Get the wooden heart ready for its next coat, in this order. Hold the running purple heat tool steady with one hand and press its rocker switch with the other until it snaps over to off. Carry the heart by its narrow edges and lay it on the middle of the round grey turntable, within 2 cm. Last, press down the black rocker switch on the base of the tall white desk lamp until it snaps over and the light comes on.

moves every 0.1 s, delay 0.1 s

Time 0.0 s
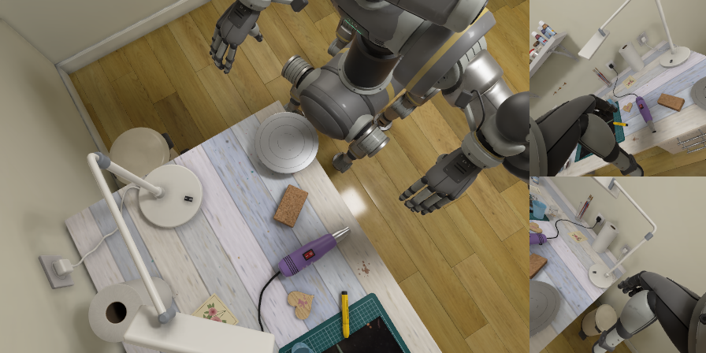C578 R488669351500600500428500430081t513490603i518589604m503590605r489590602l476588586e443653409 L575666283500600500571500570081t513510603i518411604m503410605r489410602l476412586e646678284

hold
Lt506497501i500497499m500499500
Lt531478501i501492497m500492499r500497499
Lt549452489i503479488m500478494r499490496l498496498
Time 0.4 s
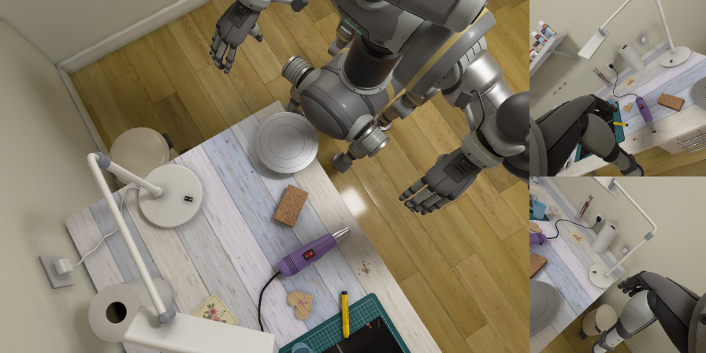C578 R488669351500600500428500430081t513490603i518589604m503590605r489590602l476588586e443653409 L575666283500600500571500570081t516509604i518410604m503410605r489410602l476412586e646678284

Lt544430472i504473481m500472489r497477487l495492494
Lt511424460i504477481m500474486r496474483l492487488
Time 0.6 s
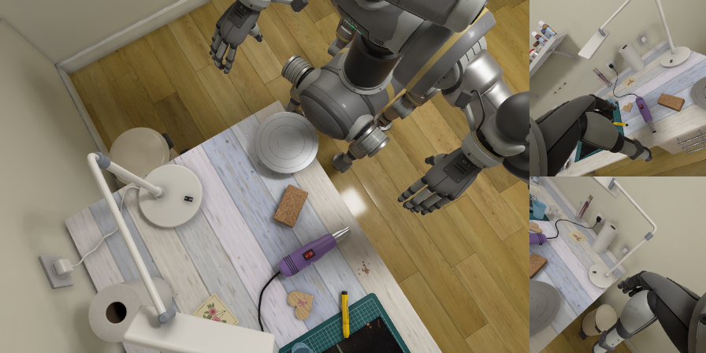C578 R488669351500600500428500430081t513490603i518589604m503590605r489590602l476588586e443653409 L575666283500600500571500570078t541493604i519403601m503402604r489407601l476412585e646678284

Lt489445468i502486486m500481486r497483488l492488488
Li501497497m500492493r499492493l495493493
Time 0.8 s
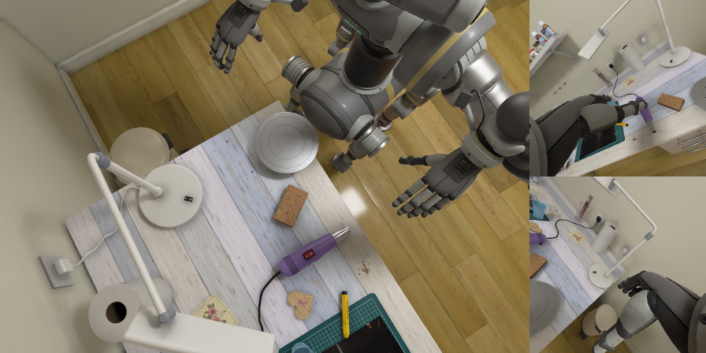C578 R488669351500600500428500430081t513490603i518589604m503590605r489590602l476588586e443653409 L575666283500600500571500570048t568444581i521385588m503382596r487389592l473406582e646678284

Lt492491495i499501501m500499499r499496497
Lt495504504i494521516m500522514r500507506l499501501
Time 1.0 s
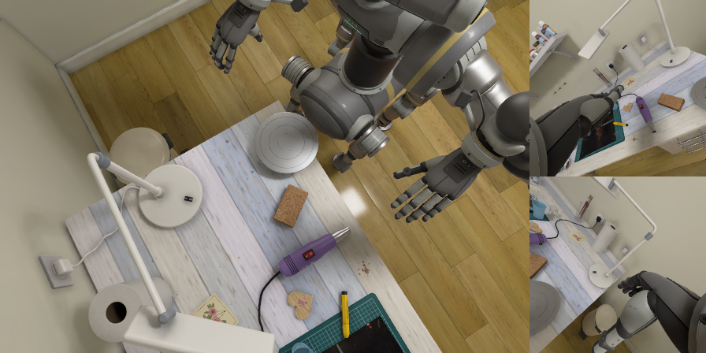C578 R488669351500600500428500430081t513490603i518589604m503590605r489590602l476588586e443653409 L575666283500600500571500570026t552417564i522382585m503374589r486382585l468400576e646678284

Lt492517510i492549523m500561513r502541517l501520510
Lt483529509i494568518m501583484r505577500l508553505
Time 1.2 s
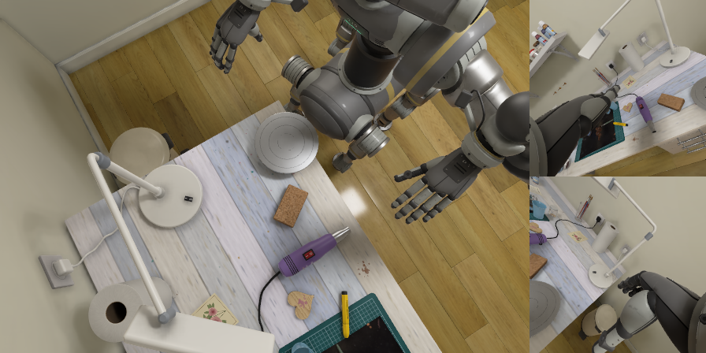C578 R488669351500600500428500430081t513490603i518589604m503590605r489590602l476588586e443653409 L575666283500600500571500570022t552417566i520386589m503379593r485381585l468401577e646678284

Lt472536501i497555507m502566461r506574467l513563481
Lt473536497i500533498m502531461r504545455l510545464
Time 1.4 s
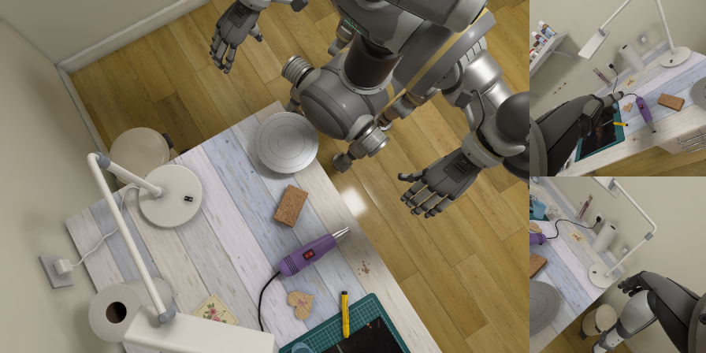C578 R488669351500600500428500430081t513490603i518589604m503590605r489590602l476588586e443653409 L575666283500600500571500570000t545424572i514435608m504448593r489439597l473437588e646678284

Lt476537496i500513498l507517470
Lt477537493i500508498
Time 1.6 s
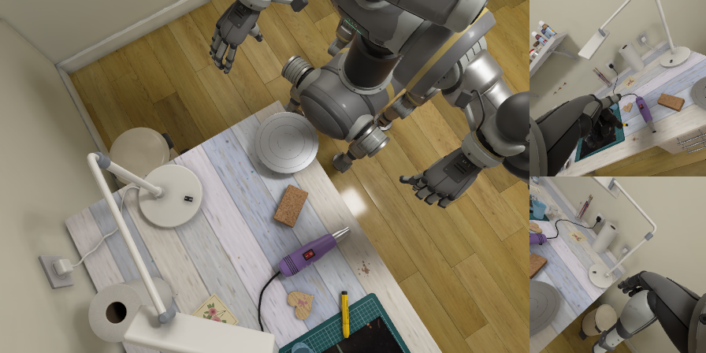C578 R488669351500600500428500430081t513490603i518589604m503590605r489590602l476588586e443653409 L575666283500600500571500570000t542426575i513448607m505463566r491466562l480467559e646678284

Lt479536492m500500498r500500497l501500495
R501502496500499500500e500498500 L499501498t480536491i499506499
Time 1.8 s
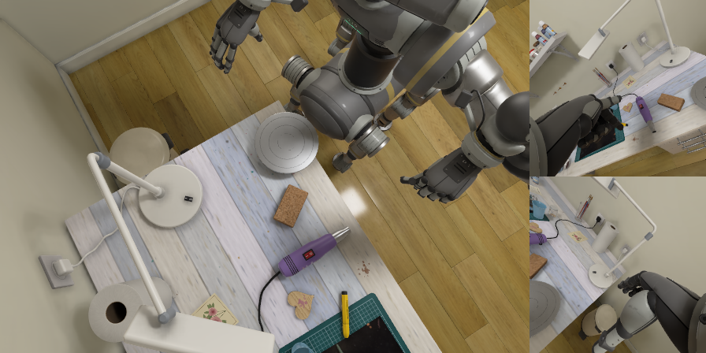C578 R488669351500600500428500430081t513490603i518589604m503590605r489590602l476588586e443653409 L575666283500600500571500570000t541426577i512448607m505464563r492466557l481468553e646678284

R502505489500497501500e501494499 L497503496500501501500t487537486i498503499r500500499
R504509477499493502500e502490496 L494506491500502502500i498503499
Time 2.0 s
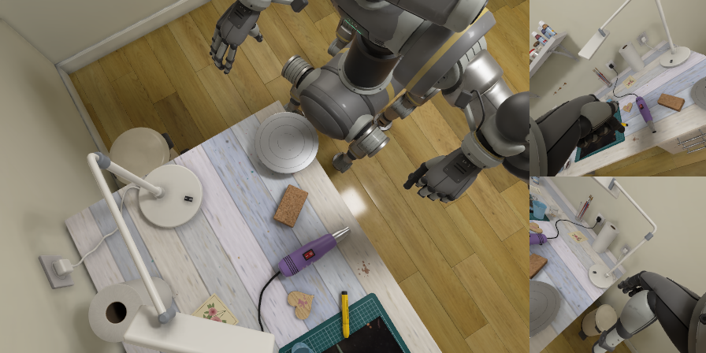C578 R488670350500600500429500430081t513490603i518589604m503590605r489590602l476588586e443652409 L575666282500600500571500570000t528444570i514456606m505463563r492466556l481468551e646678284

R507515465498489502500e503488491 L491510485500502502500t495512501
R508519456498486502500e503494482 L487515479500502503500t497503499
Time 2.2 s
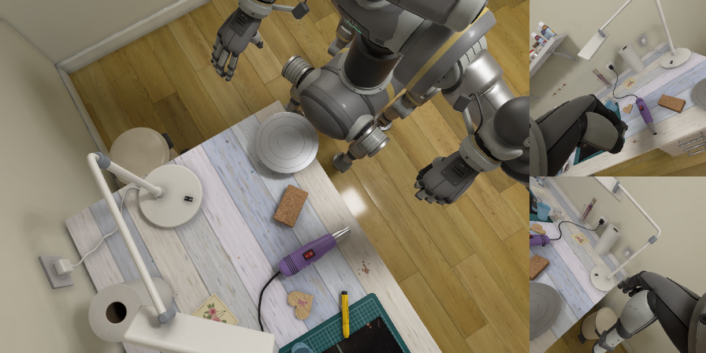C578 R489672344498600499434498425081t513490603i518589604m503590605r489590602l476588586e444649407 L573668280498600500573501569000t523460567i514457606m505463562r492466556l481468550e646681284

R509522453498484503500e503506474 L484519476500503505500t498502499i499502499
R510523452497484504500 L482522476500504506500t498501499
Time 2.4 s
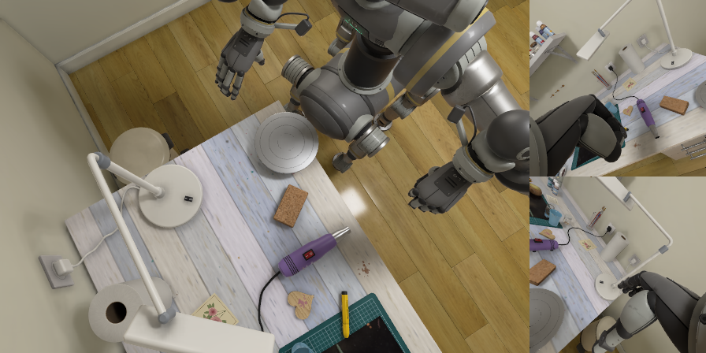C578 R491676334497600498442496418081t513490603i518589604m503590605r489590602l476588586e444650401 L570671275496600500574503568000t521462568i514458605m505463562r492466555l481468550e645685285

R511524452496484504500 L482523478499503506500
R511525453495484503500 L482525480498503506500i499501500
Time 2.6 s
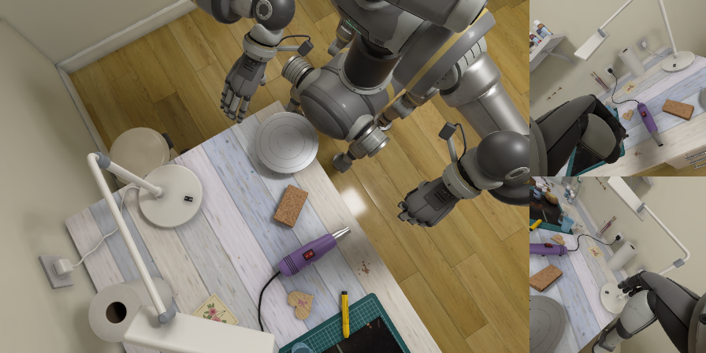C578 R493680327495600496450494414081t513490603i518589604m503590605r489590602l476588586e445652398 L567675271493600501575505566000t520463567i514459605m505463562r492466555l481468550e645687285

R511525453495484503500 L481526481497502507500t499500500
R512526454494484503500 L481527483496502507500t499500500
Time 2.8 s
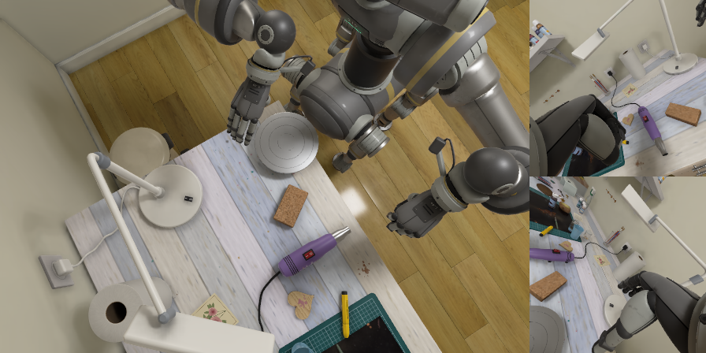C578 R495687314493599491463489408081t513490603i518589604m503590605r489590602l476588586e447658389 L562682266487599499576510564000t519463567i514459605m505463562r492466555l481468550e644694288

R513527455494483503500 L482529485496501507500
R513528456494483503500 L482530487496501507500t499500500i500501500
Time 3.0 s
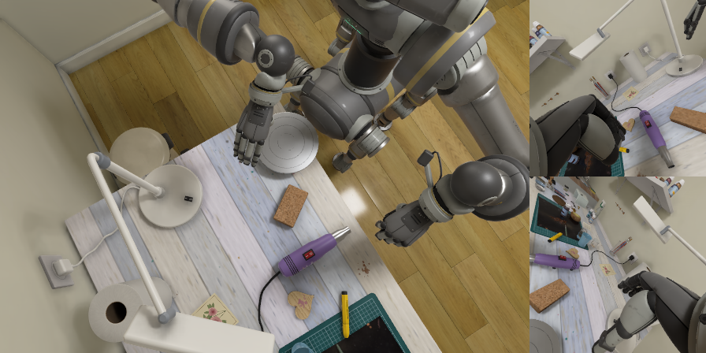C578 R498692304491599486475485404081t513490603i518589604m503590605r489590602l476588586e448663384 L557688262482598496577516562000t519463567i514460605m505463562r492466555l481468550e643700290

R513528456493484503500 L482530488495501507500
R514529456493484503500t500503501i500497501m500496500r500496500l500497501 L481530489495501507500
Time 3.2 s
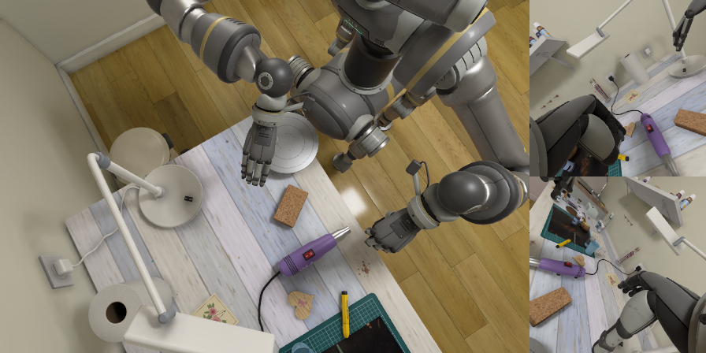C578 R501698294491598481488480403081t513490603i518589604m503590605r489590602l476588586e451668379 L553694259477597494576522561000t518463567i514460605m505463562r492466555l481468550e642705293

R515529456493483503500t500505501i500495501m500495500r500495500l500497502 L480530490495500507500i500499500
R516528456493483503500m500495500r500495500 L480530490496500507500
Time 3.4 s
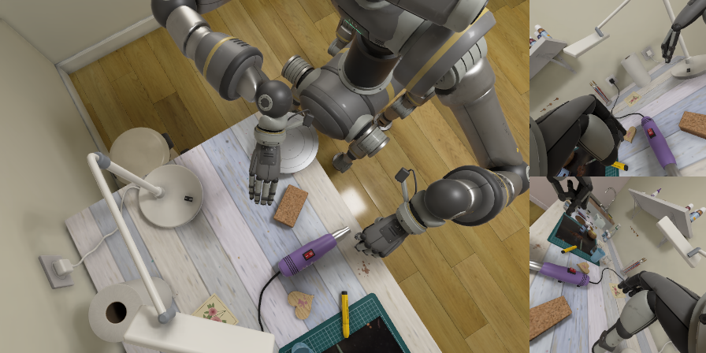C578 R503703287491597477497477403081t513490603i518589604m503589605r489589602l476587586e452670377 L550699257473596491575526560000t518463567i515461604m505463562r492466555l481468550e642708294

R516529457492484503500t500504500i500495500m500495500r500495500 L480530490496500507500
R517529458492484502500t500502500i500499500m500499500l500498501 L479530491495500506500i500499501
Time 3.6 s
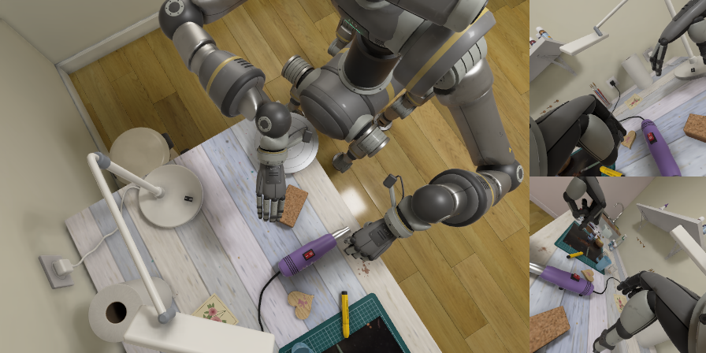C578 R506709277492595471510472404078t513494604i518584605m503585605r490585602l476585587e455674372 L546706255469594488574532559000t518463567i515461604m505463562r492466555l481468550e640713297

R517529458493484502500t500515502i500493501m500496500l500497502 L478529492495499506500i500499500
R517528459493485502500t500502500i500499500m500498500l500499500 L479526492496499506500
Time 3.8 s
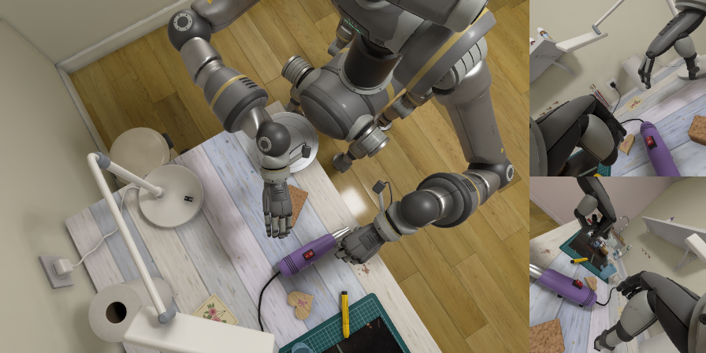C578 R510715268494593465521467408074t513496604i518582605m503583605r490582602l476585588e459678368 L541712253464592485573537558000t518463567i515461604m505463562r492466555l481468550e638718300

R518526460493486502500t500510501i500495501m500497500l500498501 L482523494496499505500i500499501
R515521468494489501500t501519499i500490501m500494500 L486517496497500503500i500501500
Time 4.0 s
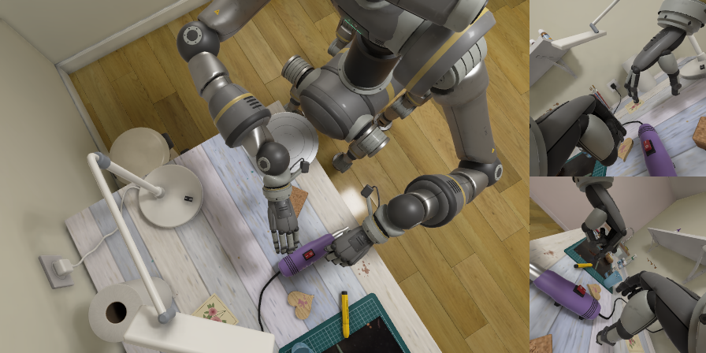C578 R514721259496592460532463413065t513503606i518579606m503581605r490582602l476582589e464681362 L536718251461590482570542557000t518463567i515461604m505463562r492466555l481468550e634722302

R510514478495492501500t500496499i500501499m500499500 L491510497498500502500i499500500
R505508489i500504499m500501500 L496504498
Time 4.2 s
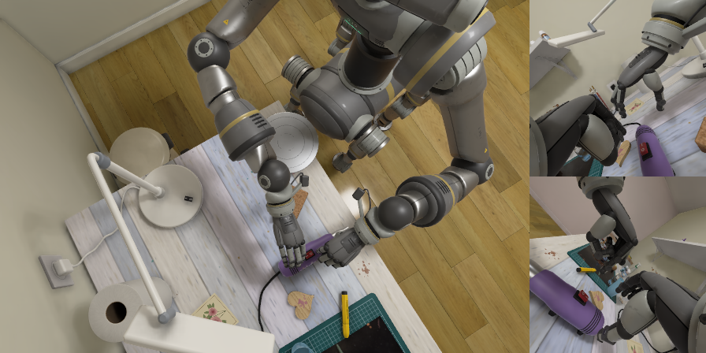C578 R517726252499590456540460418058t513507606i518577606m503580605r490582602l477581589e469682357 L533722250458589480569545556000t518463567i515460605m505463562r492466555l481468550e632725304

R502503496499498500500 L499502500
Rm500502500 Li500499500
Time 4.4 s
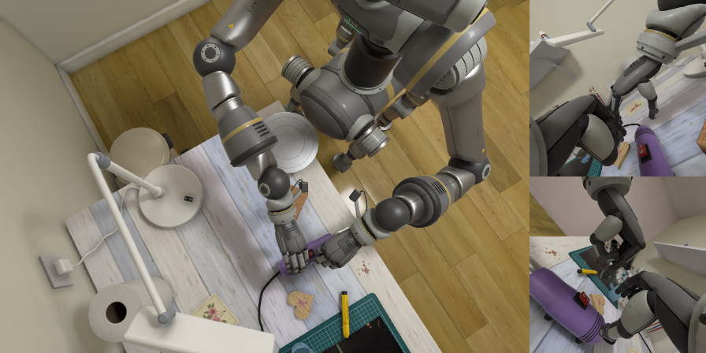C578 R519728249500589454544458420065t513502605i518579606m503580605r490582602l476581589e472682355 L532723250458588479569546556000t518463567i515461604m505463562r492466555l481468550e631726304

hold
Rt500501500m500499500l500499500
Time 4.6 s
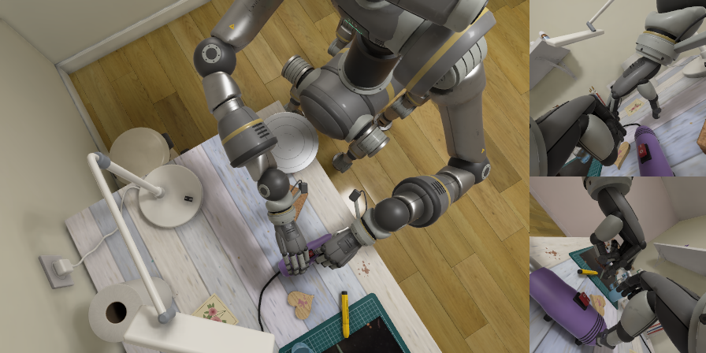C578 R519728249501589454544458421069t513499604i518580605m503581605r490582602l476581589e472682355 L532723250458588479569546556000t518463567i515462604m505463562r492466555l481468550e631726304

R500503499t500503500i500497500m500496500r500496500l500497501 L500501500
R500509497t500506501i500498500m500499500 L500502500
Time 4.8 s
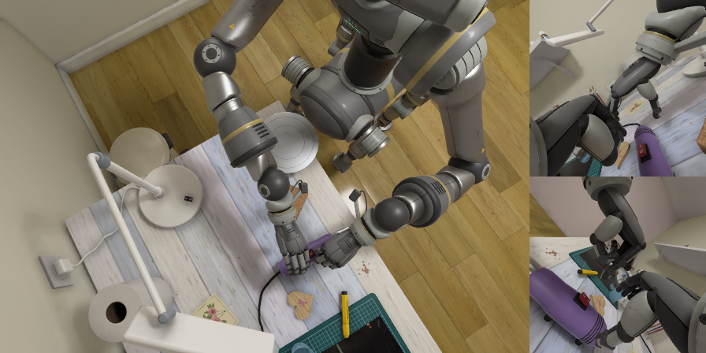C578 R519728249501589454544458421069t513499604i518580605m503580605r490582602l477580590e472682355 L532723250458588479569546556000t518463567i515462604m505463562r492466555l481468550e631726304

R500517494t500513501i500494501m500497500 L500505499
R499525491500501500500t500501500i500498500 L499508499
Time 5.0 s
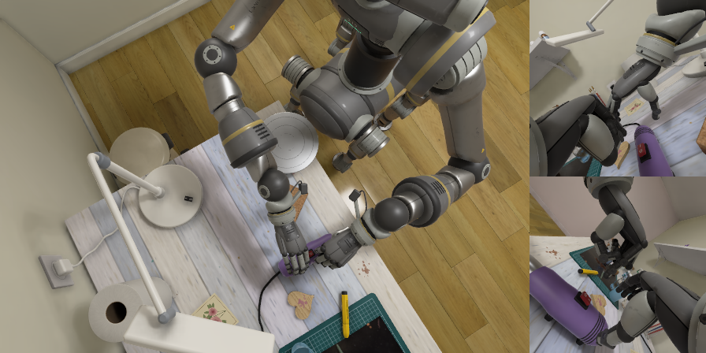C578 R519730248501589454544458421064t513502605i518578605m503578605r490578602l477576591e474684354 L532724250458588479569546556000t518463567i515462604m505463562r492466555l481468550e631727305

R499528490t500501500i500496500m500495500r500496500l500499500 L499510499
R500527490t500498499r500495500 L499510499
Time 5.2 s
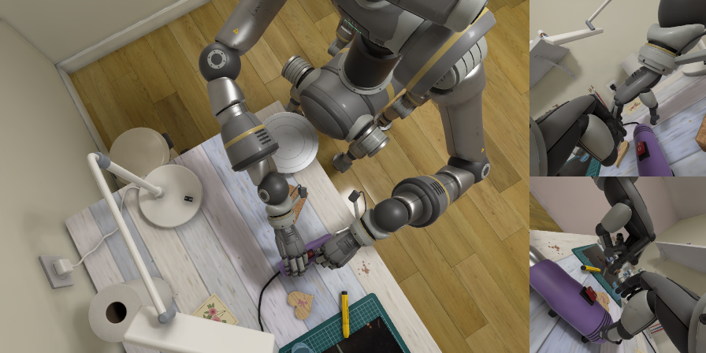C578 R519736246500589454544458420057t513506605i518576606m503577605r490578602l477575592e477687352 L532726249458588479569546556000t518463567i515462604m505463562r492466555l481468550e631727305

R500521492t500499500i500501500m500499500r500496500 L500508500
R500514495t500506500i500498500m500499500 L500505500
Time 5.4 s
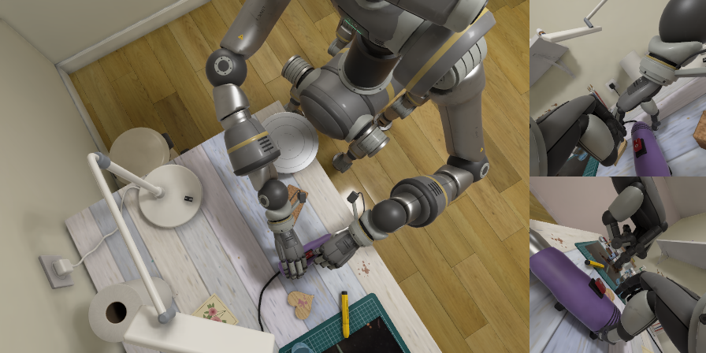C578 R518740244500589454544458420057t513505605i518574606m503574605r490575602l478573592e479688351 L532727249458588479569546556000t518463567i515462604m505463562r492466555l481468550e631727306

R500508497t500501500i500499500m500499500l499503499 L500503500
Rt500504500r500497500l499501499
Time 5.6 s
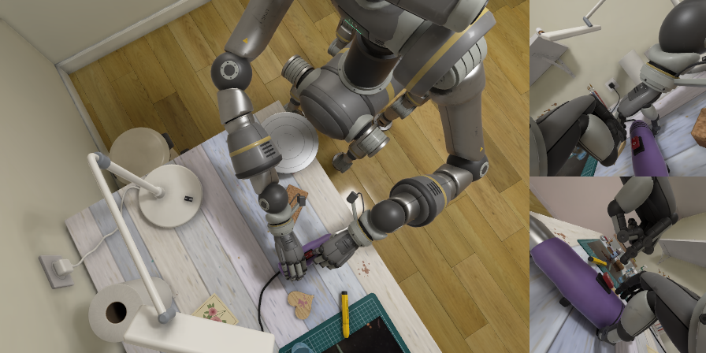C578 R518744243500589454544458420055t513507605i518574606m503574605r490573602l478572593e482690350 L532729249458588479569546556000t518463567i515462604m505463562r492466555l481468550e631728306

R500501500t501511499i500496500m500497500r500496500l499500499
Rt500499500i500501500m500499500r500499500l499504499
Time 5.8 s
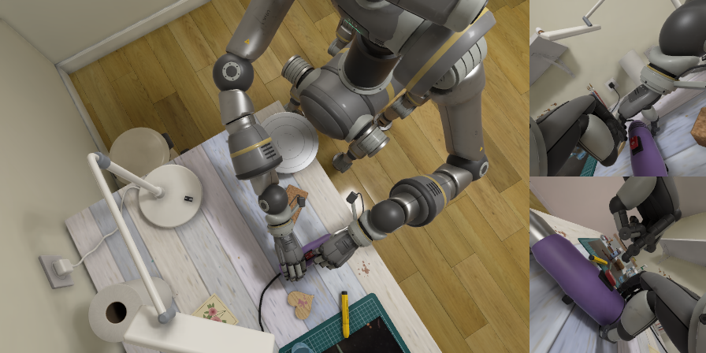C578 R518744242500589454544458420053t513508605i518573606m503573605r490572602l478571593e482690350 L532729249458588479569546556000t518463567i515462604m505463562r492466555l481468550e631728307

Ri500498500m500497500r500498500l499502499
Rt500504500m500498500r500497500l499499499
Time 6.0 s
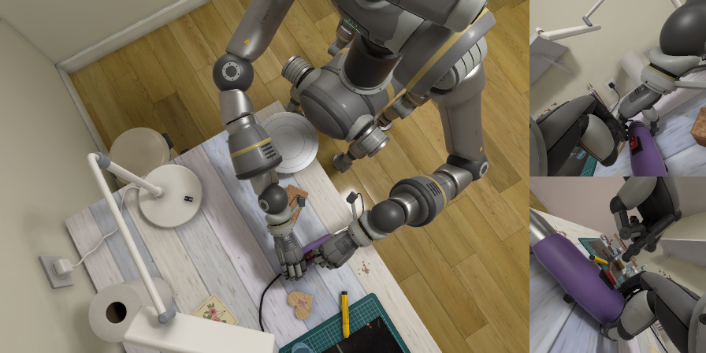C578 R518745243500589454544458420051t513509605i518573606m504573605r490571602l477572593e482690350 L532729249458588479569546556000t518463567i515462604m505463562r492466555l481468550e631728307

Rt501515498i500494499m500496499l500497499
Rt501523496i500491499m500495499
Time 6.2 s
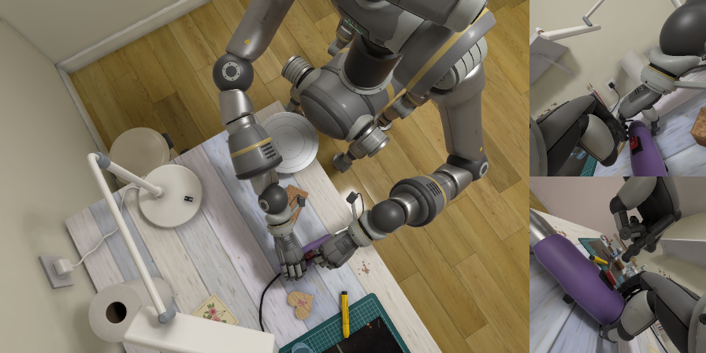C578 R518745243500589454544458420051t513508605i518572606m503572605r490570602l477571592e482690350 L532729249458588479569546556000t518463567i515462604m505463562r492466555l481468550e631728307

Rt501522496i500490499m500494499r500497500
Rt501522496i500488499m500491499l500499500
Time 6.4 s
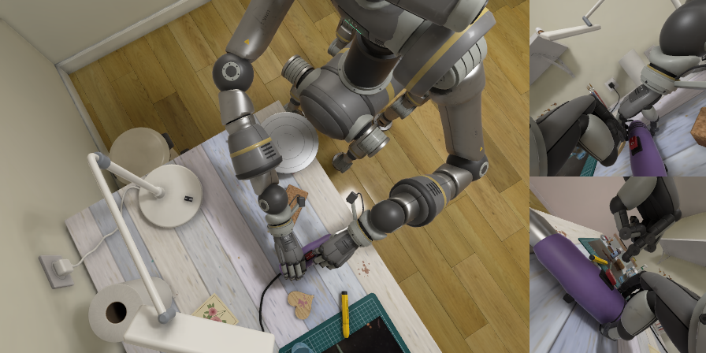C578 R518745243500589454544458420047t513512604i518571605m503572605r490569602l477569592e482690350 L532729249458588479569546556000t518463567i515462604m505463562r492466555l481468550e631728307

Rl500498500
Rr500496499
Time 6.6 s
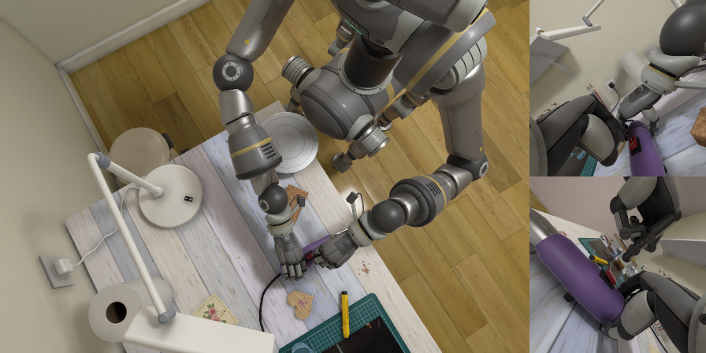C578 R518745243500589454544458420046t513512605i518571605m503571605r490569602l477569592e482690350 L532729249458588479569546556000t518463567i515462604m505463562r492466555l481468550e631728307

hold
hold
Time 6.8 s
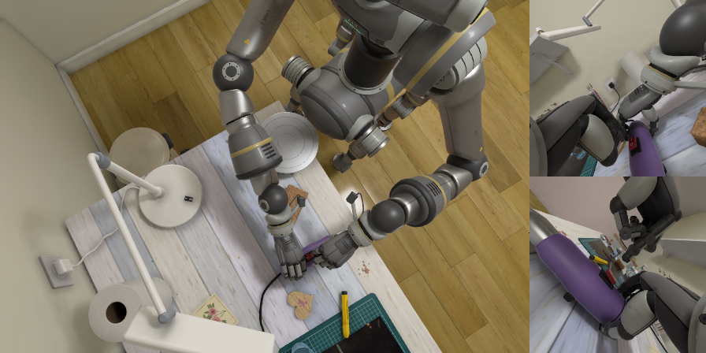C578 R518745243500589454544458420046t513512605i518571605m503571605r489568602l477568592e482690350 L532729249458588479569546556000t518463567i515462604m505463562r492466555l481468550e631728307

L501505498
L501511497
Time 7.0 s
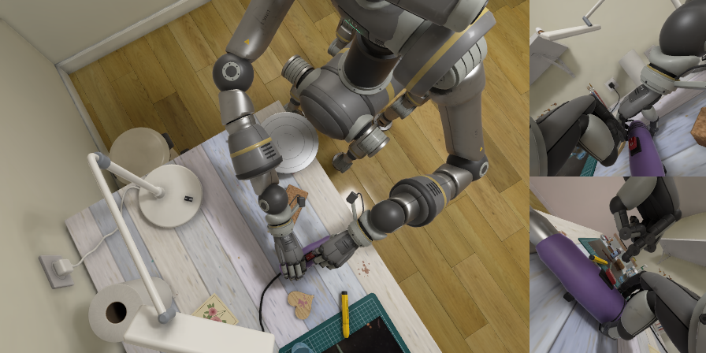C578 R518744243500589454544458420046t513512605i518571605m503571605r489568602l477567592e482690350 L532729249458588479569546556000t518463567i515462604m505463562r492466555l481468550e631728307

L501513497
L501512498
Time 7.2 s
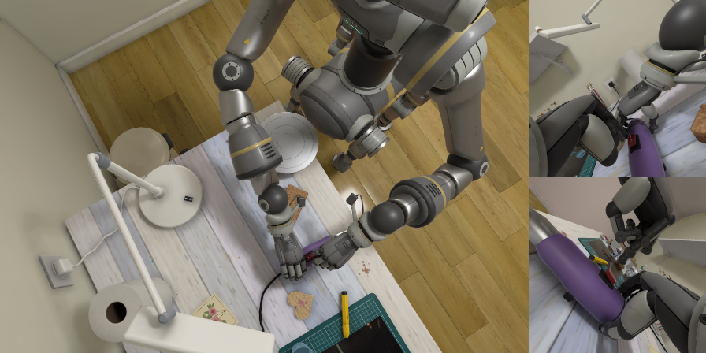C578 R518745243500589454544458420046t513512605i518571605m503571605r489568602l477567592e482690350 L532732248458588479569546556000t518463567i515462604m505463562r492466555l481468550e631728307

L501510500
L500507501
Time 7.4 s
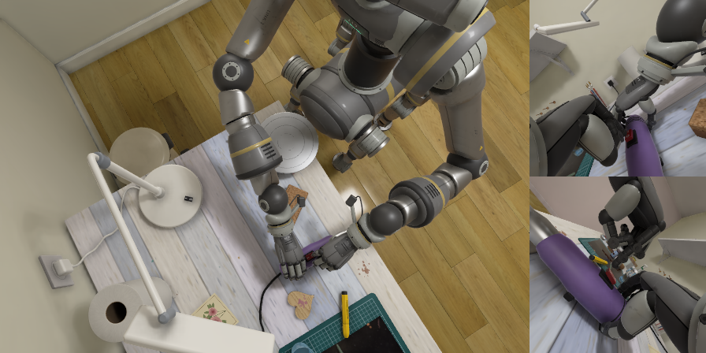C578 R518744243500589454544458420046t513512605i518571605m503571605r489568602l477567592e482690350 L532734248458588479569546556000t518463567i515462604m505463562r492466555l481468550e632729308

L500506500
L501508500
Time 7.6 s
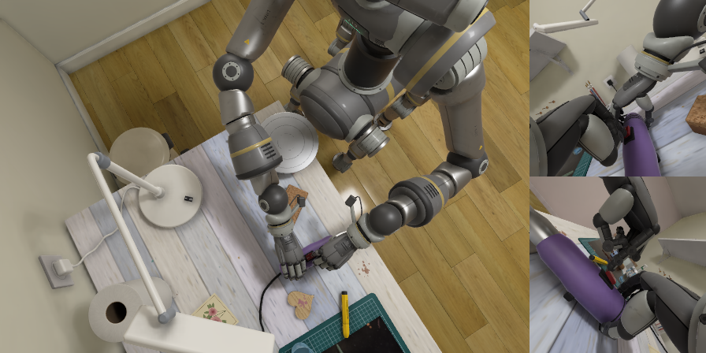C578 R518744243500589454543458420046t513512605i518570605m503571605r489568602l477567592e482690350 L532735248458588479569547556000t518463567i515462604m505463562r492466555l481468550e632729309

L501509500
L501511500i499497501
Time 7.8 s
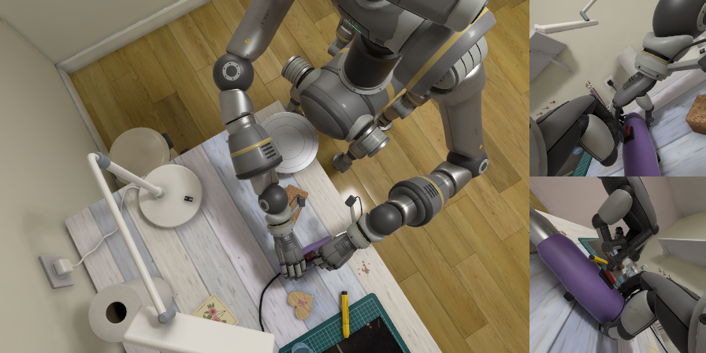C578 R518744243500589454543458420046t513512605i518571605m503571605r489568602l477567592e482690350 L532736248457588478569547555000t518463567i515462604m505463562r492466555l481468550e632729309

Li499497501
Rt499521496r501497500
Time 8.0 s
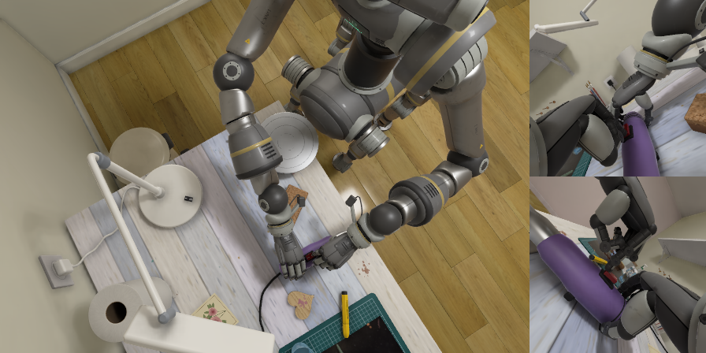C578 R518744243500589454543458420046t513512605i518571605m503571605r489568602l477567592e482690350 L533736248457587478568548555000t518463568i515461604m505463562r492466555l481468550e632729310

Li499497501
hold
Rt499516497i500491499m501494499r500497500 L499509499i499496501
Rt500505500i500497500m500498500r500499500 L499507499
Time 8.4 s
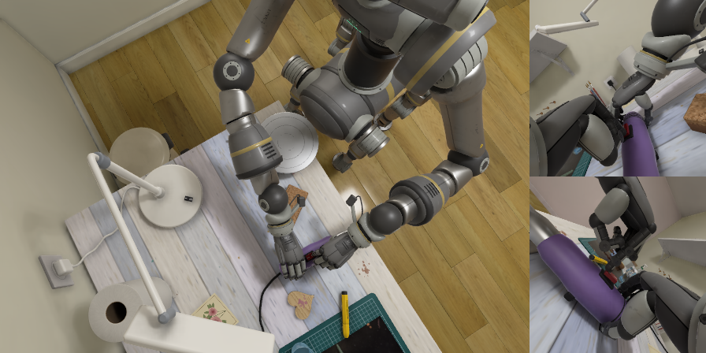C578 R518745243500589454543458420046t513512605i518571605m503571605r490568602l477567592e482690350 L533736249457587478568548555000t518463567i515460604m505463562r492466555l481468550e632729310

Rt500499500i500501500m500501500r500501500 L499504499
Rl500501500 L499500499
R500498500i500501500m500501500r500501500l500502500 L499497499
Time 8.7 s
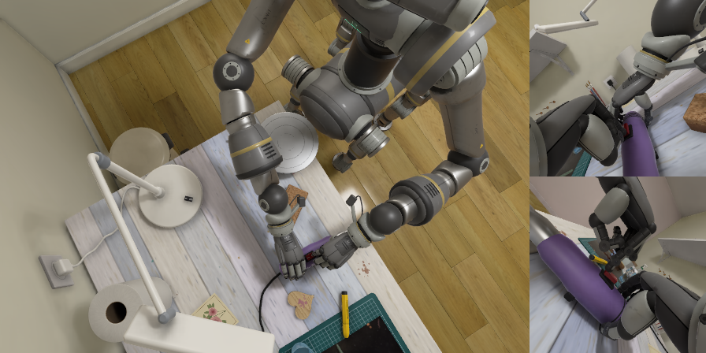C578 R518745243500589454543458420049t513510605i517572605m503572605r489569602l477567592e482690350 L533736249457588479569547556000t518463567i515460604m505463562r492466555l481468550e632729309

R500494501t500499500i500501500m500501500r500501500 L499494499
R500488503t500497500i500503500m500503500r500503500l500504500 L500492499
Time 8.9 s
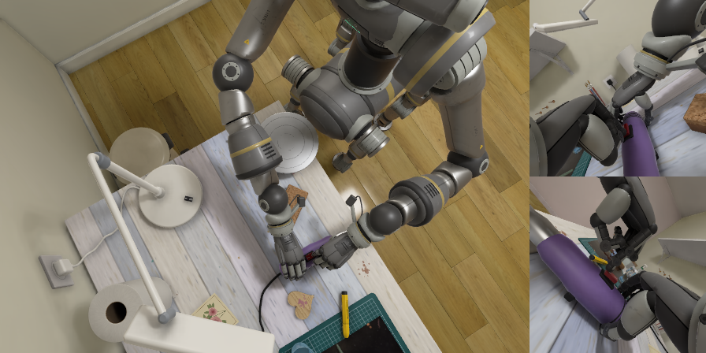C578 R518744243500589454543458420050t513510605i517572605m503573605r489569602l477569592e481690350 L532735248458588479569546556000t518463567i515460604m505463562r492466555l481468550e632729308

R499481506t500491500i500506500m500506500r500507500l501506500 L500491499500499500500i500499500
R499477510t500490500i500508500m500508500r500509500l501508499 L499491498
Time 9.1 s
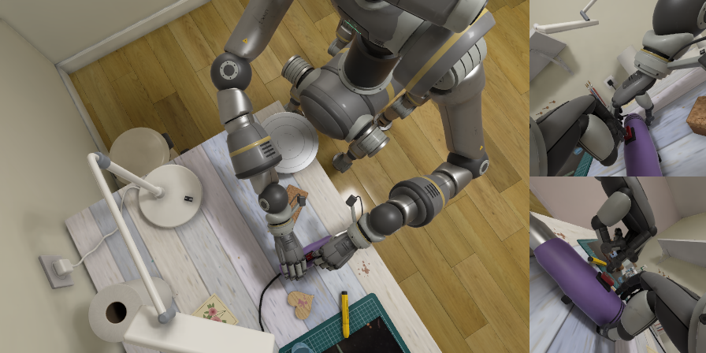C578 R518742243500588453544458420052t513509605i517573605m503574605r489570602l477570592e480689351 L532734248458588479569546556000t518463567i514460604m505463562r492466555l481468550e632728308

R495475517i500505500m500505500 L498486493501497498500
R489476525i500501500m500501500l500505498 L497481486503494495500i500499500
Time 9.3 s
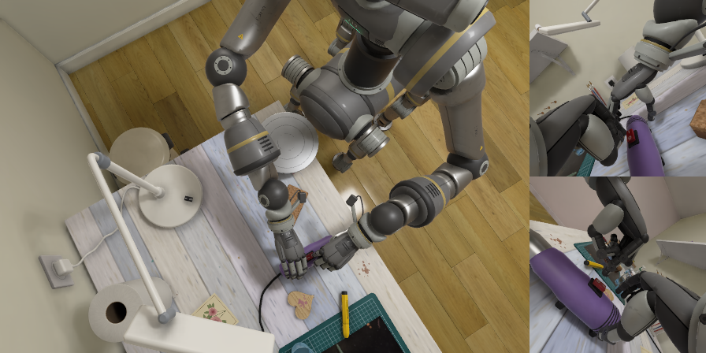C578 R518737245500589453544458420063t513503605i517578605m503578605r489576602l477575591e477687352 L532732248458588479568546557000t518463567i515461604m505463562r492466555l481468550e631728307

R482479534t500499500 L495483479505490493500i500499500
R478482541499500499500 L494489474506487491500i500499500
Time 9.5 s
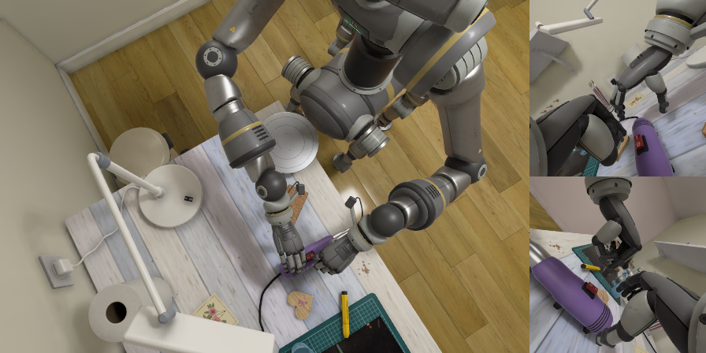C578 R515730252500588453544458420068t513499605i517580605m503580605r489579602l477579590e467685360 L532727244463591479567542562000t518463567i515462604m505463562r492466555l481468550e626727301

R476485545 L493497471507486490500i500499500
R476489546 L493505470507486491500i499497501
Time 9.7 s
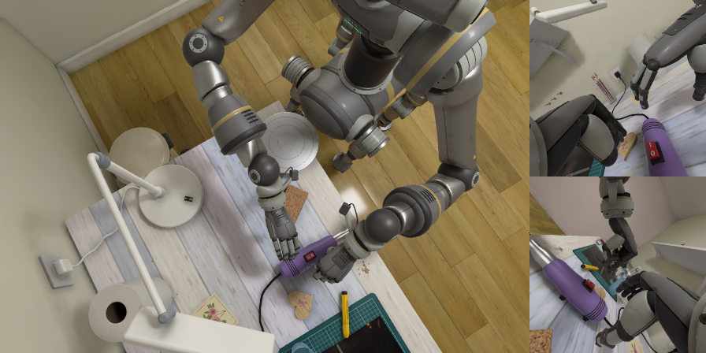C578 R512727259500588453543457421068t513499605i517579605m503579605r489579602l477580590e463685365 L531725239469593479564536568000t518463567i515462604m505463562r492466555l481468550e622726298

R477493547499500500500l500499501 L493511471507487491500
R477497548 L493513473508486491500
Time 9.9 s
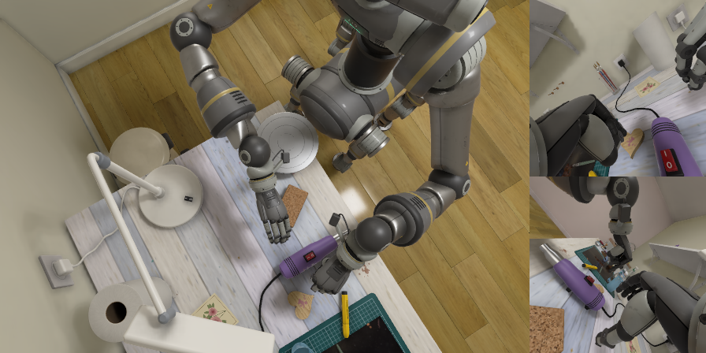C578 R505724271500588452543457421067t513499605i517579605m503579605r489579602l477580589e453684380 L529727231480596483557526578000t518463568i515462604m505463562r492466555l481468550e612725291

R477501549498500500500l499500500 L493515474508486492500
R477502549l500501500 L493518475508486493500
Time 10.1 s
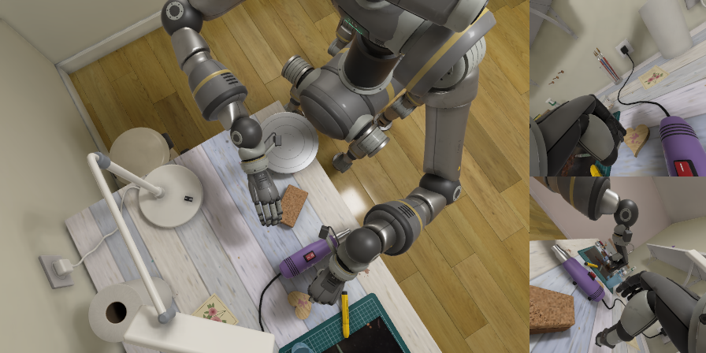C578 R501724279500587451543456421067t513499605i517579605m503579605r489579602l477580590e450685385 L529729227486598486552519583000t518463567i515461604m505463562r492466555l481468550e608724290

R478504549499500500500 L494520477508487494500
R478506548498500500500 L495518480508488494500
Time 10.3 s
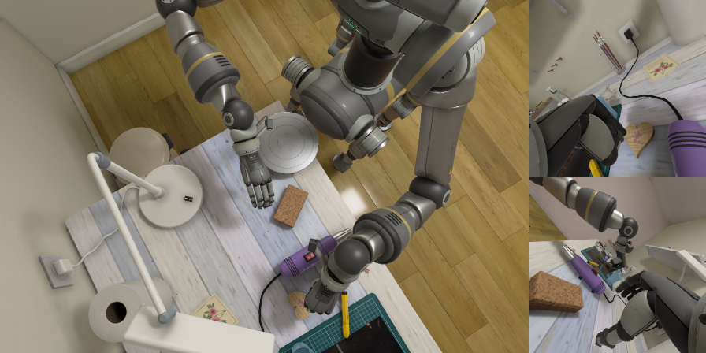C578 R496724290500586450543455422067t513499605i517579605m503579605r489579602l477580590e447685397 L527733222492599491543511589000t518463567i515461604m505463562r492466555l481468550e601723287

R479507549498500500500 L496514485506490495500
R479506549498500500500 L497509491503494497500
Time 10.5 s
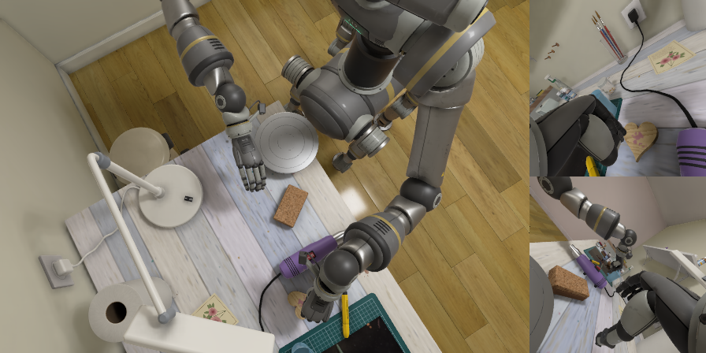C578 R490725303500585448543453423067t513499605i517579605m503579605r489579602l477581590e444685415 L526738217498600498534502594000t518463567i515461604m505463562r492466555l481468550e593721285

R480506549498501500500 L499505496501497499500
R480507549498501500500
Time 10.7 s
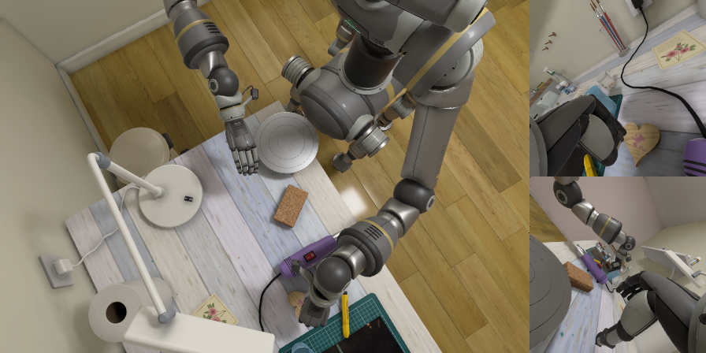C578 R487726311500585447543452423067t513499605i517579605m503579605r489579602l477581590e444685421 L526739215500600500530500595000t518463567i515461604m505463562r492466555l481468550e592721285

R480507549497501500500
R480507550497501500500
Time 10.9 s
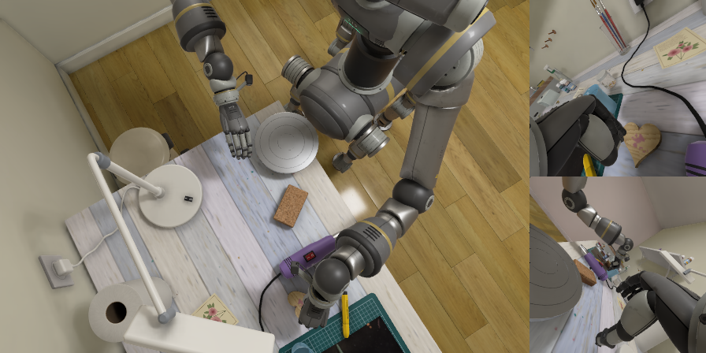C578 R483727322499584446542451424067t513499605i517579605m503579605r489579602l477581590e445683434 L526739215500600500530500596000t518463567i515461604m505463562r492466555l481468550e591721284

R481507550497502501500
R481507549497502501500
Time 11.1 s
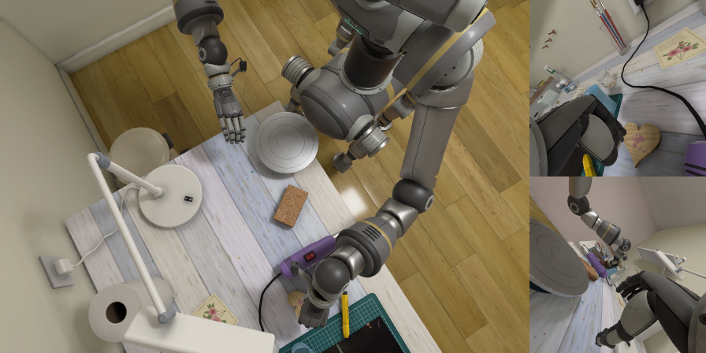C578 R477729335498582443541449425067t513499605i517579605m503579605r489579602l477581590e450680452 L526739215500600500530500595000t518463567i515461604m505463562r492466555l481468550e591721285

R482506548497502501500
R483505544498502501500
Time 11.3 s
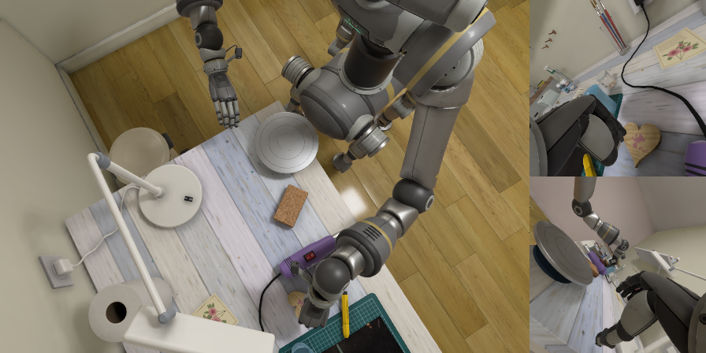C578 R474730343497581442541448425067t513499605i517579605m503579605r489579602l477581590e453678457 L526739215500600500530500595000t518463567i515461604m505463562r492466555l481468550e591721285

R488505533498502501500
R493504520
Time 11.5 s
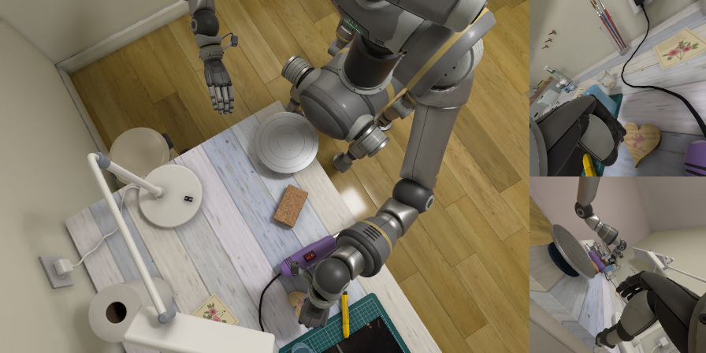C578 R470731353495580440540447426067t513499605i517579605m503579605r489579602l477581590e457674465 L526739215500600500530500595000t518463567i515461604m505463562r492466555l481468550e591721285

R497502509
L500500500
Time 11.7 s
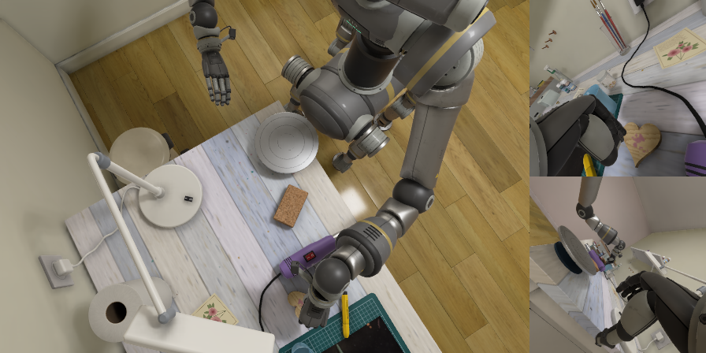C578 R469732358494579439539446426067t513499605i517579605m503579605r489579602l477581590e460672469 L526739215500600500530500595000t518463567i515461604m505463562r492466555l481468550e591721285

R500500500
hold
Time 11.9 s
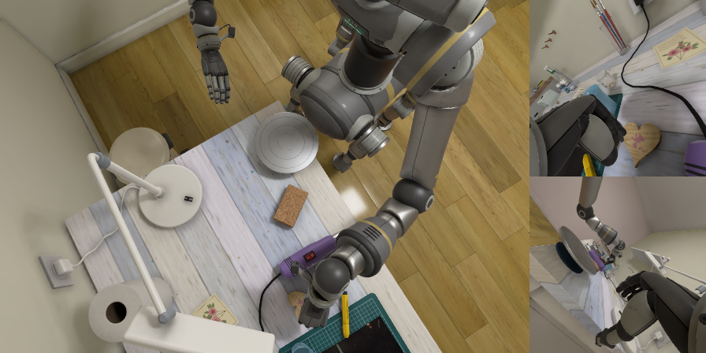C578 R469732358494579439539446426067t513499605i517579605m503579605r489579602l477581590e461672470 L526739215500600500530500595000t518463567i515461604m505463562r492466555l481468550e591721285

hold
Lt500500506i499492502m500500503r500500501
Lt498506524i499477504m499498517r500501511l500501504
Lt496526536i501461502m498479536r499491533l500500522
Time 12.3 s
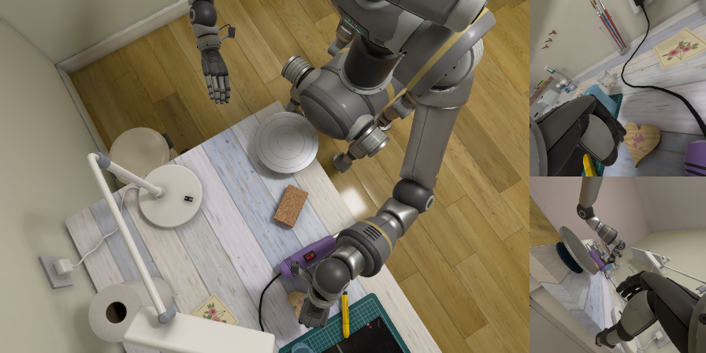C578 R469732358494579439540446426067t513499605i517579605m503579605r489579602l477581590e460672470 L526739215500600500530500595000t518463568i514460605m505463563r492466556l481468550e592721285

Lt496542530i503457499m498459538r498461545l498479539
Lt497542514m499451525r498446535l495449533
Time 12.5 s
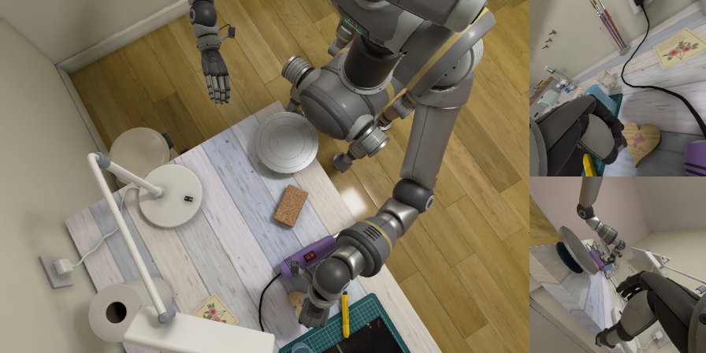C578 R469732358494579439540446426067t513499605i517579605m503579605r489579602l477581590e460672470 L526739215500600500530500595017t515475597i514435608m504456589r491466577l482470563e592721285

Lt499525502i503482496r499458516l493447515
Lt499512498m500482501r500475500l498466498
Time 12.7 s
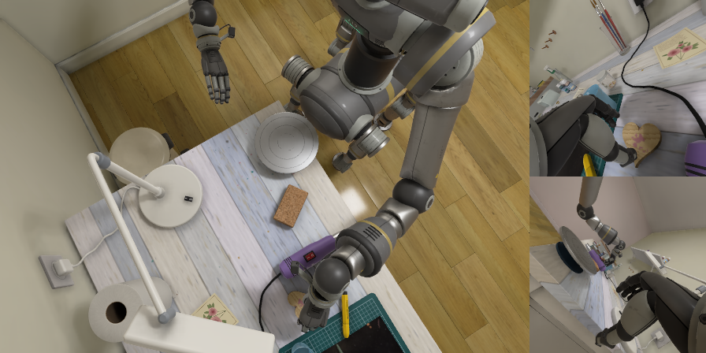C578 R469732358494579439540446426067t513499605i517579605m503579605r489579602l477581590e460672470 L526739215500600500530500595072t513504605i516416606m503422606r490426604l478437593e592721285

Lr500489498l500486494
Lt499499500i500501500m500500499r500496498l501498499
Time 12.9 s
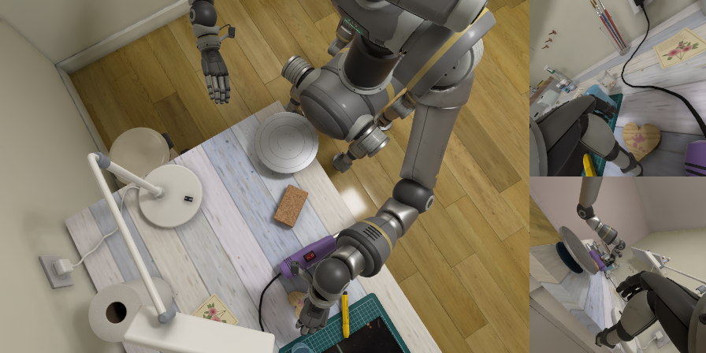C578 R469732358494579439540446426067t513499605i517579605m503579605r489579602l477581590e460672470 L526739215500600500530500595081t513509604i518412605m503412606r490415603l476418589e592721285

L500505500t500496501i500505501m500504500r500503499l500499500
L500512499t500495501r500505500
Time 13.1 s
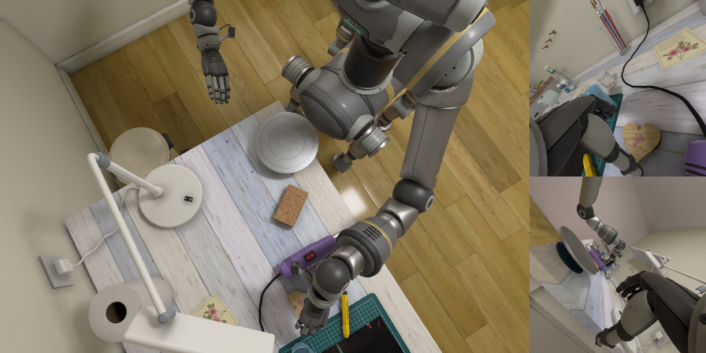C578 R469732358494579439540446426067t513499605i517579605m503579605r489579602l477581590e460672470 L526739215500600500530500595081t513510603i518412605m503411606r490411602l477416588e592721285

L500519499t500495501i500498499m500501500
L499523499t500490502i500499500m500501500
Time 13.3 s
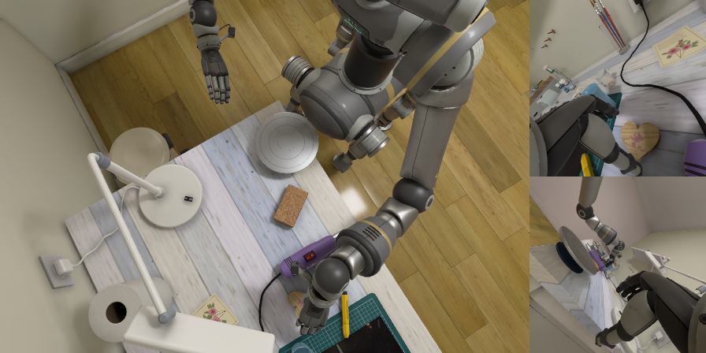C578 R469732358494579439540446426067t513499605i517579605m503579605r489579602l477581590e460672470 L526743215500600500530500595076t513506604i517419607m503415606r490415602l477417588e592722286

L500520499t500499500i500495499m500501500
L500513499i500497499m501500500
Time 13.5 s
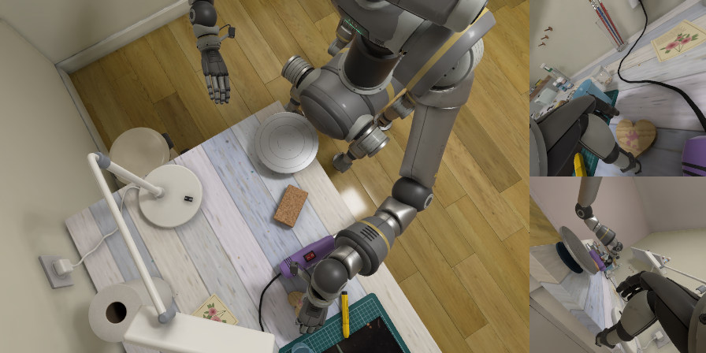C578 R469732358494579439540446426067t513499605i517579605m503579605r489579602l477581590e460672470 L526748215500600500530500595072t513501605i517418607m503415605r490416602l477417588e592723287

L500506500t500494501i501500500m500502500
Lt500502500i500496499m500500499l500499499
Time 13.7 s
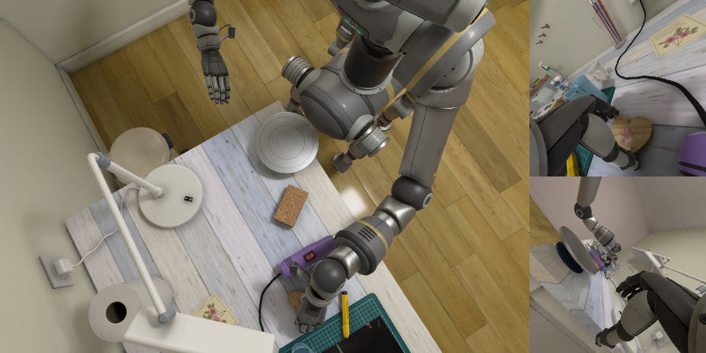C578 R469732358494579439540446426067t513499605i517579605m503579605r489579602l477581590e460672470 L526750215500600500530500595074t513503605i517417606m504415605r490416602l477417588e592724287

Li500498499m500502500l500500501
Lt500498500m500501500r500503500l500502501
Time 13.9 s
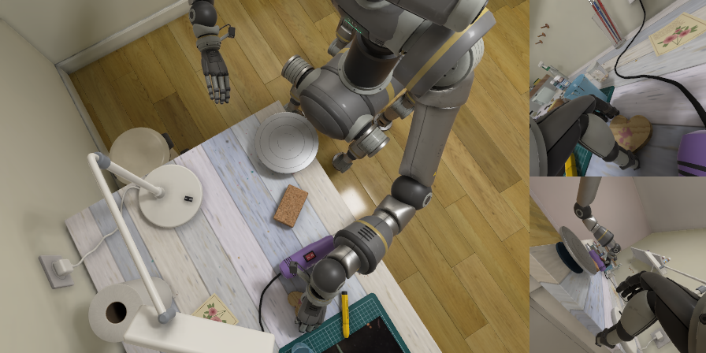C578 R469732358494579439540446426067t513499605i517579605m503579605r489579602l477581590e460672470 L526750215500600500530500595072t513501606i518416606m503416605r490416602l477416588e592724287

Lt500488501i500504501m500503501
Lt501479500i500509502m500506501r500503500l500503501
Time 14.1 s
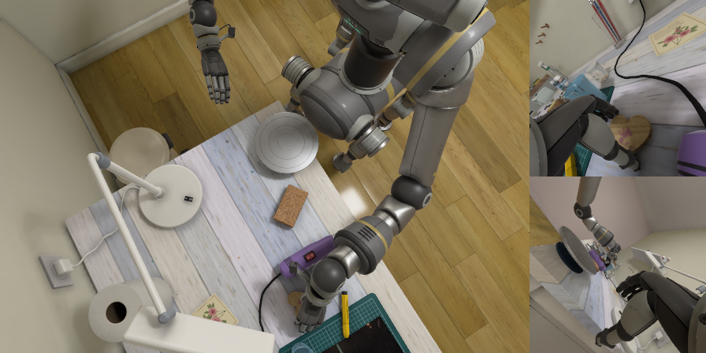C578 R469732358494579439540446426067t513499605i517579605m503579605r489579602l477581590e460672470 L526750215500600500530500595072t513501606i517416606m503416605r490418602l477418589e592724287

L500498499t501480499i500509502r500502500
L500494499t501483499i500508501m500505500
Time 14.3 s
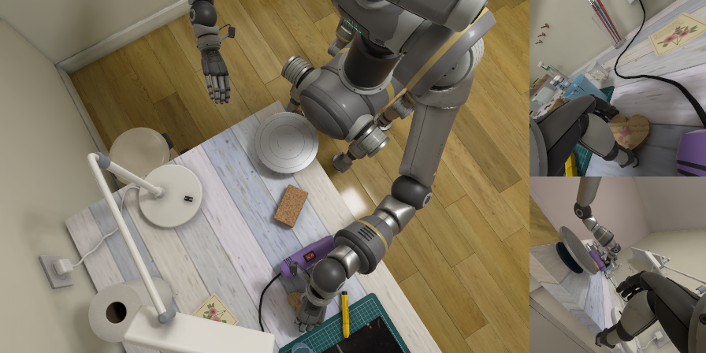C578 R469732358494579439540446426067t513499605i517579605m503579605r489579602l477581590e460672470 L526750215500600500530500595064t512496606i518419606m503419606r490419602l477420590e592724287

L500487499i499509502m500506500r500502500l500499500
L500480500t500486499i499510501m500507499r500502500
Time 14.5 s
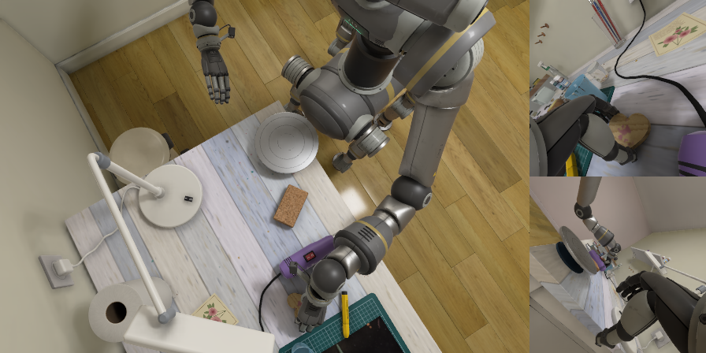C578 R469732358494579439539446426067t513499605i517579605m503579605r489579602l477581590e460672470 L526749215500600500530500595062t513493606i518418606m503418606r490420602l477422591e592723287

L500481500l500499500
L500487500
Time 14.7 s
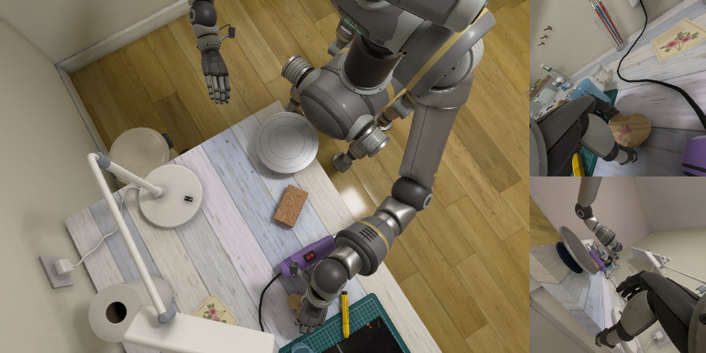C578 R469732358494579439540446426067t513499605i517579605m503579605r489579602l477581590e460672470 L526745215500600500530500595061t513493606i518419607m503419606r490421602l477421590e591722286

L500493500t500484498i500510501r500502500l500501500
hold
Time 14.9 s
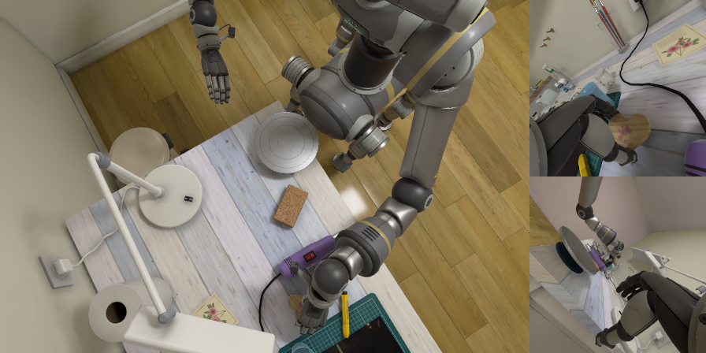C578 R469732358494579439540446426067t513499605i517579605m503579605r489579602l477581590e460672470 L526742215500600500530500595061t513494606i517420606m503420605r490422602l477422590e591721285

L500499500
Lt501482498i499511500m501508500r500502500l499500500
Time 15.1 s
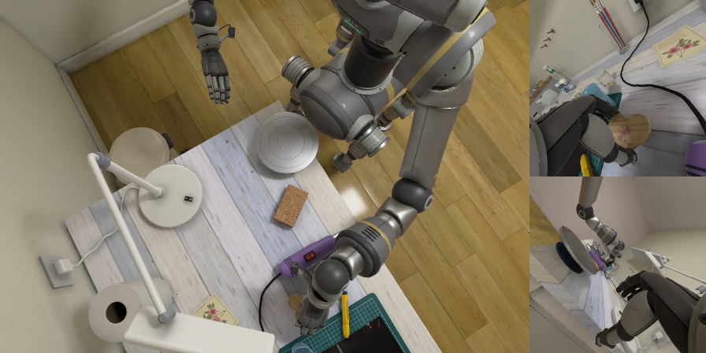C578 R469732358494579439540446426067t513499605i517579605m503579605r489579602l477581590e460672470 L526741215500600500530500595061t512494605i518420606m503420605r490423602l477424591e591721285

hold
L500497503500501500500
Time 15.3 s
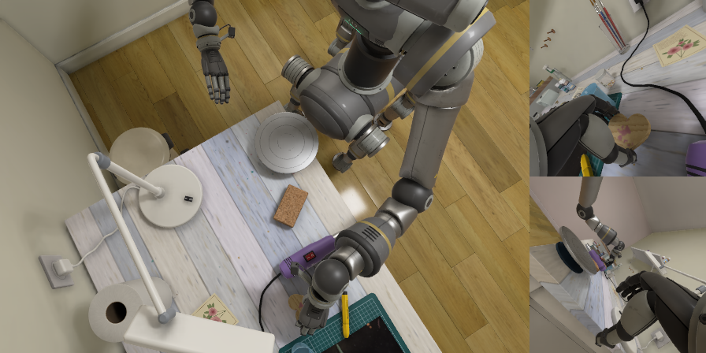C578 R469732358494579439540446426067t513499605i517579605m503579605r489579602l477581590e460672470 L526741215500600500530500595061t512494605i518420606m503420605r490424602l477425592e591721285

L500493508500504500500
L499486516500509501500
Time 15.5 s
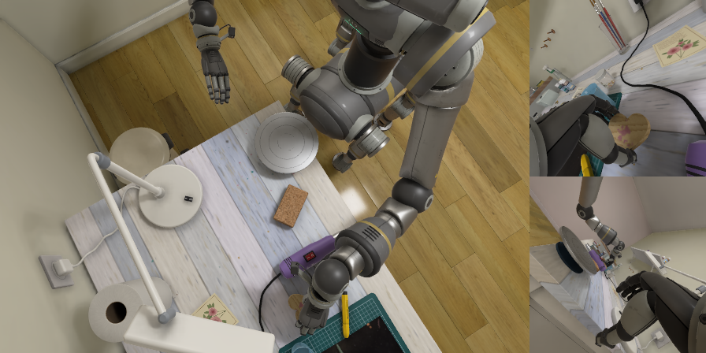C578 R469732358494579439540446426067t513499605i517579605m503579605r489579602l477581590e460672470 L526741215500600500530500595061t512494605i518420606m503420605r490425602l477425592e591721285

L499481525500514501500
L499479531499517501500
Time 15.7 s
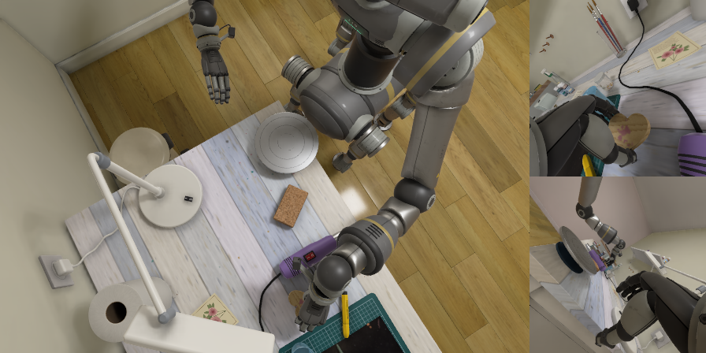C578 R469732358494579439540446426067t513499605i517579605m503579605r489579602l477581590e460672470 L525737220499600500539501592061t512494605i518420606m503420605r490425602l477426592e595722285

L497479535499518500500
L496483538500519500500
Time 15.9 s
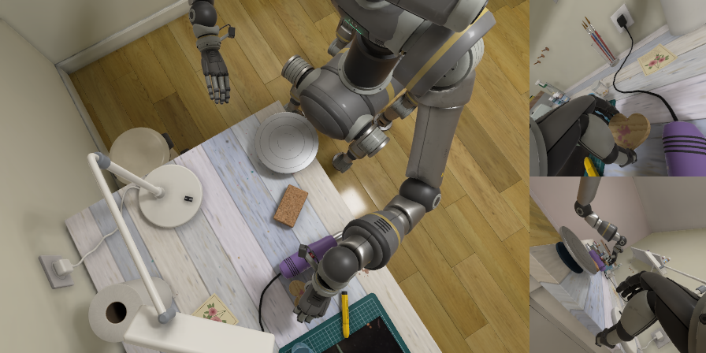C578 R469732358494579439540446426067t513499605i517579605m503579605r489579602l477581590e460672470 L525732227499600499550502586061t512494605i518420606m503420605r490425602l477425592e599722286

L495486539500519500500
L494490541500519500500
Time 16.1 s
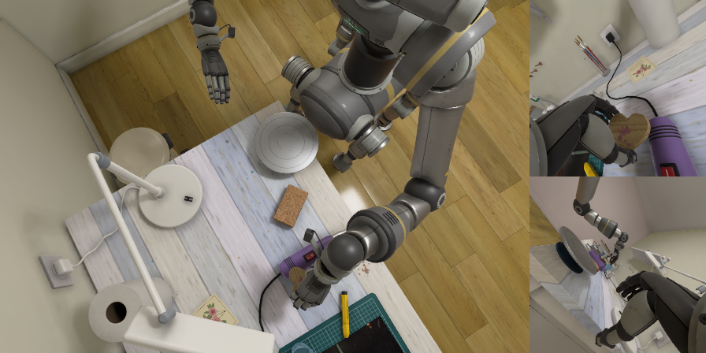C578 R468732358494579439540446426067t513499605i517579605m503579605r489579602l477581590e460672470 L524729235499600499562502578061t512494605i518420606m503420605r490425602l477425592e601722287

L493492543501518500500
L492496545501518500500
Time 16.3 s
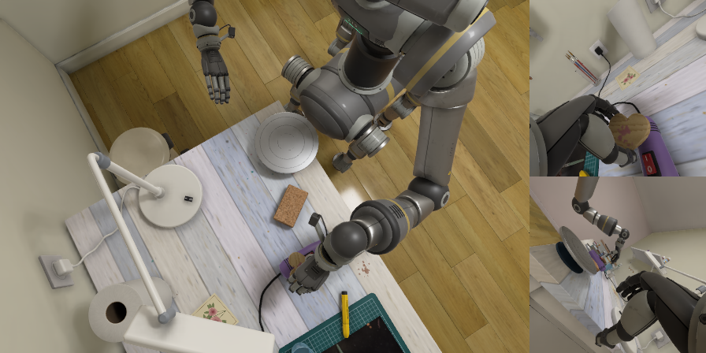C578 R469732358494579439540446426067t513499605i517579605m503579605r489579602l477581590e460672470 L523727242499600498570502571061t512494605i518420606m503420605r490425602l477425592e602723287

L492499546501519499500
L491502547501519499500
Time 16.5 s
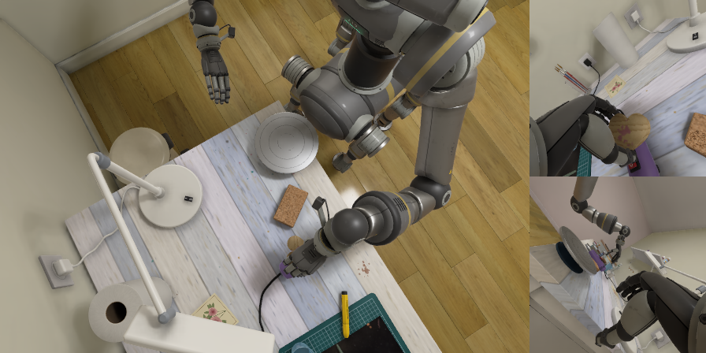C578 R469732358494579439540446426067t513499605i517579605m503579605r489579602l477581590e460672470 L521726254499600499581502558061t512494605i518420606m503420605r490425602l477425592e604724289

L491504548500519499500
L491505550500519499500
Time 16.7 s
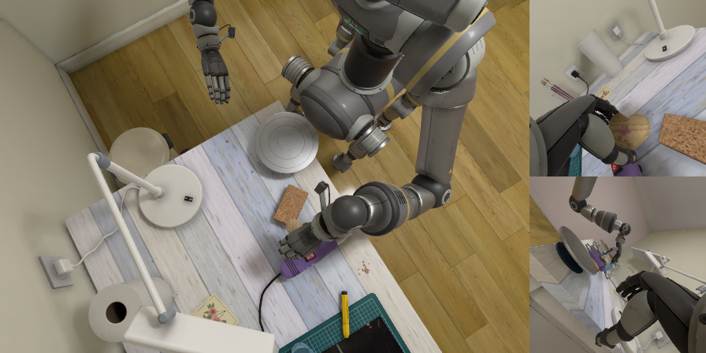C578 R469732358494579439540446426067t513499605i517579605m503579605r489579602l477581590e460672470 L519726261499600499587501549061t512494605i518420606m503420605r490425602l477425592e604725289

L492504550500518499500
L493505551501518499500
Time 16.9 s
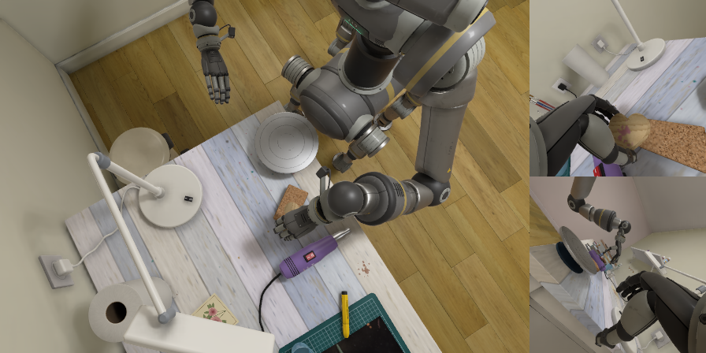C578 R469732358494579439540446426067t513499605i517579605m503579605r489579602l477581590e460672470 L517727275500600499594500533061t512494605i518420606m503420605r490425602l477425592e604727291

L494505551501519500500
L494504552501519500500
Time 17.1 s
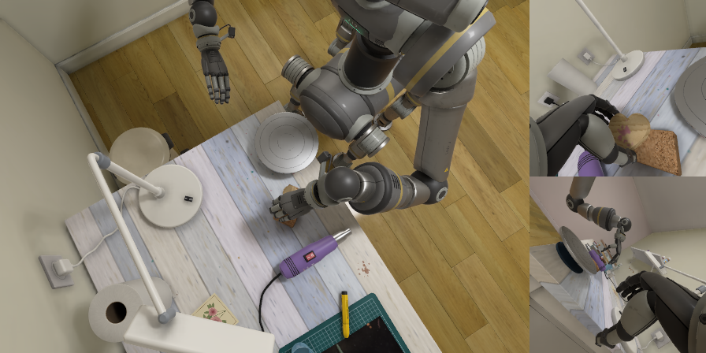C578 R469732358494579439540446426067t513499605i517579605m503579605r489579602l477581590e460672470 L516729286501600499598499520061t512494605i518420606m503420605r490425602l477425592e603728293

L495504552500519500500
L496504552500519500500
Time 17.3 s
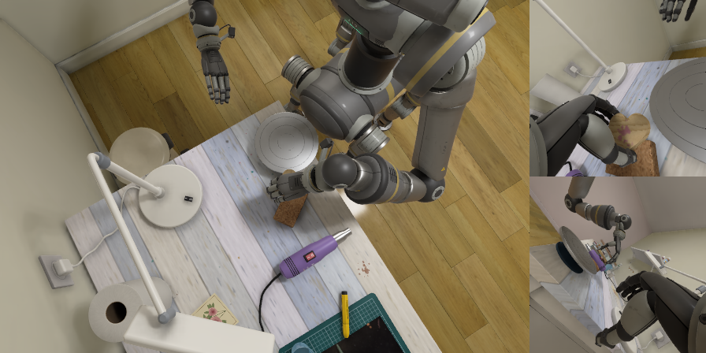C578 R469732358494579439540446426067t513499605i517579605m503579605r489579602l477581590e460672470 L514729297501600499600499506061t512494605i518420606m503420605r490425602l477425592e601730294

L498504552501519500500
L499505550501517500500
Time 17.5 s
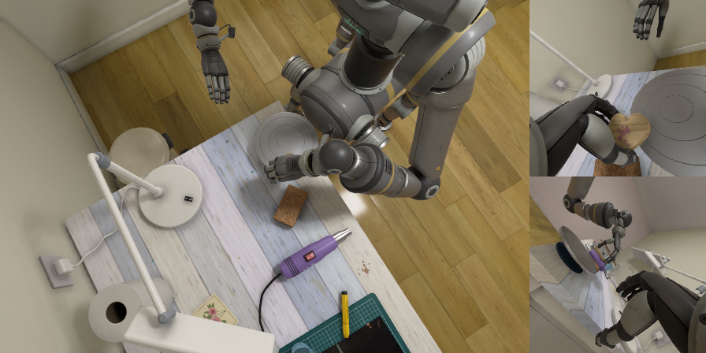C578 R469732358494579439540446426067t513499605i517579605m503579605r489579602l477581590e460672470 L514730308501600499600499492061t512494605i518420606m503420605r490425602l477425592e599731296

L499508545500515500500
L499513531500511500500
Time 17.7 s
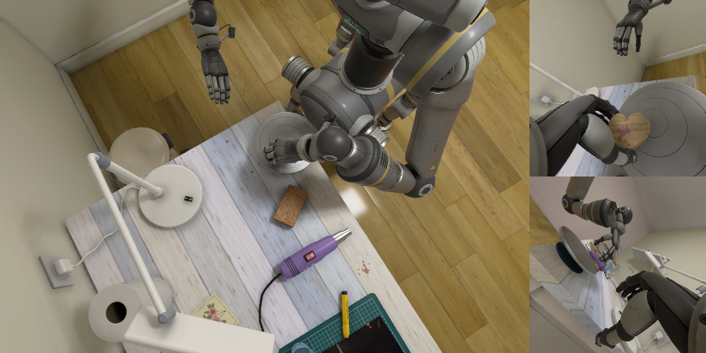C578 R469732358494579439540446426067t513499605i517579605m503579605r489579602l477581590e460672470 L514731317500600500598500482061t512494605i518420606m503420605r490425602l477425592e598732297

L500517516501506500500
L500516505
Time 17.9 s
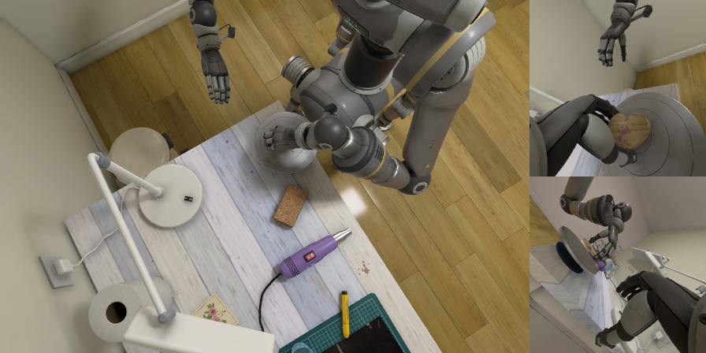C578 R469732358494579439540446426067t513499605i517579605m503579605r489579602l477581590e460672470 L513735325500600499596499472061t512494605i518420606m503420605r490425602l477425592e598735300

L500511501
L500506500
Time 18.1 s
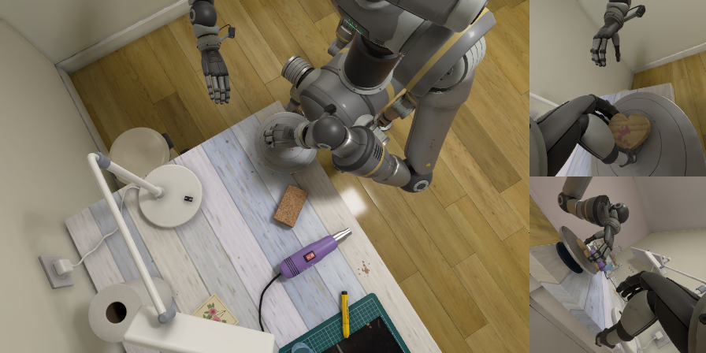C578 R469732358494579439540446426067t513499605i517579605m503579605r489579602l477581590e460672470 L513738325500600500596500472061t512494605i518420606m503420605r490425602l477425592e599735301

hold
hold
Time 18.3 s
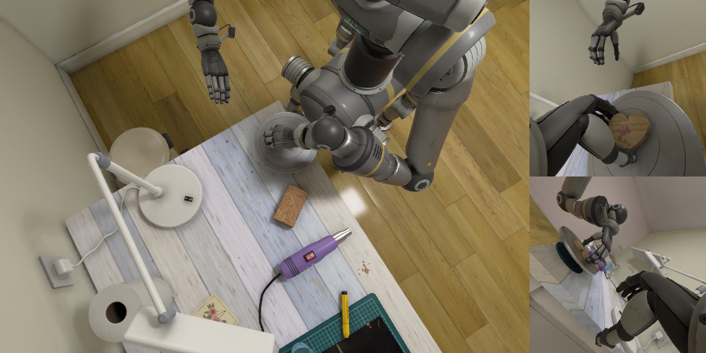C578 R469732358494579439540446426067t513499605i517579605m503579605r489579602l477581590e460672470 L513739326500600500596500472061t512494605i518420606m503420605r490425602l477425592e600735301

Lt501483499i499510501l500499500
Lt500492500i500504501m500503500
Lt500501500i500499500m500499500l500499500
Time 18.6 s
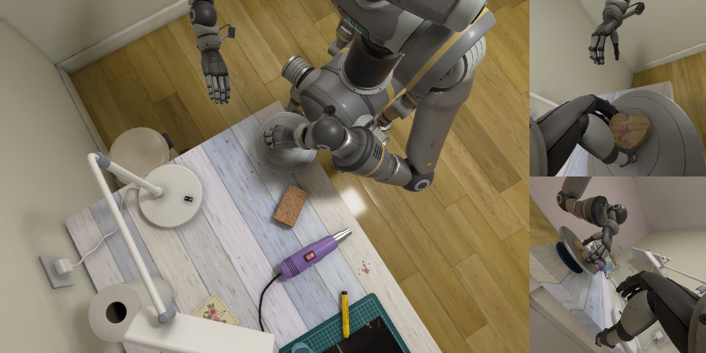C578 R469732358494579439540446426067t513499605i517579605m503579605r489579602l477581590e460672470 L513739326501600500596500472061t513493605i518420606m503420605r490425602l477425592e600735301

Lr500499500
Lt500501500
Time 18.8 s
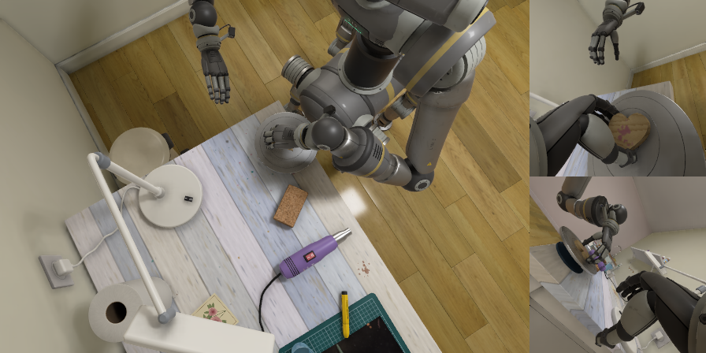C578 R469732358494579439540446426067t513499605i517579605m503579605r489579602l477581590e460672470 L513739326501600500596500472063t512495605i518419606m503419605r490425602l477424591e600735301

Lt500501500i500499500m500499500r500498500l500499500
Lt500502500i500498500m500498500r500497500l500497499
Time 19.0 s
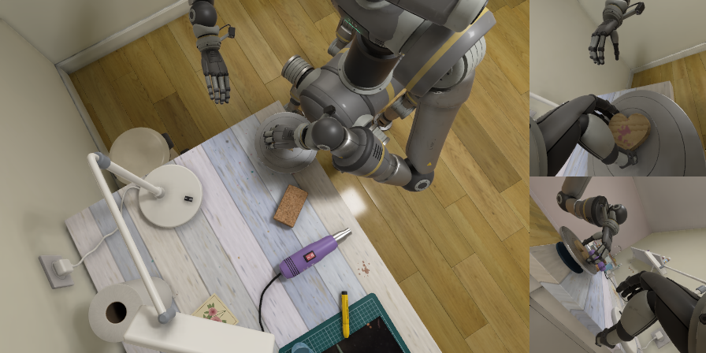C578 R469732358494579439540446426067t513499605i517579605m503579605r489579602l477581590e460672470 L513739326501600500596500472064t512495605i518419606m503418605r490424602l477424591e600735301

L500500500t500507500i500494499m500494500r500493500l500494497
Lt500512499m500492500r500491500l500492496
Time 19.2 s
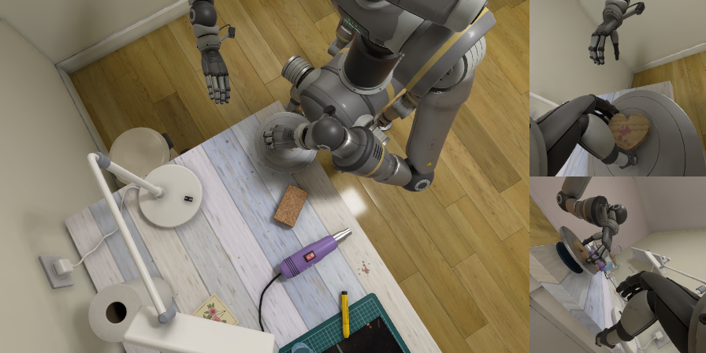C578 R469732358494579439540446426067t513499605i517579605m503579605r489579602l477581590e460672470 L513739326501600500596500472067t512496605i518417606m503417605r490422602l477422591e600735301

Lt500511498m500492500
Lt500505499i500501500m500498500r500497500
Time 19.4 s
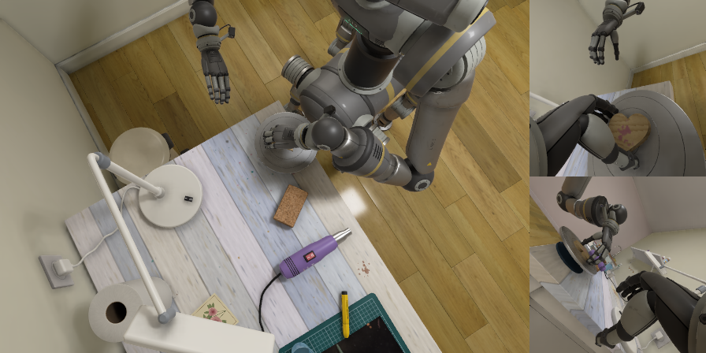C578 R469732358494579439540446426067t513499605i517579605m503579605r489579602l477581590e460672470 L513739326500600500596500472079t512504605i518413605m503412605r490416602l477420590e600735301

L500496500t500504499i500498499m500499500r500497500l499494497
L500491500t500503499r500496500
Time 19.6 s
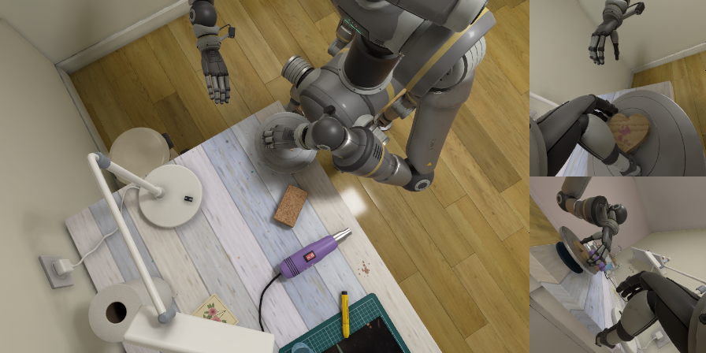C578 R469732358494579439540446426067t513499605i517579605m503579605r489579602l477581590e460672470 L513739326500600500596500472081t512507604i518413605m503410605r490414602l477418589e600735301

L500483500r500496500l499495497
L500476500i500499500l500497498e484498495
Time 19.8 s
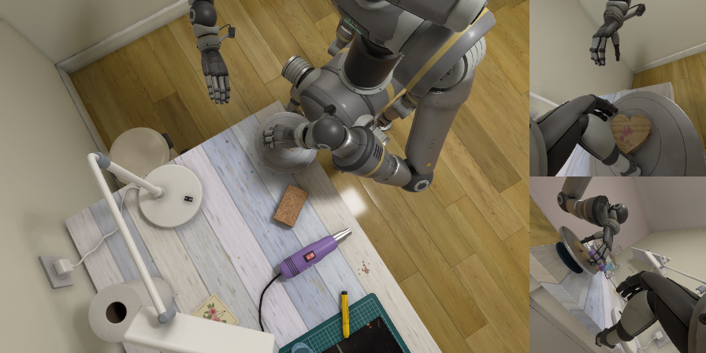C578 R469732358494579439540446426067t513499605i517579605m503579605r489579602l477581590e460672470 L513737325500600500596500472081t512509603i518412604m503410605r490412602l477415588e599735301

L494472496500500501500t500501500m500501500
L486472491501499502500
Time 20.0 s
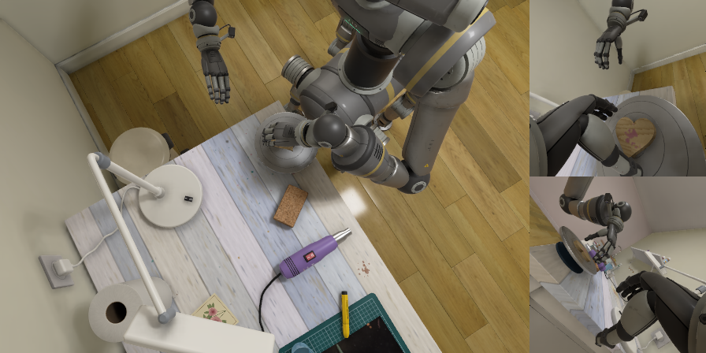C578 R469732358494579439540446426067t513499605i517579605m503579605r489579602l477581590e460672470 L513732325500600500596500472081t512510603i518411604m503410605r490410602l477415587e595734300

L477475484501499503500
L468479478501498505500
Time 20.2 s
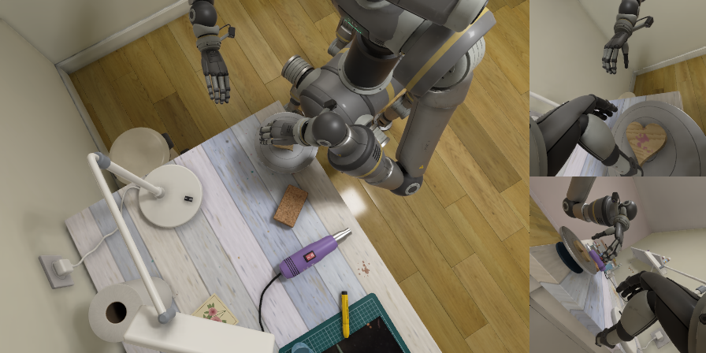C578 R469732358494579439540446426067t513499605i517579605m503579605r489579602l477581590e460672470 L511726324499600501596501472081t512511603i518411604m503410605r490410602l477415587e590733298

L461487474502497506500
L458495472502497507500
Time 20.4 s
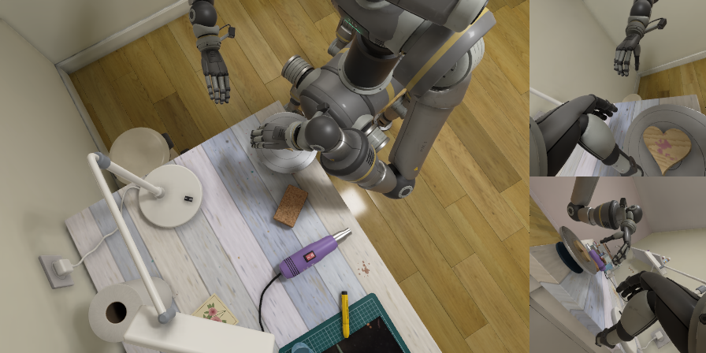C578 R469732358494579439540446426067t513499605i517579605m503579605r489579602l477581590e460672470 L502720318494600502596506474081t512511603i518411604m503411605r490410602l477415587e581729295

L457501471502497507500
L456504470501497507500
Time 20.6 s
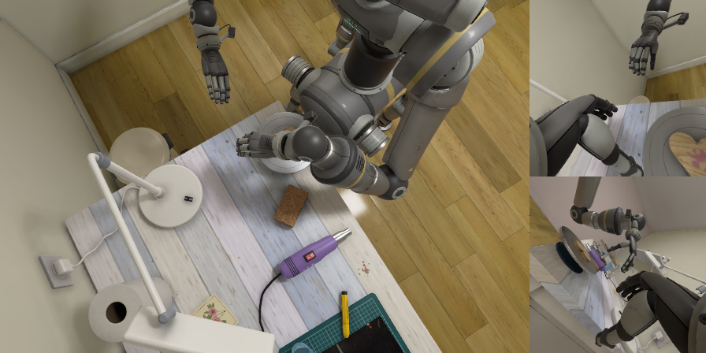C578 R469732358494579439540446426067t513499605i517579605m503579605r489579602l477581590e460672470 L495720313491600503597510476081t512511603i518411604m503411605r490410602l477415587e579729295

L456507470501497508500
L457509471501497508500
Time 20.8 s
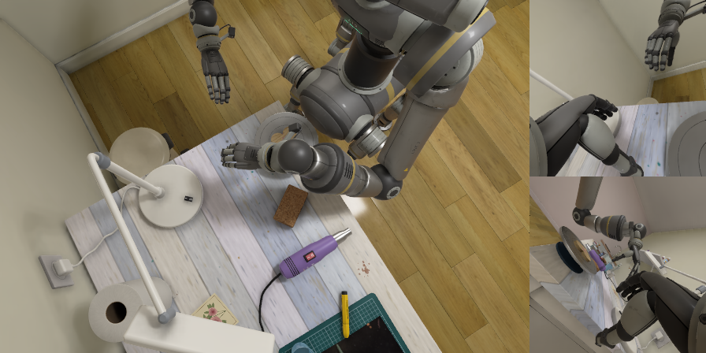C578 R469732358494579439540446426067t513499605i517579605m503579605r489579602l477581590e460672470 L483721305484599504596516478081t512511603i518411604m503411605r490410602l477415587e573727295

L458511471501496508500
L457512471501496508500
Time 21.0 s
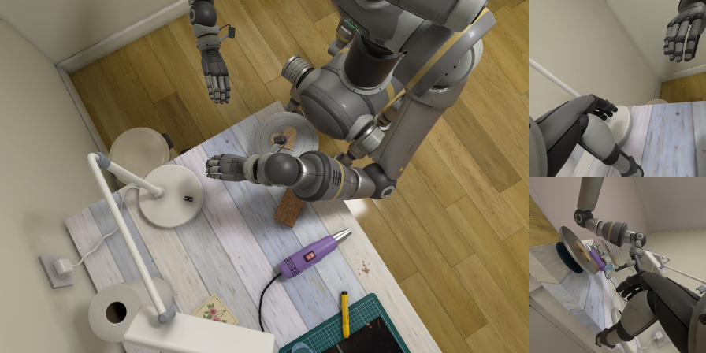C578 R469732358494579439540446426067t513499605i517579605m503579605r489579602l477581590e460672470 L473723299479598505596522481081t512511603i518411604m503411605r490410602l477414587e569727296

L458513472501496508500
L461513474500497507500e481491500
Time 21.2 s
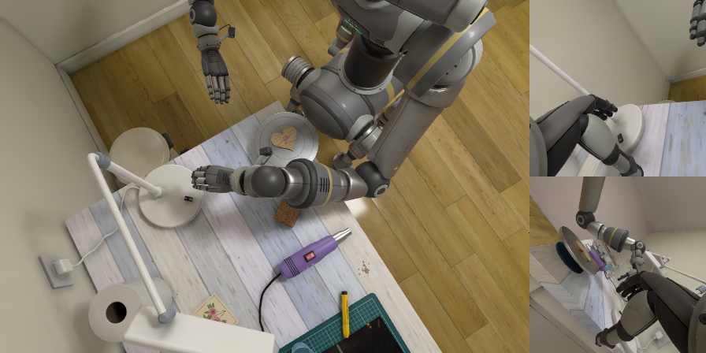C578 R469732358494579439540446426067t513499605i517579605m503579605r489579602l477581590e460672470 L466725294475597505595526483081t512511603i518411604m503411605r490410602l477414587e566726296

L470511480500498506500e486489496
L480507486500498504500e491492497
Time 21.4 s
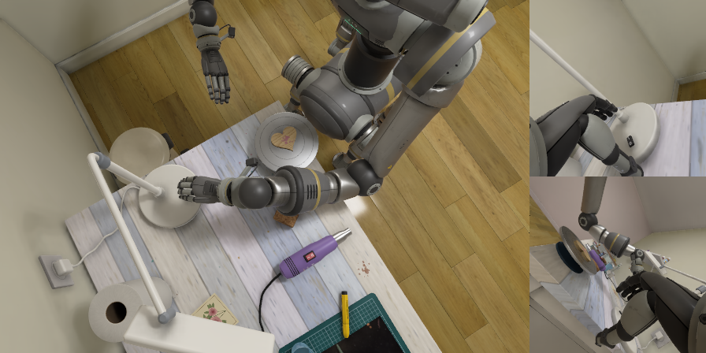C578 R469732358494579439540446426067t513499605i517579605m503579605r489579602l477581590e460672470 L458728289470595505594531485081t512511603i518411604m503411605r490410602l477414587e562724296

L489504493
L496502498500499501500
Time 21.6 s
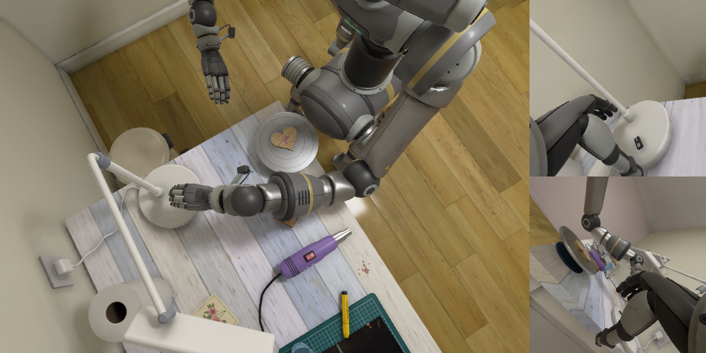C578 R469732358494579439540446426067t513499605i517579605m503579605r489579602l477581590e460672470 L452729285466594505593534487081t512511603i518411604m503411605r490410602l477414587e559722295

hold
R500500500 L501500500
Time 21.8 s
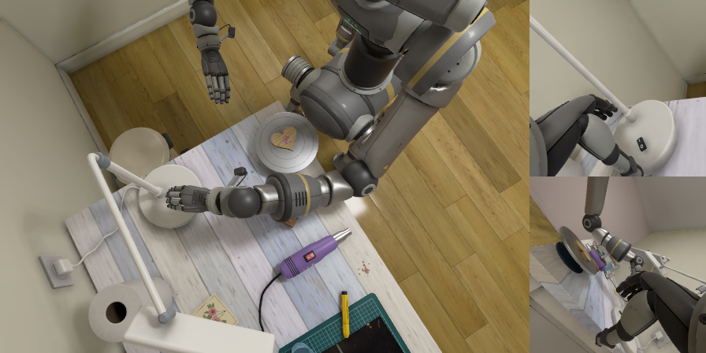C578 R468732358494579439540446426067t513499605i517579605m503579605r489579602l477581590e460672470 L452730285466594505593534487081t512511603i518411604m503411605r490410602l477414587e559722296

hold
Lt506497501i500497499m500499500
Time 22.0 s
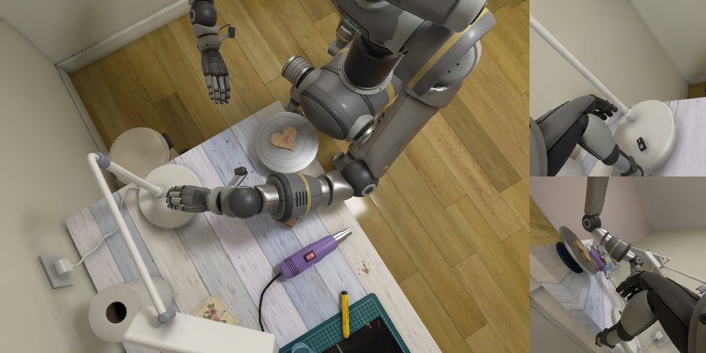C578 R468732358494579439540446426067t513499605i517579605m503579605r489579602l477581590e460672470 L452730285466594505593535487081t512511603i518411604m503411605r490410602l477414587e559722296

Lt530479501i501492497m500492499r500497499l499498499
Lt548453490i503479488m500482496r499488495l497495497
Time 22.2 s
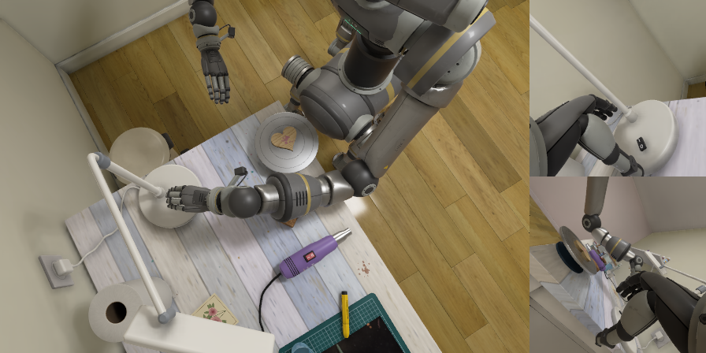C578 R468732358494579439540446426067t513499605i517579605m503579605r489579602l477581590e460672470 L452730285466594505593535487081t516509604i518409603m503410605r490410602l477413586e559722296

Lt544431473i504474481m500467485r497479489l494489492
Lt513424461i503480484m500470483r496476484l492488490
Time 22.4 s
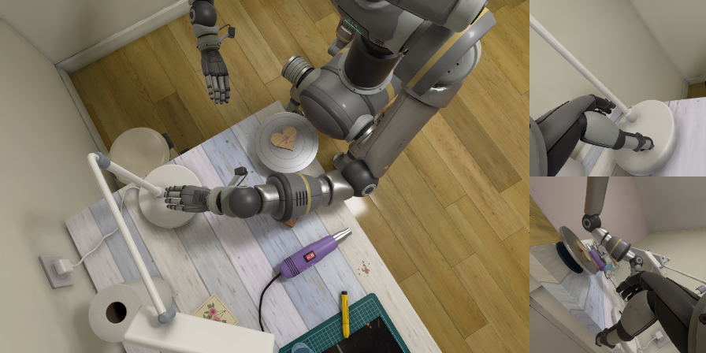C578 R468732358494579439540446426067t513499605i517579605m503579605r489579602l477581590e460672470 L452730285466594505593535487073t550483601i520397598m503398603r489403600l475410585e559722296

Lt490443467r497484489l493490490
Lt483468479i501495495r498491493l495493492
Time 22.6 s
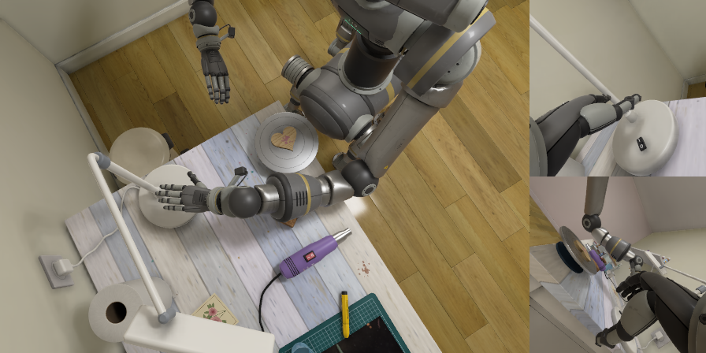C578 R468732358494579439540446426067t513499605i517579605m503579605r489579602l477581590e460672470 L452730285466594505593535487041t565434575i521386588m503376591r486387590l470403579e559722296

Lt489489493i500498498m501500500r499495495
Lt495504504i495517512m500519512r500506505l498497497
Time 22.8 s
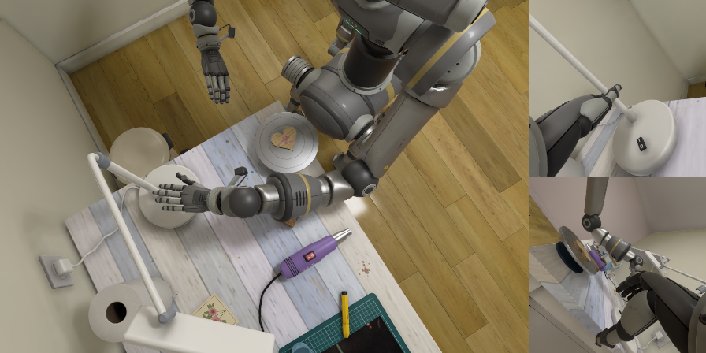C578 R468732358494579439540446426067t513499605i517579605m503579605r489579602l477581590e460672470 L452730285466594505593535487025t552416563i522384587m503373588r485382586l468400575e559722296

Lt494518511i492547522m500563514r502544516l501518511
Lt485530511i493568518m501585485r505578498l509553509
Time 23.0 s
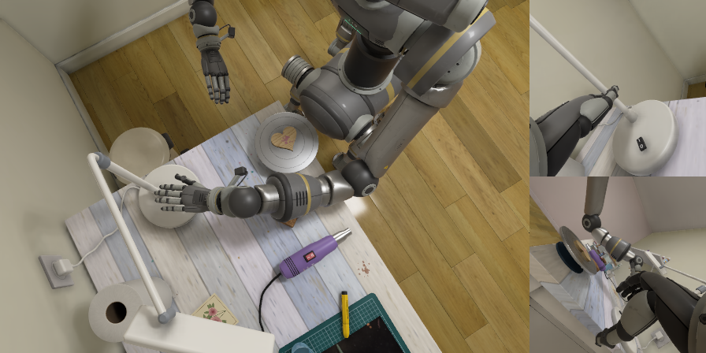C578 R468732358494579439540446426067t513499605i517579605m503579605r489579602l477581590e460672470 L452730285466594505593535487010t548420569i517400599m503396601r486393594l467401577e559722296

Lt475538502i498560506m502568463r506574466l514567485
Lt476530495i501535498m502531461r505543456l511549465
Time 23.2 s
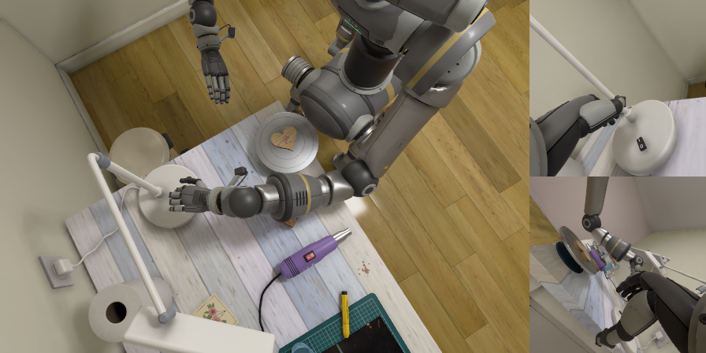C578 R468732358494579439540446426067t513499605i517579605m503579605r489579602l477581590e460672470 L452730285466594505593535487000t536441574i513445608m504457583r490455586l474449584e559722296

Lt484520494r502511470l507520469
Lt491511498i500505499l503502486
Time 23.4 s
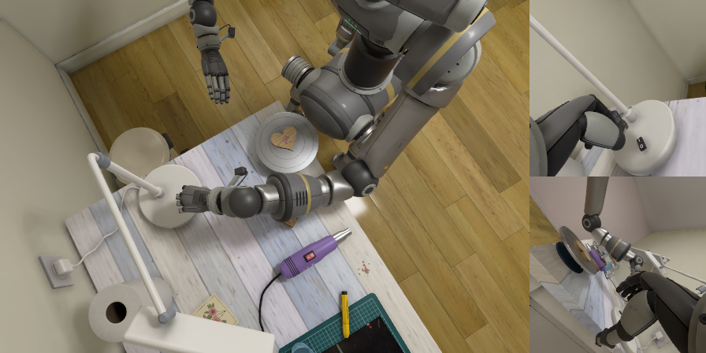C578 R468732358494579439540446426067t513499605i517579605m503579605r489579602l477581590e460672470 L452730285466594505593535487000t525456571i515457606m505463566r492466562l480468559e559722296

Lt497503498i500501500r500500496l501500495
L498503500t499501499i500502499
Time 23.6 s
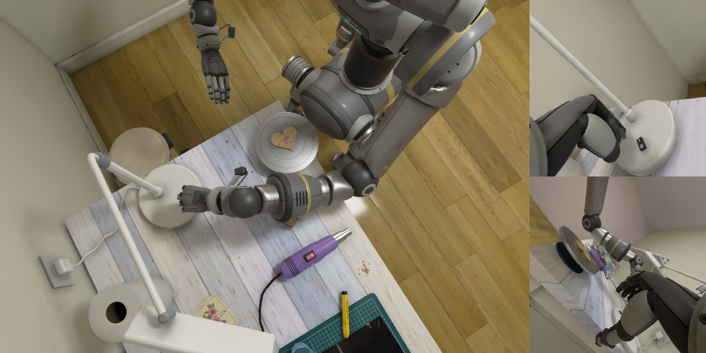C578 R468732358494579439540446426067t513499605i517579605m503579605r489579602l477581590e460672470 L452730285466594505593535487000t520462569i514458605m505463563r492466557l481468553e559722296

L495507500t499501499r500500499e499498498
L492513501t499501499e499496496
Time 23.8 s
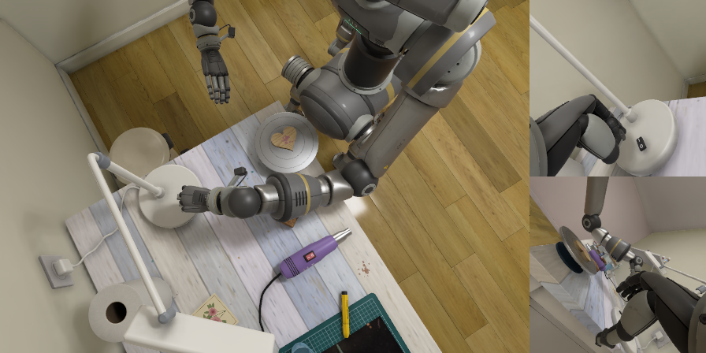C578 R469732358494579439540446426067t513499605i517579605m503579605r489579602l477581590e460672470 L451731285466594505593535487000t520462569i515459605m505463563r492466555l481468551e559722296

L490517500t499500499i500499500e497496499
L489519500i500499500
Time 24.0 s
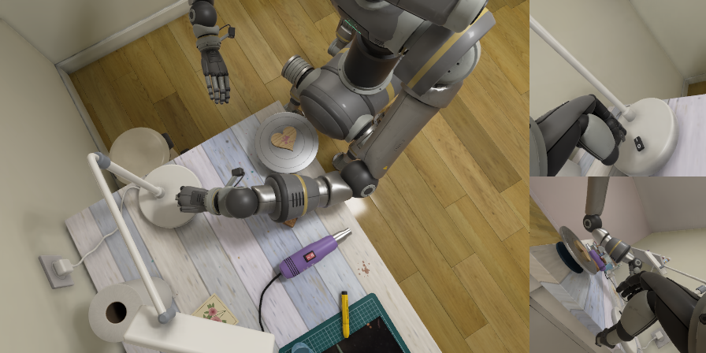C578 R468732358494579439540446426067t513499605i517579605m503579605r489579602l477581590e460672470 L449734285466594505593534487000t519464568i515461604m505463563r492466555l481468551e559721295

L490519501t499499499i500499500
L493517501
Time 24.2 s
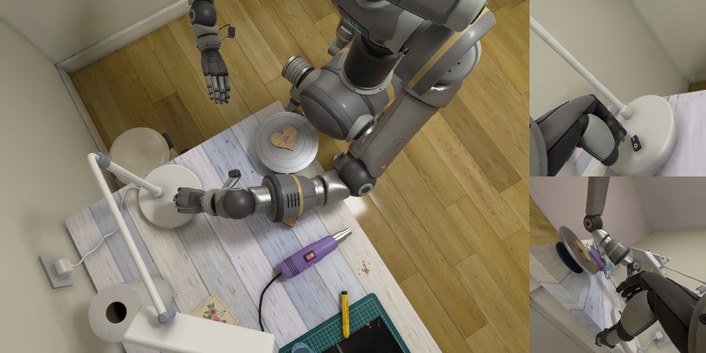C578 R468732358494579439540446426067t513499605i517579605m503579605r489579602l477581590e460672470 L447738285466594505593534487000t519463568i515462604m505463563r492466555l481468551e557721296

L497511500i500499500
L499507500
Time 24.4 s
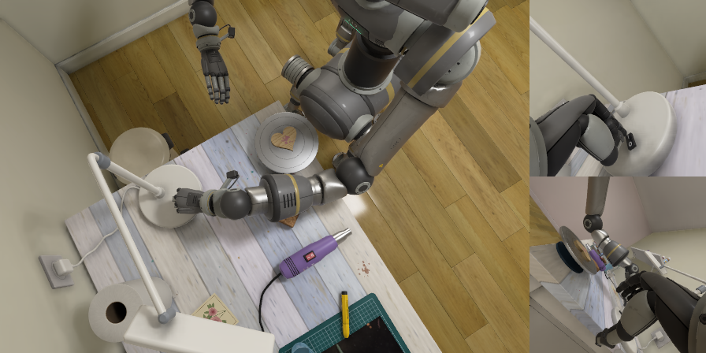C578 R468732358494579439540446426067t513499605i517579605m503579605r489579602l477581590e460672470 L446742285466594505593534487000t518463568i515462604m505463563r492466555l481468551e556721297

L500506500i500499500
L500506500
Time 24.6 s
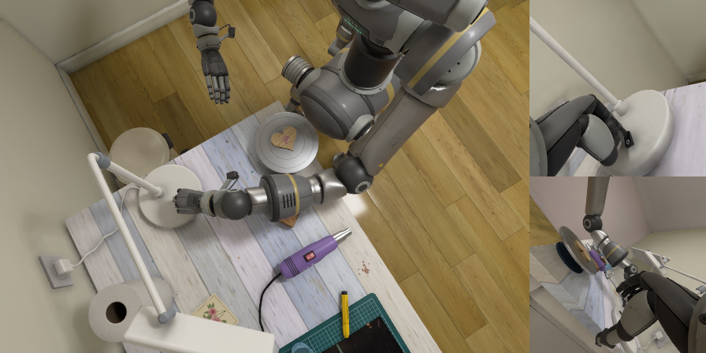C578 R469732358494579439540446426067t513499605i517579605m503579605r489579602l477581590e460672470 L445743285466594505593535487000t518463568i515462604m505463563r492466555l481468551e556721298

L500507500i500499500
L500508500
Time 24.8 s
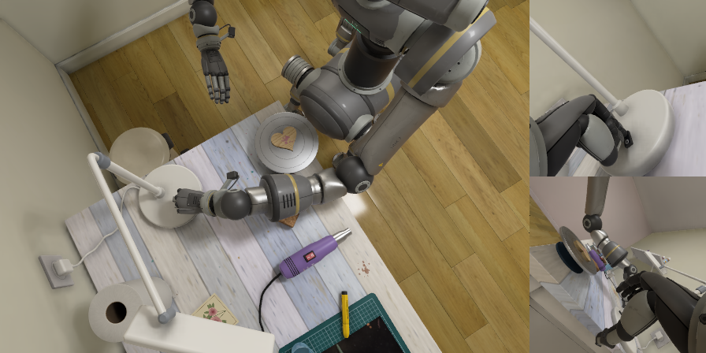C578 R469732358494579439540446426067t513499605i517579605m503579605r489579602l477581590e460672470 L445743285465594505593535487000t518463568i515462604m505463563r492466555l481468551e556721298

Li499499500
hold
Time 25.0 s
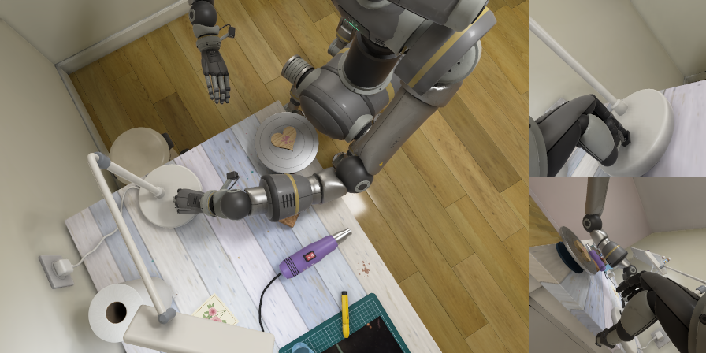C578 R469732358494579439540446426067t513499605i517579605m503579605r489579602l477581590e460672470 L445743285465594505593535487000t518463568i515462604m505463563r492466555l481468551e556722298

Li499498501
hold
L501501499i499497501
L500495499i499496501
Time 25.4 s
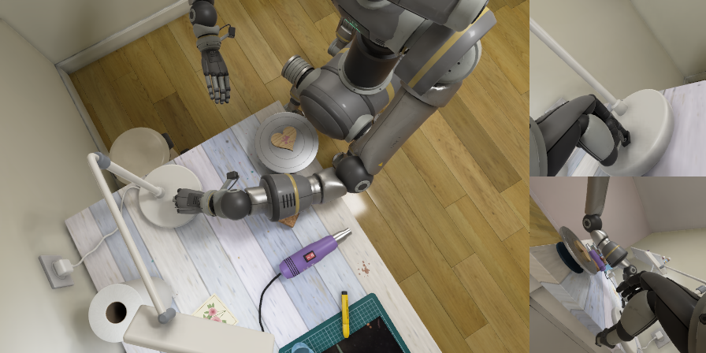C578 R469732358494579439540446426067t513499605i517579605m503579605r489579602l477581590e460672469 L445743285465594505593535487000t518463567i515462604m505463563r492466555l481468551e556722298

L503481499i499496501
L508464499i499497501
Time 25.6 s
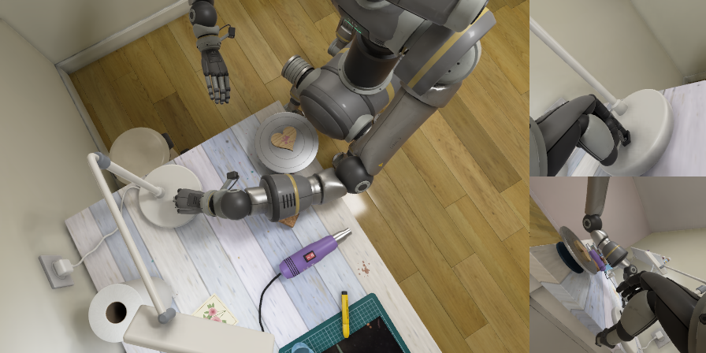C578 R468732358494579439539446426067t513499605i517579605m503579605r489579602l477581590e460672470 L446742285466594505593534487000t518463567i514460604m505463563r492466555l481468551e556721297

L515458498i500498501
L521460497i500500501
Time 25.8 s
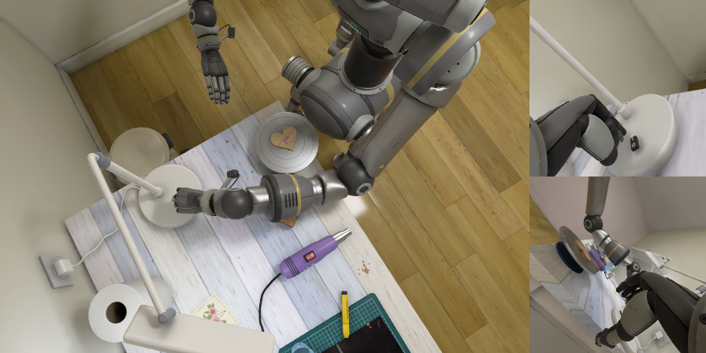C578 R469732358494579439540446426067t513499605i517579605m503579605r489579602l477581590e460672470 L448733285465594504593535487000t518463567i514459605m505463563r492466555l481468551e558719294

L520469497
L515478497
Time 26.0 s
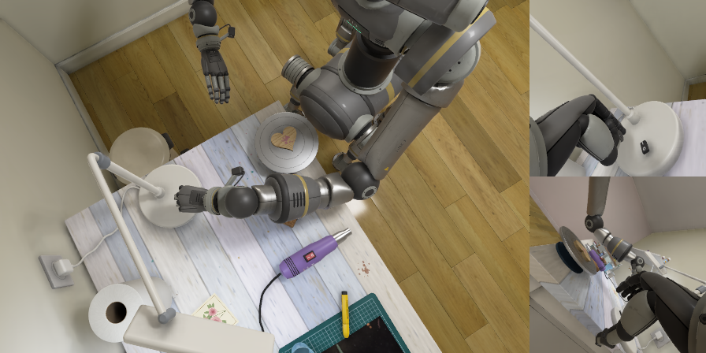C578 R468732358494579439540446426067t513499605i517579605m503579605r489579602l477581590e460672470 L451727284466594504593535487000t518463567i514458605m505463563r492466555l481468551e560719293

L508489499
hold
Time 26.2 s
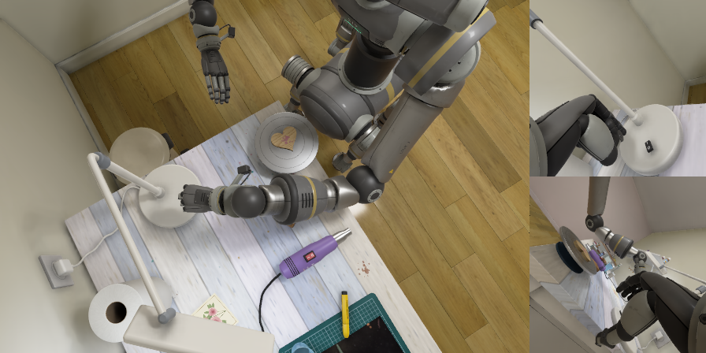C578 R468732358494579439540446426067t513499605i517579605m503579605r489579602l477581590e460672470 L455721284466594504593535487000t518463567i515460604m505463563r492466555l481468551e562718290

L500500500
hold
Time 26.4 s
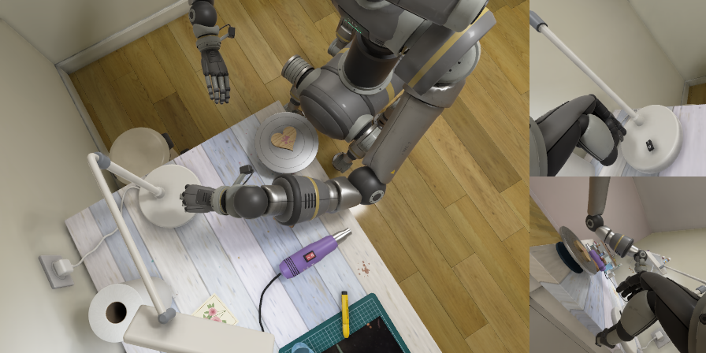C578 R468732358494579439540446426067t513499605i517579605m503579605r489579602l477581590e460672470 L456721284466594505593535488000t518463567i515460604m505463563r492466555l481468551e562718290

hold
hold
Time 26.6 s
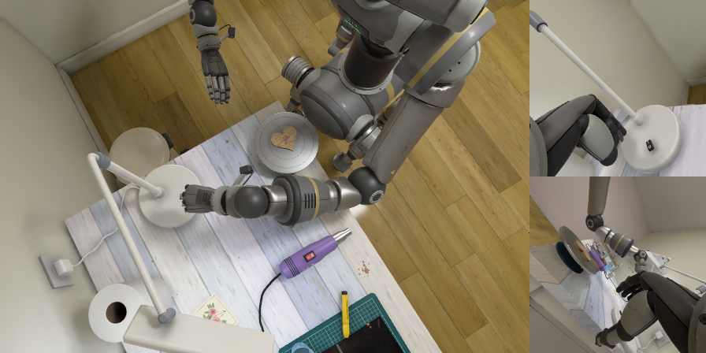C578 R469732358494579439540446426067t513499605i517579605m503579605r489579602l477581590e460672470 L456721284466594505593535487000t518463567i515460604m505463563r492466555l481468551e562718290

hold
hold
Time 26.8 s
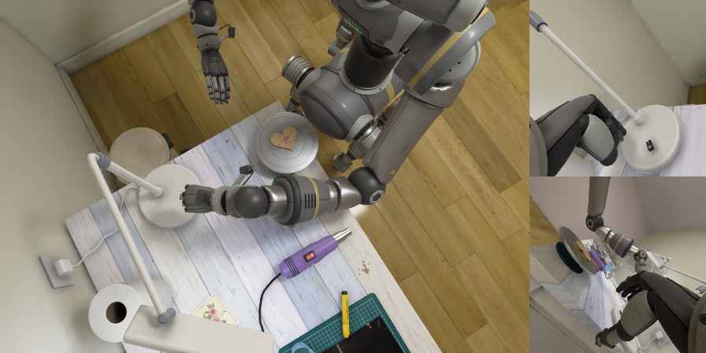C578 R469732358494579439540446426067t513499605i517579605m503579605r489579602l477581590e460672470 L456721284466594505593535487000t518463567i515460604m505463563r492466555l481468551e562718290

hold
hold
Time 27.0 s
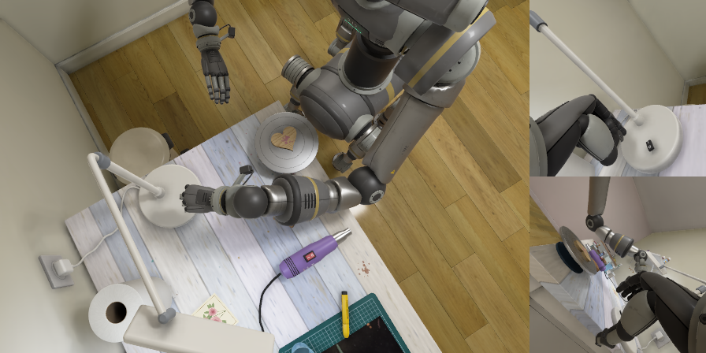C578 R469732358494579439540446426067t513499605i517579605m503579605r489579602l477581590e460672470 L455721284466594505593535487000t518463567i515460604m505463563r492466555l481468551e562718290

done
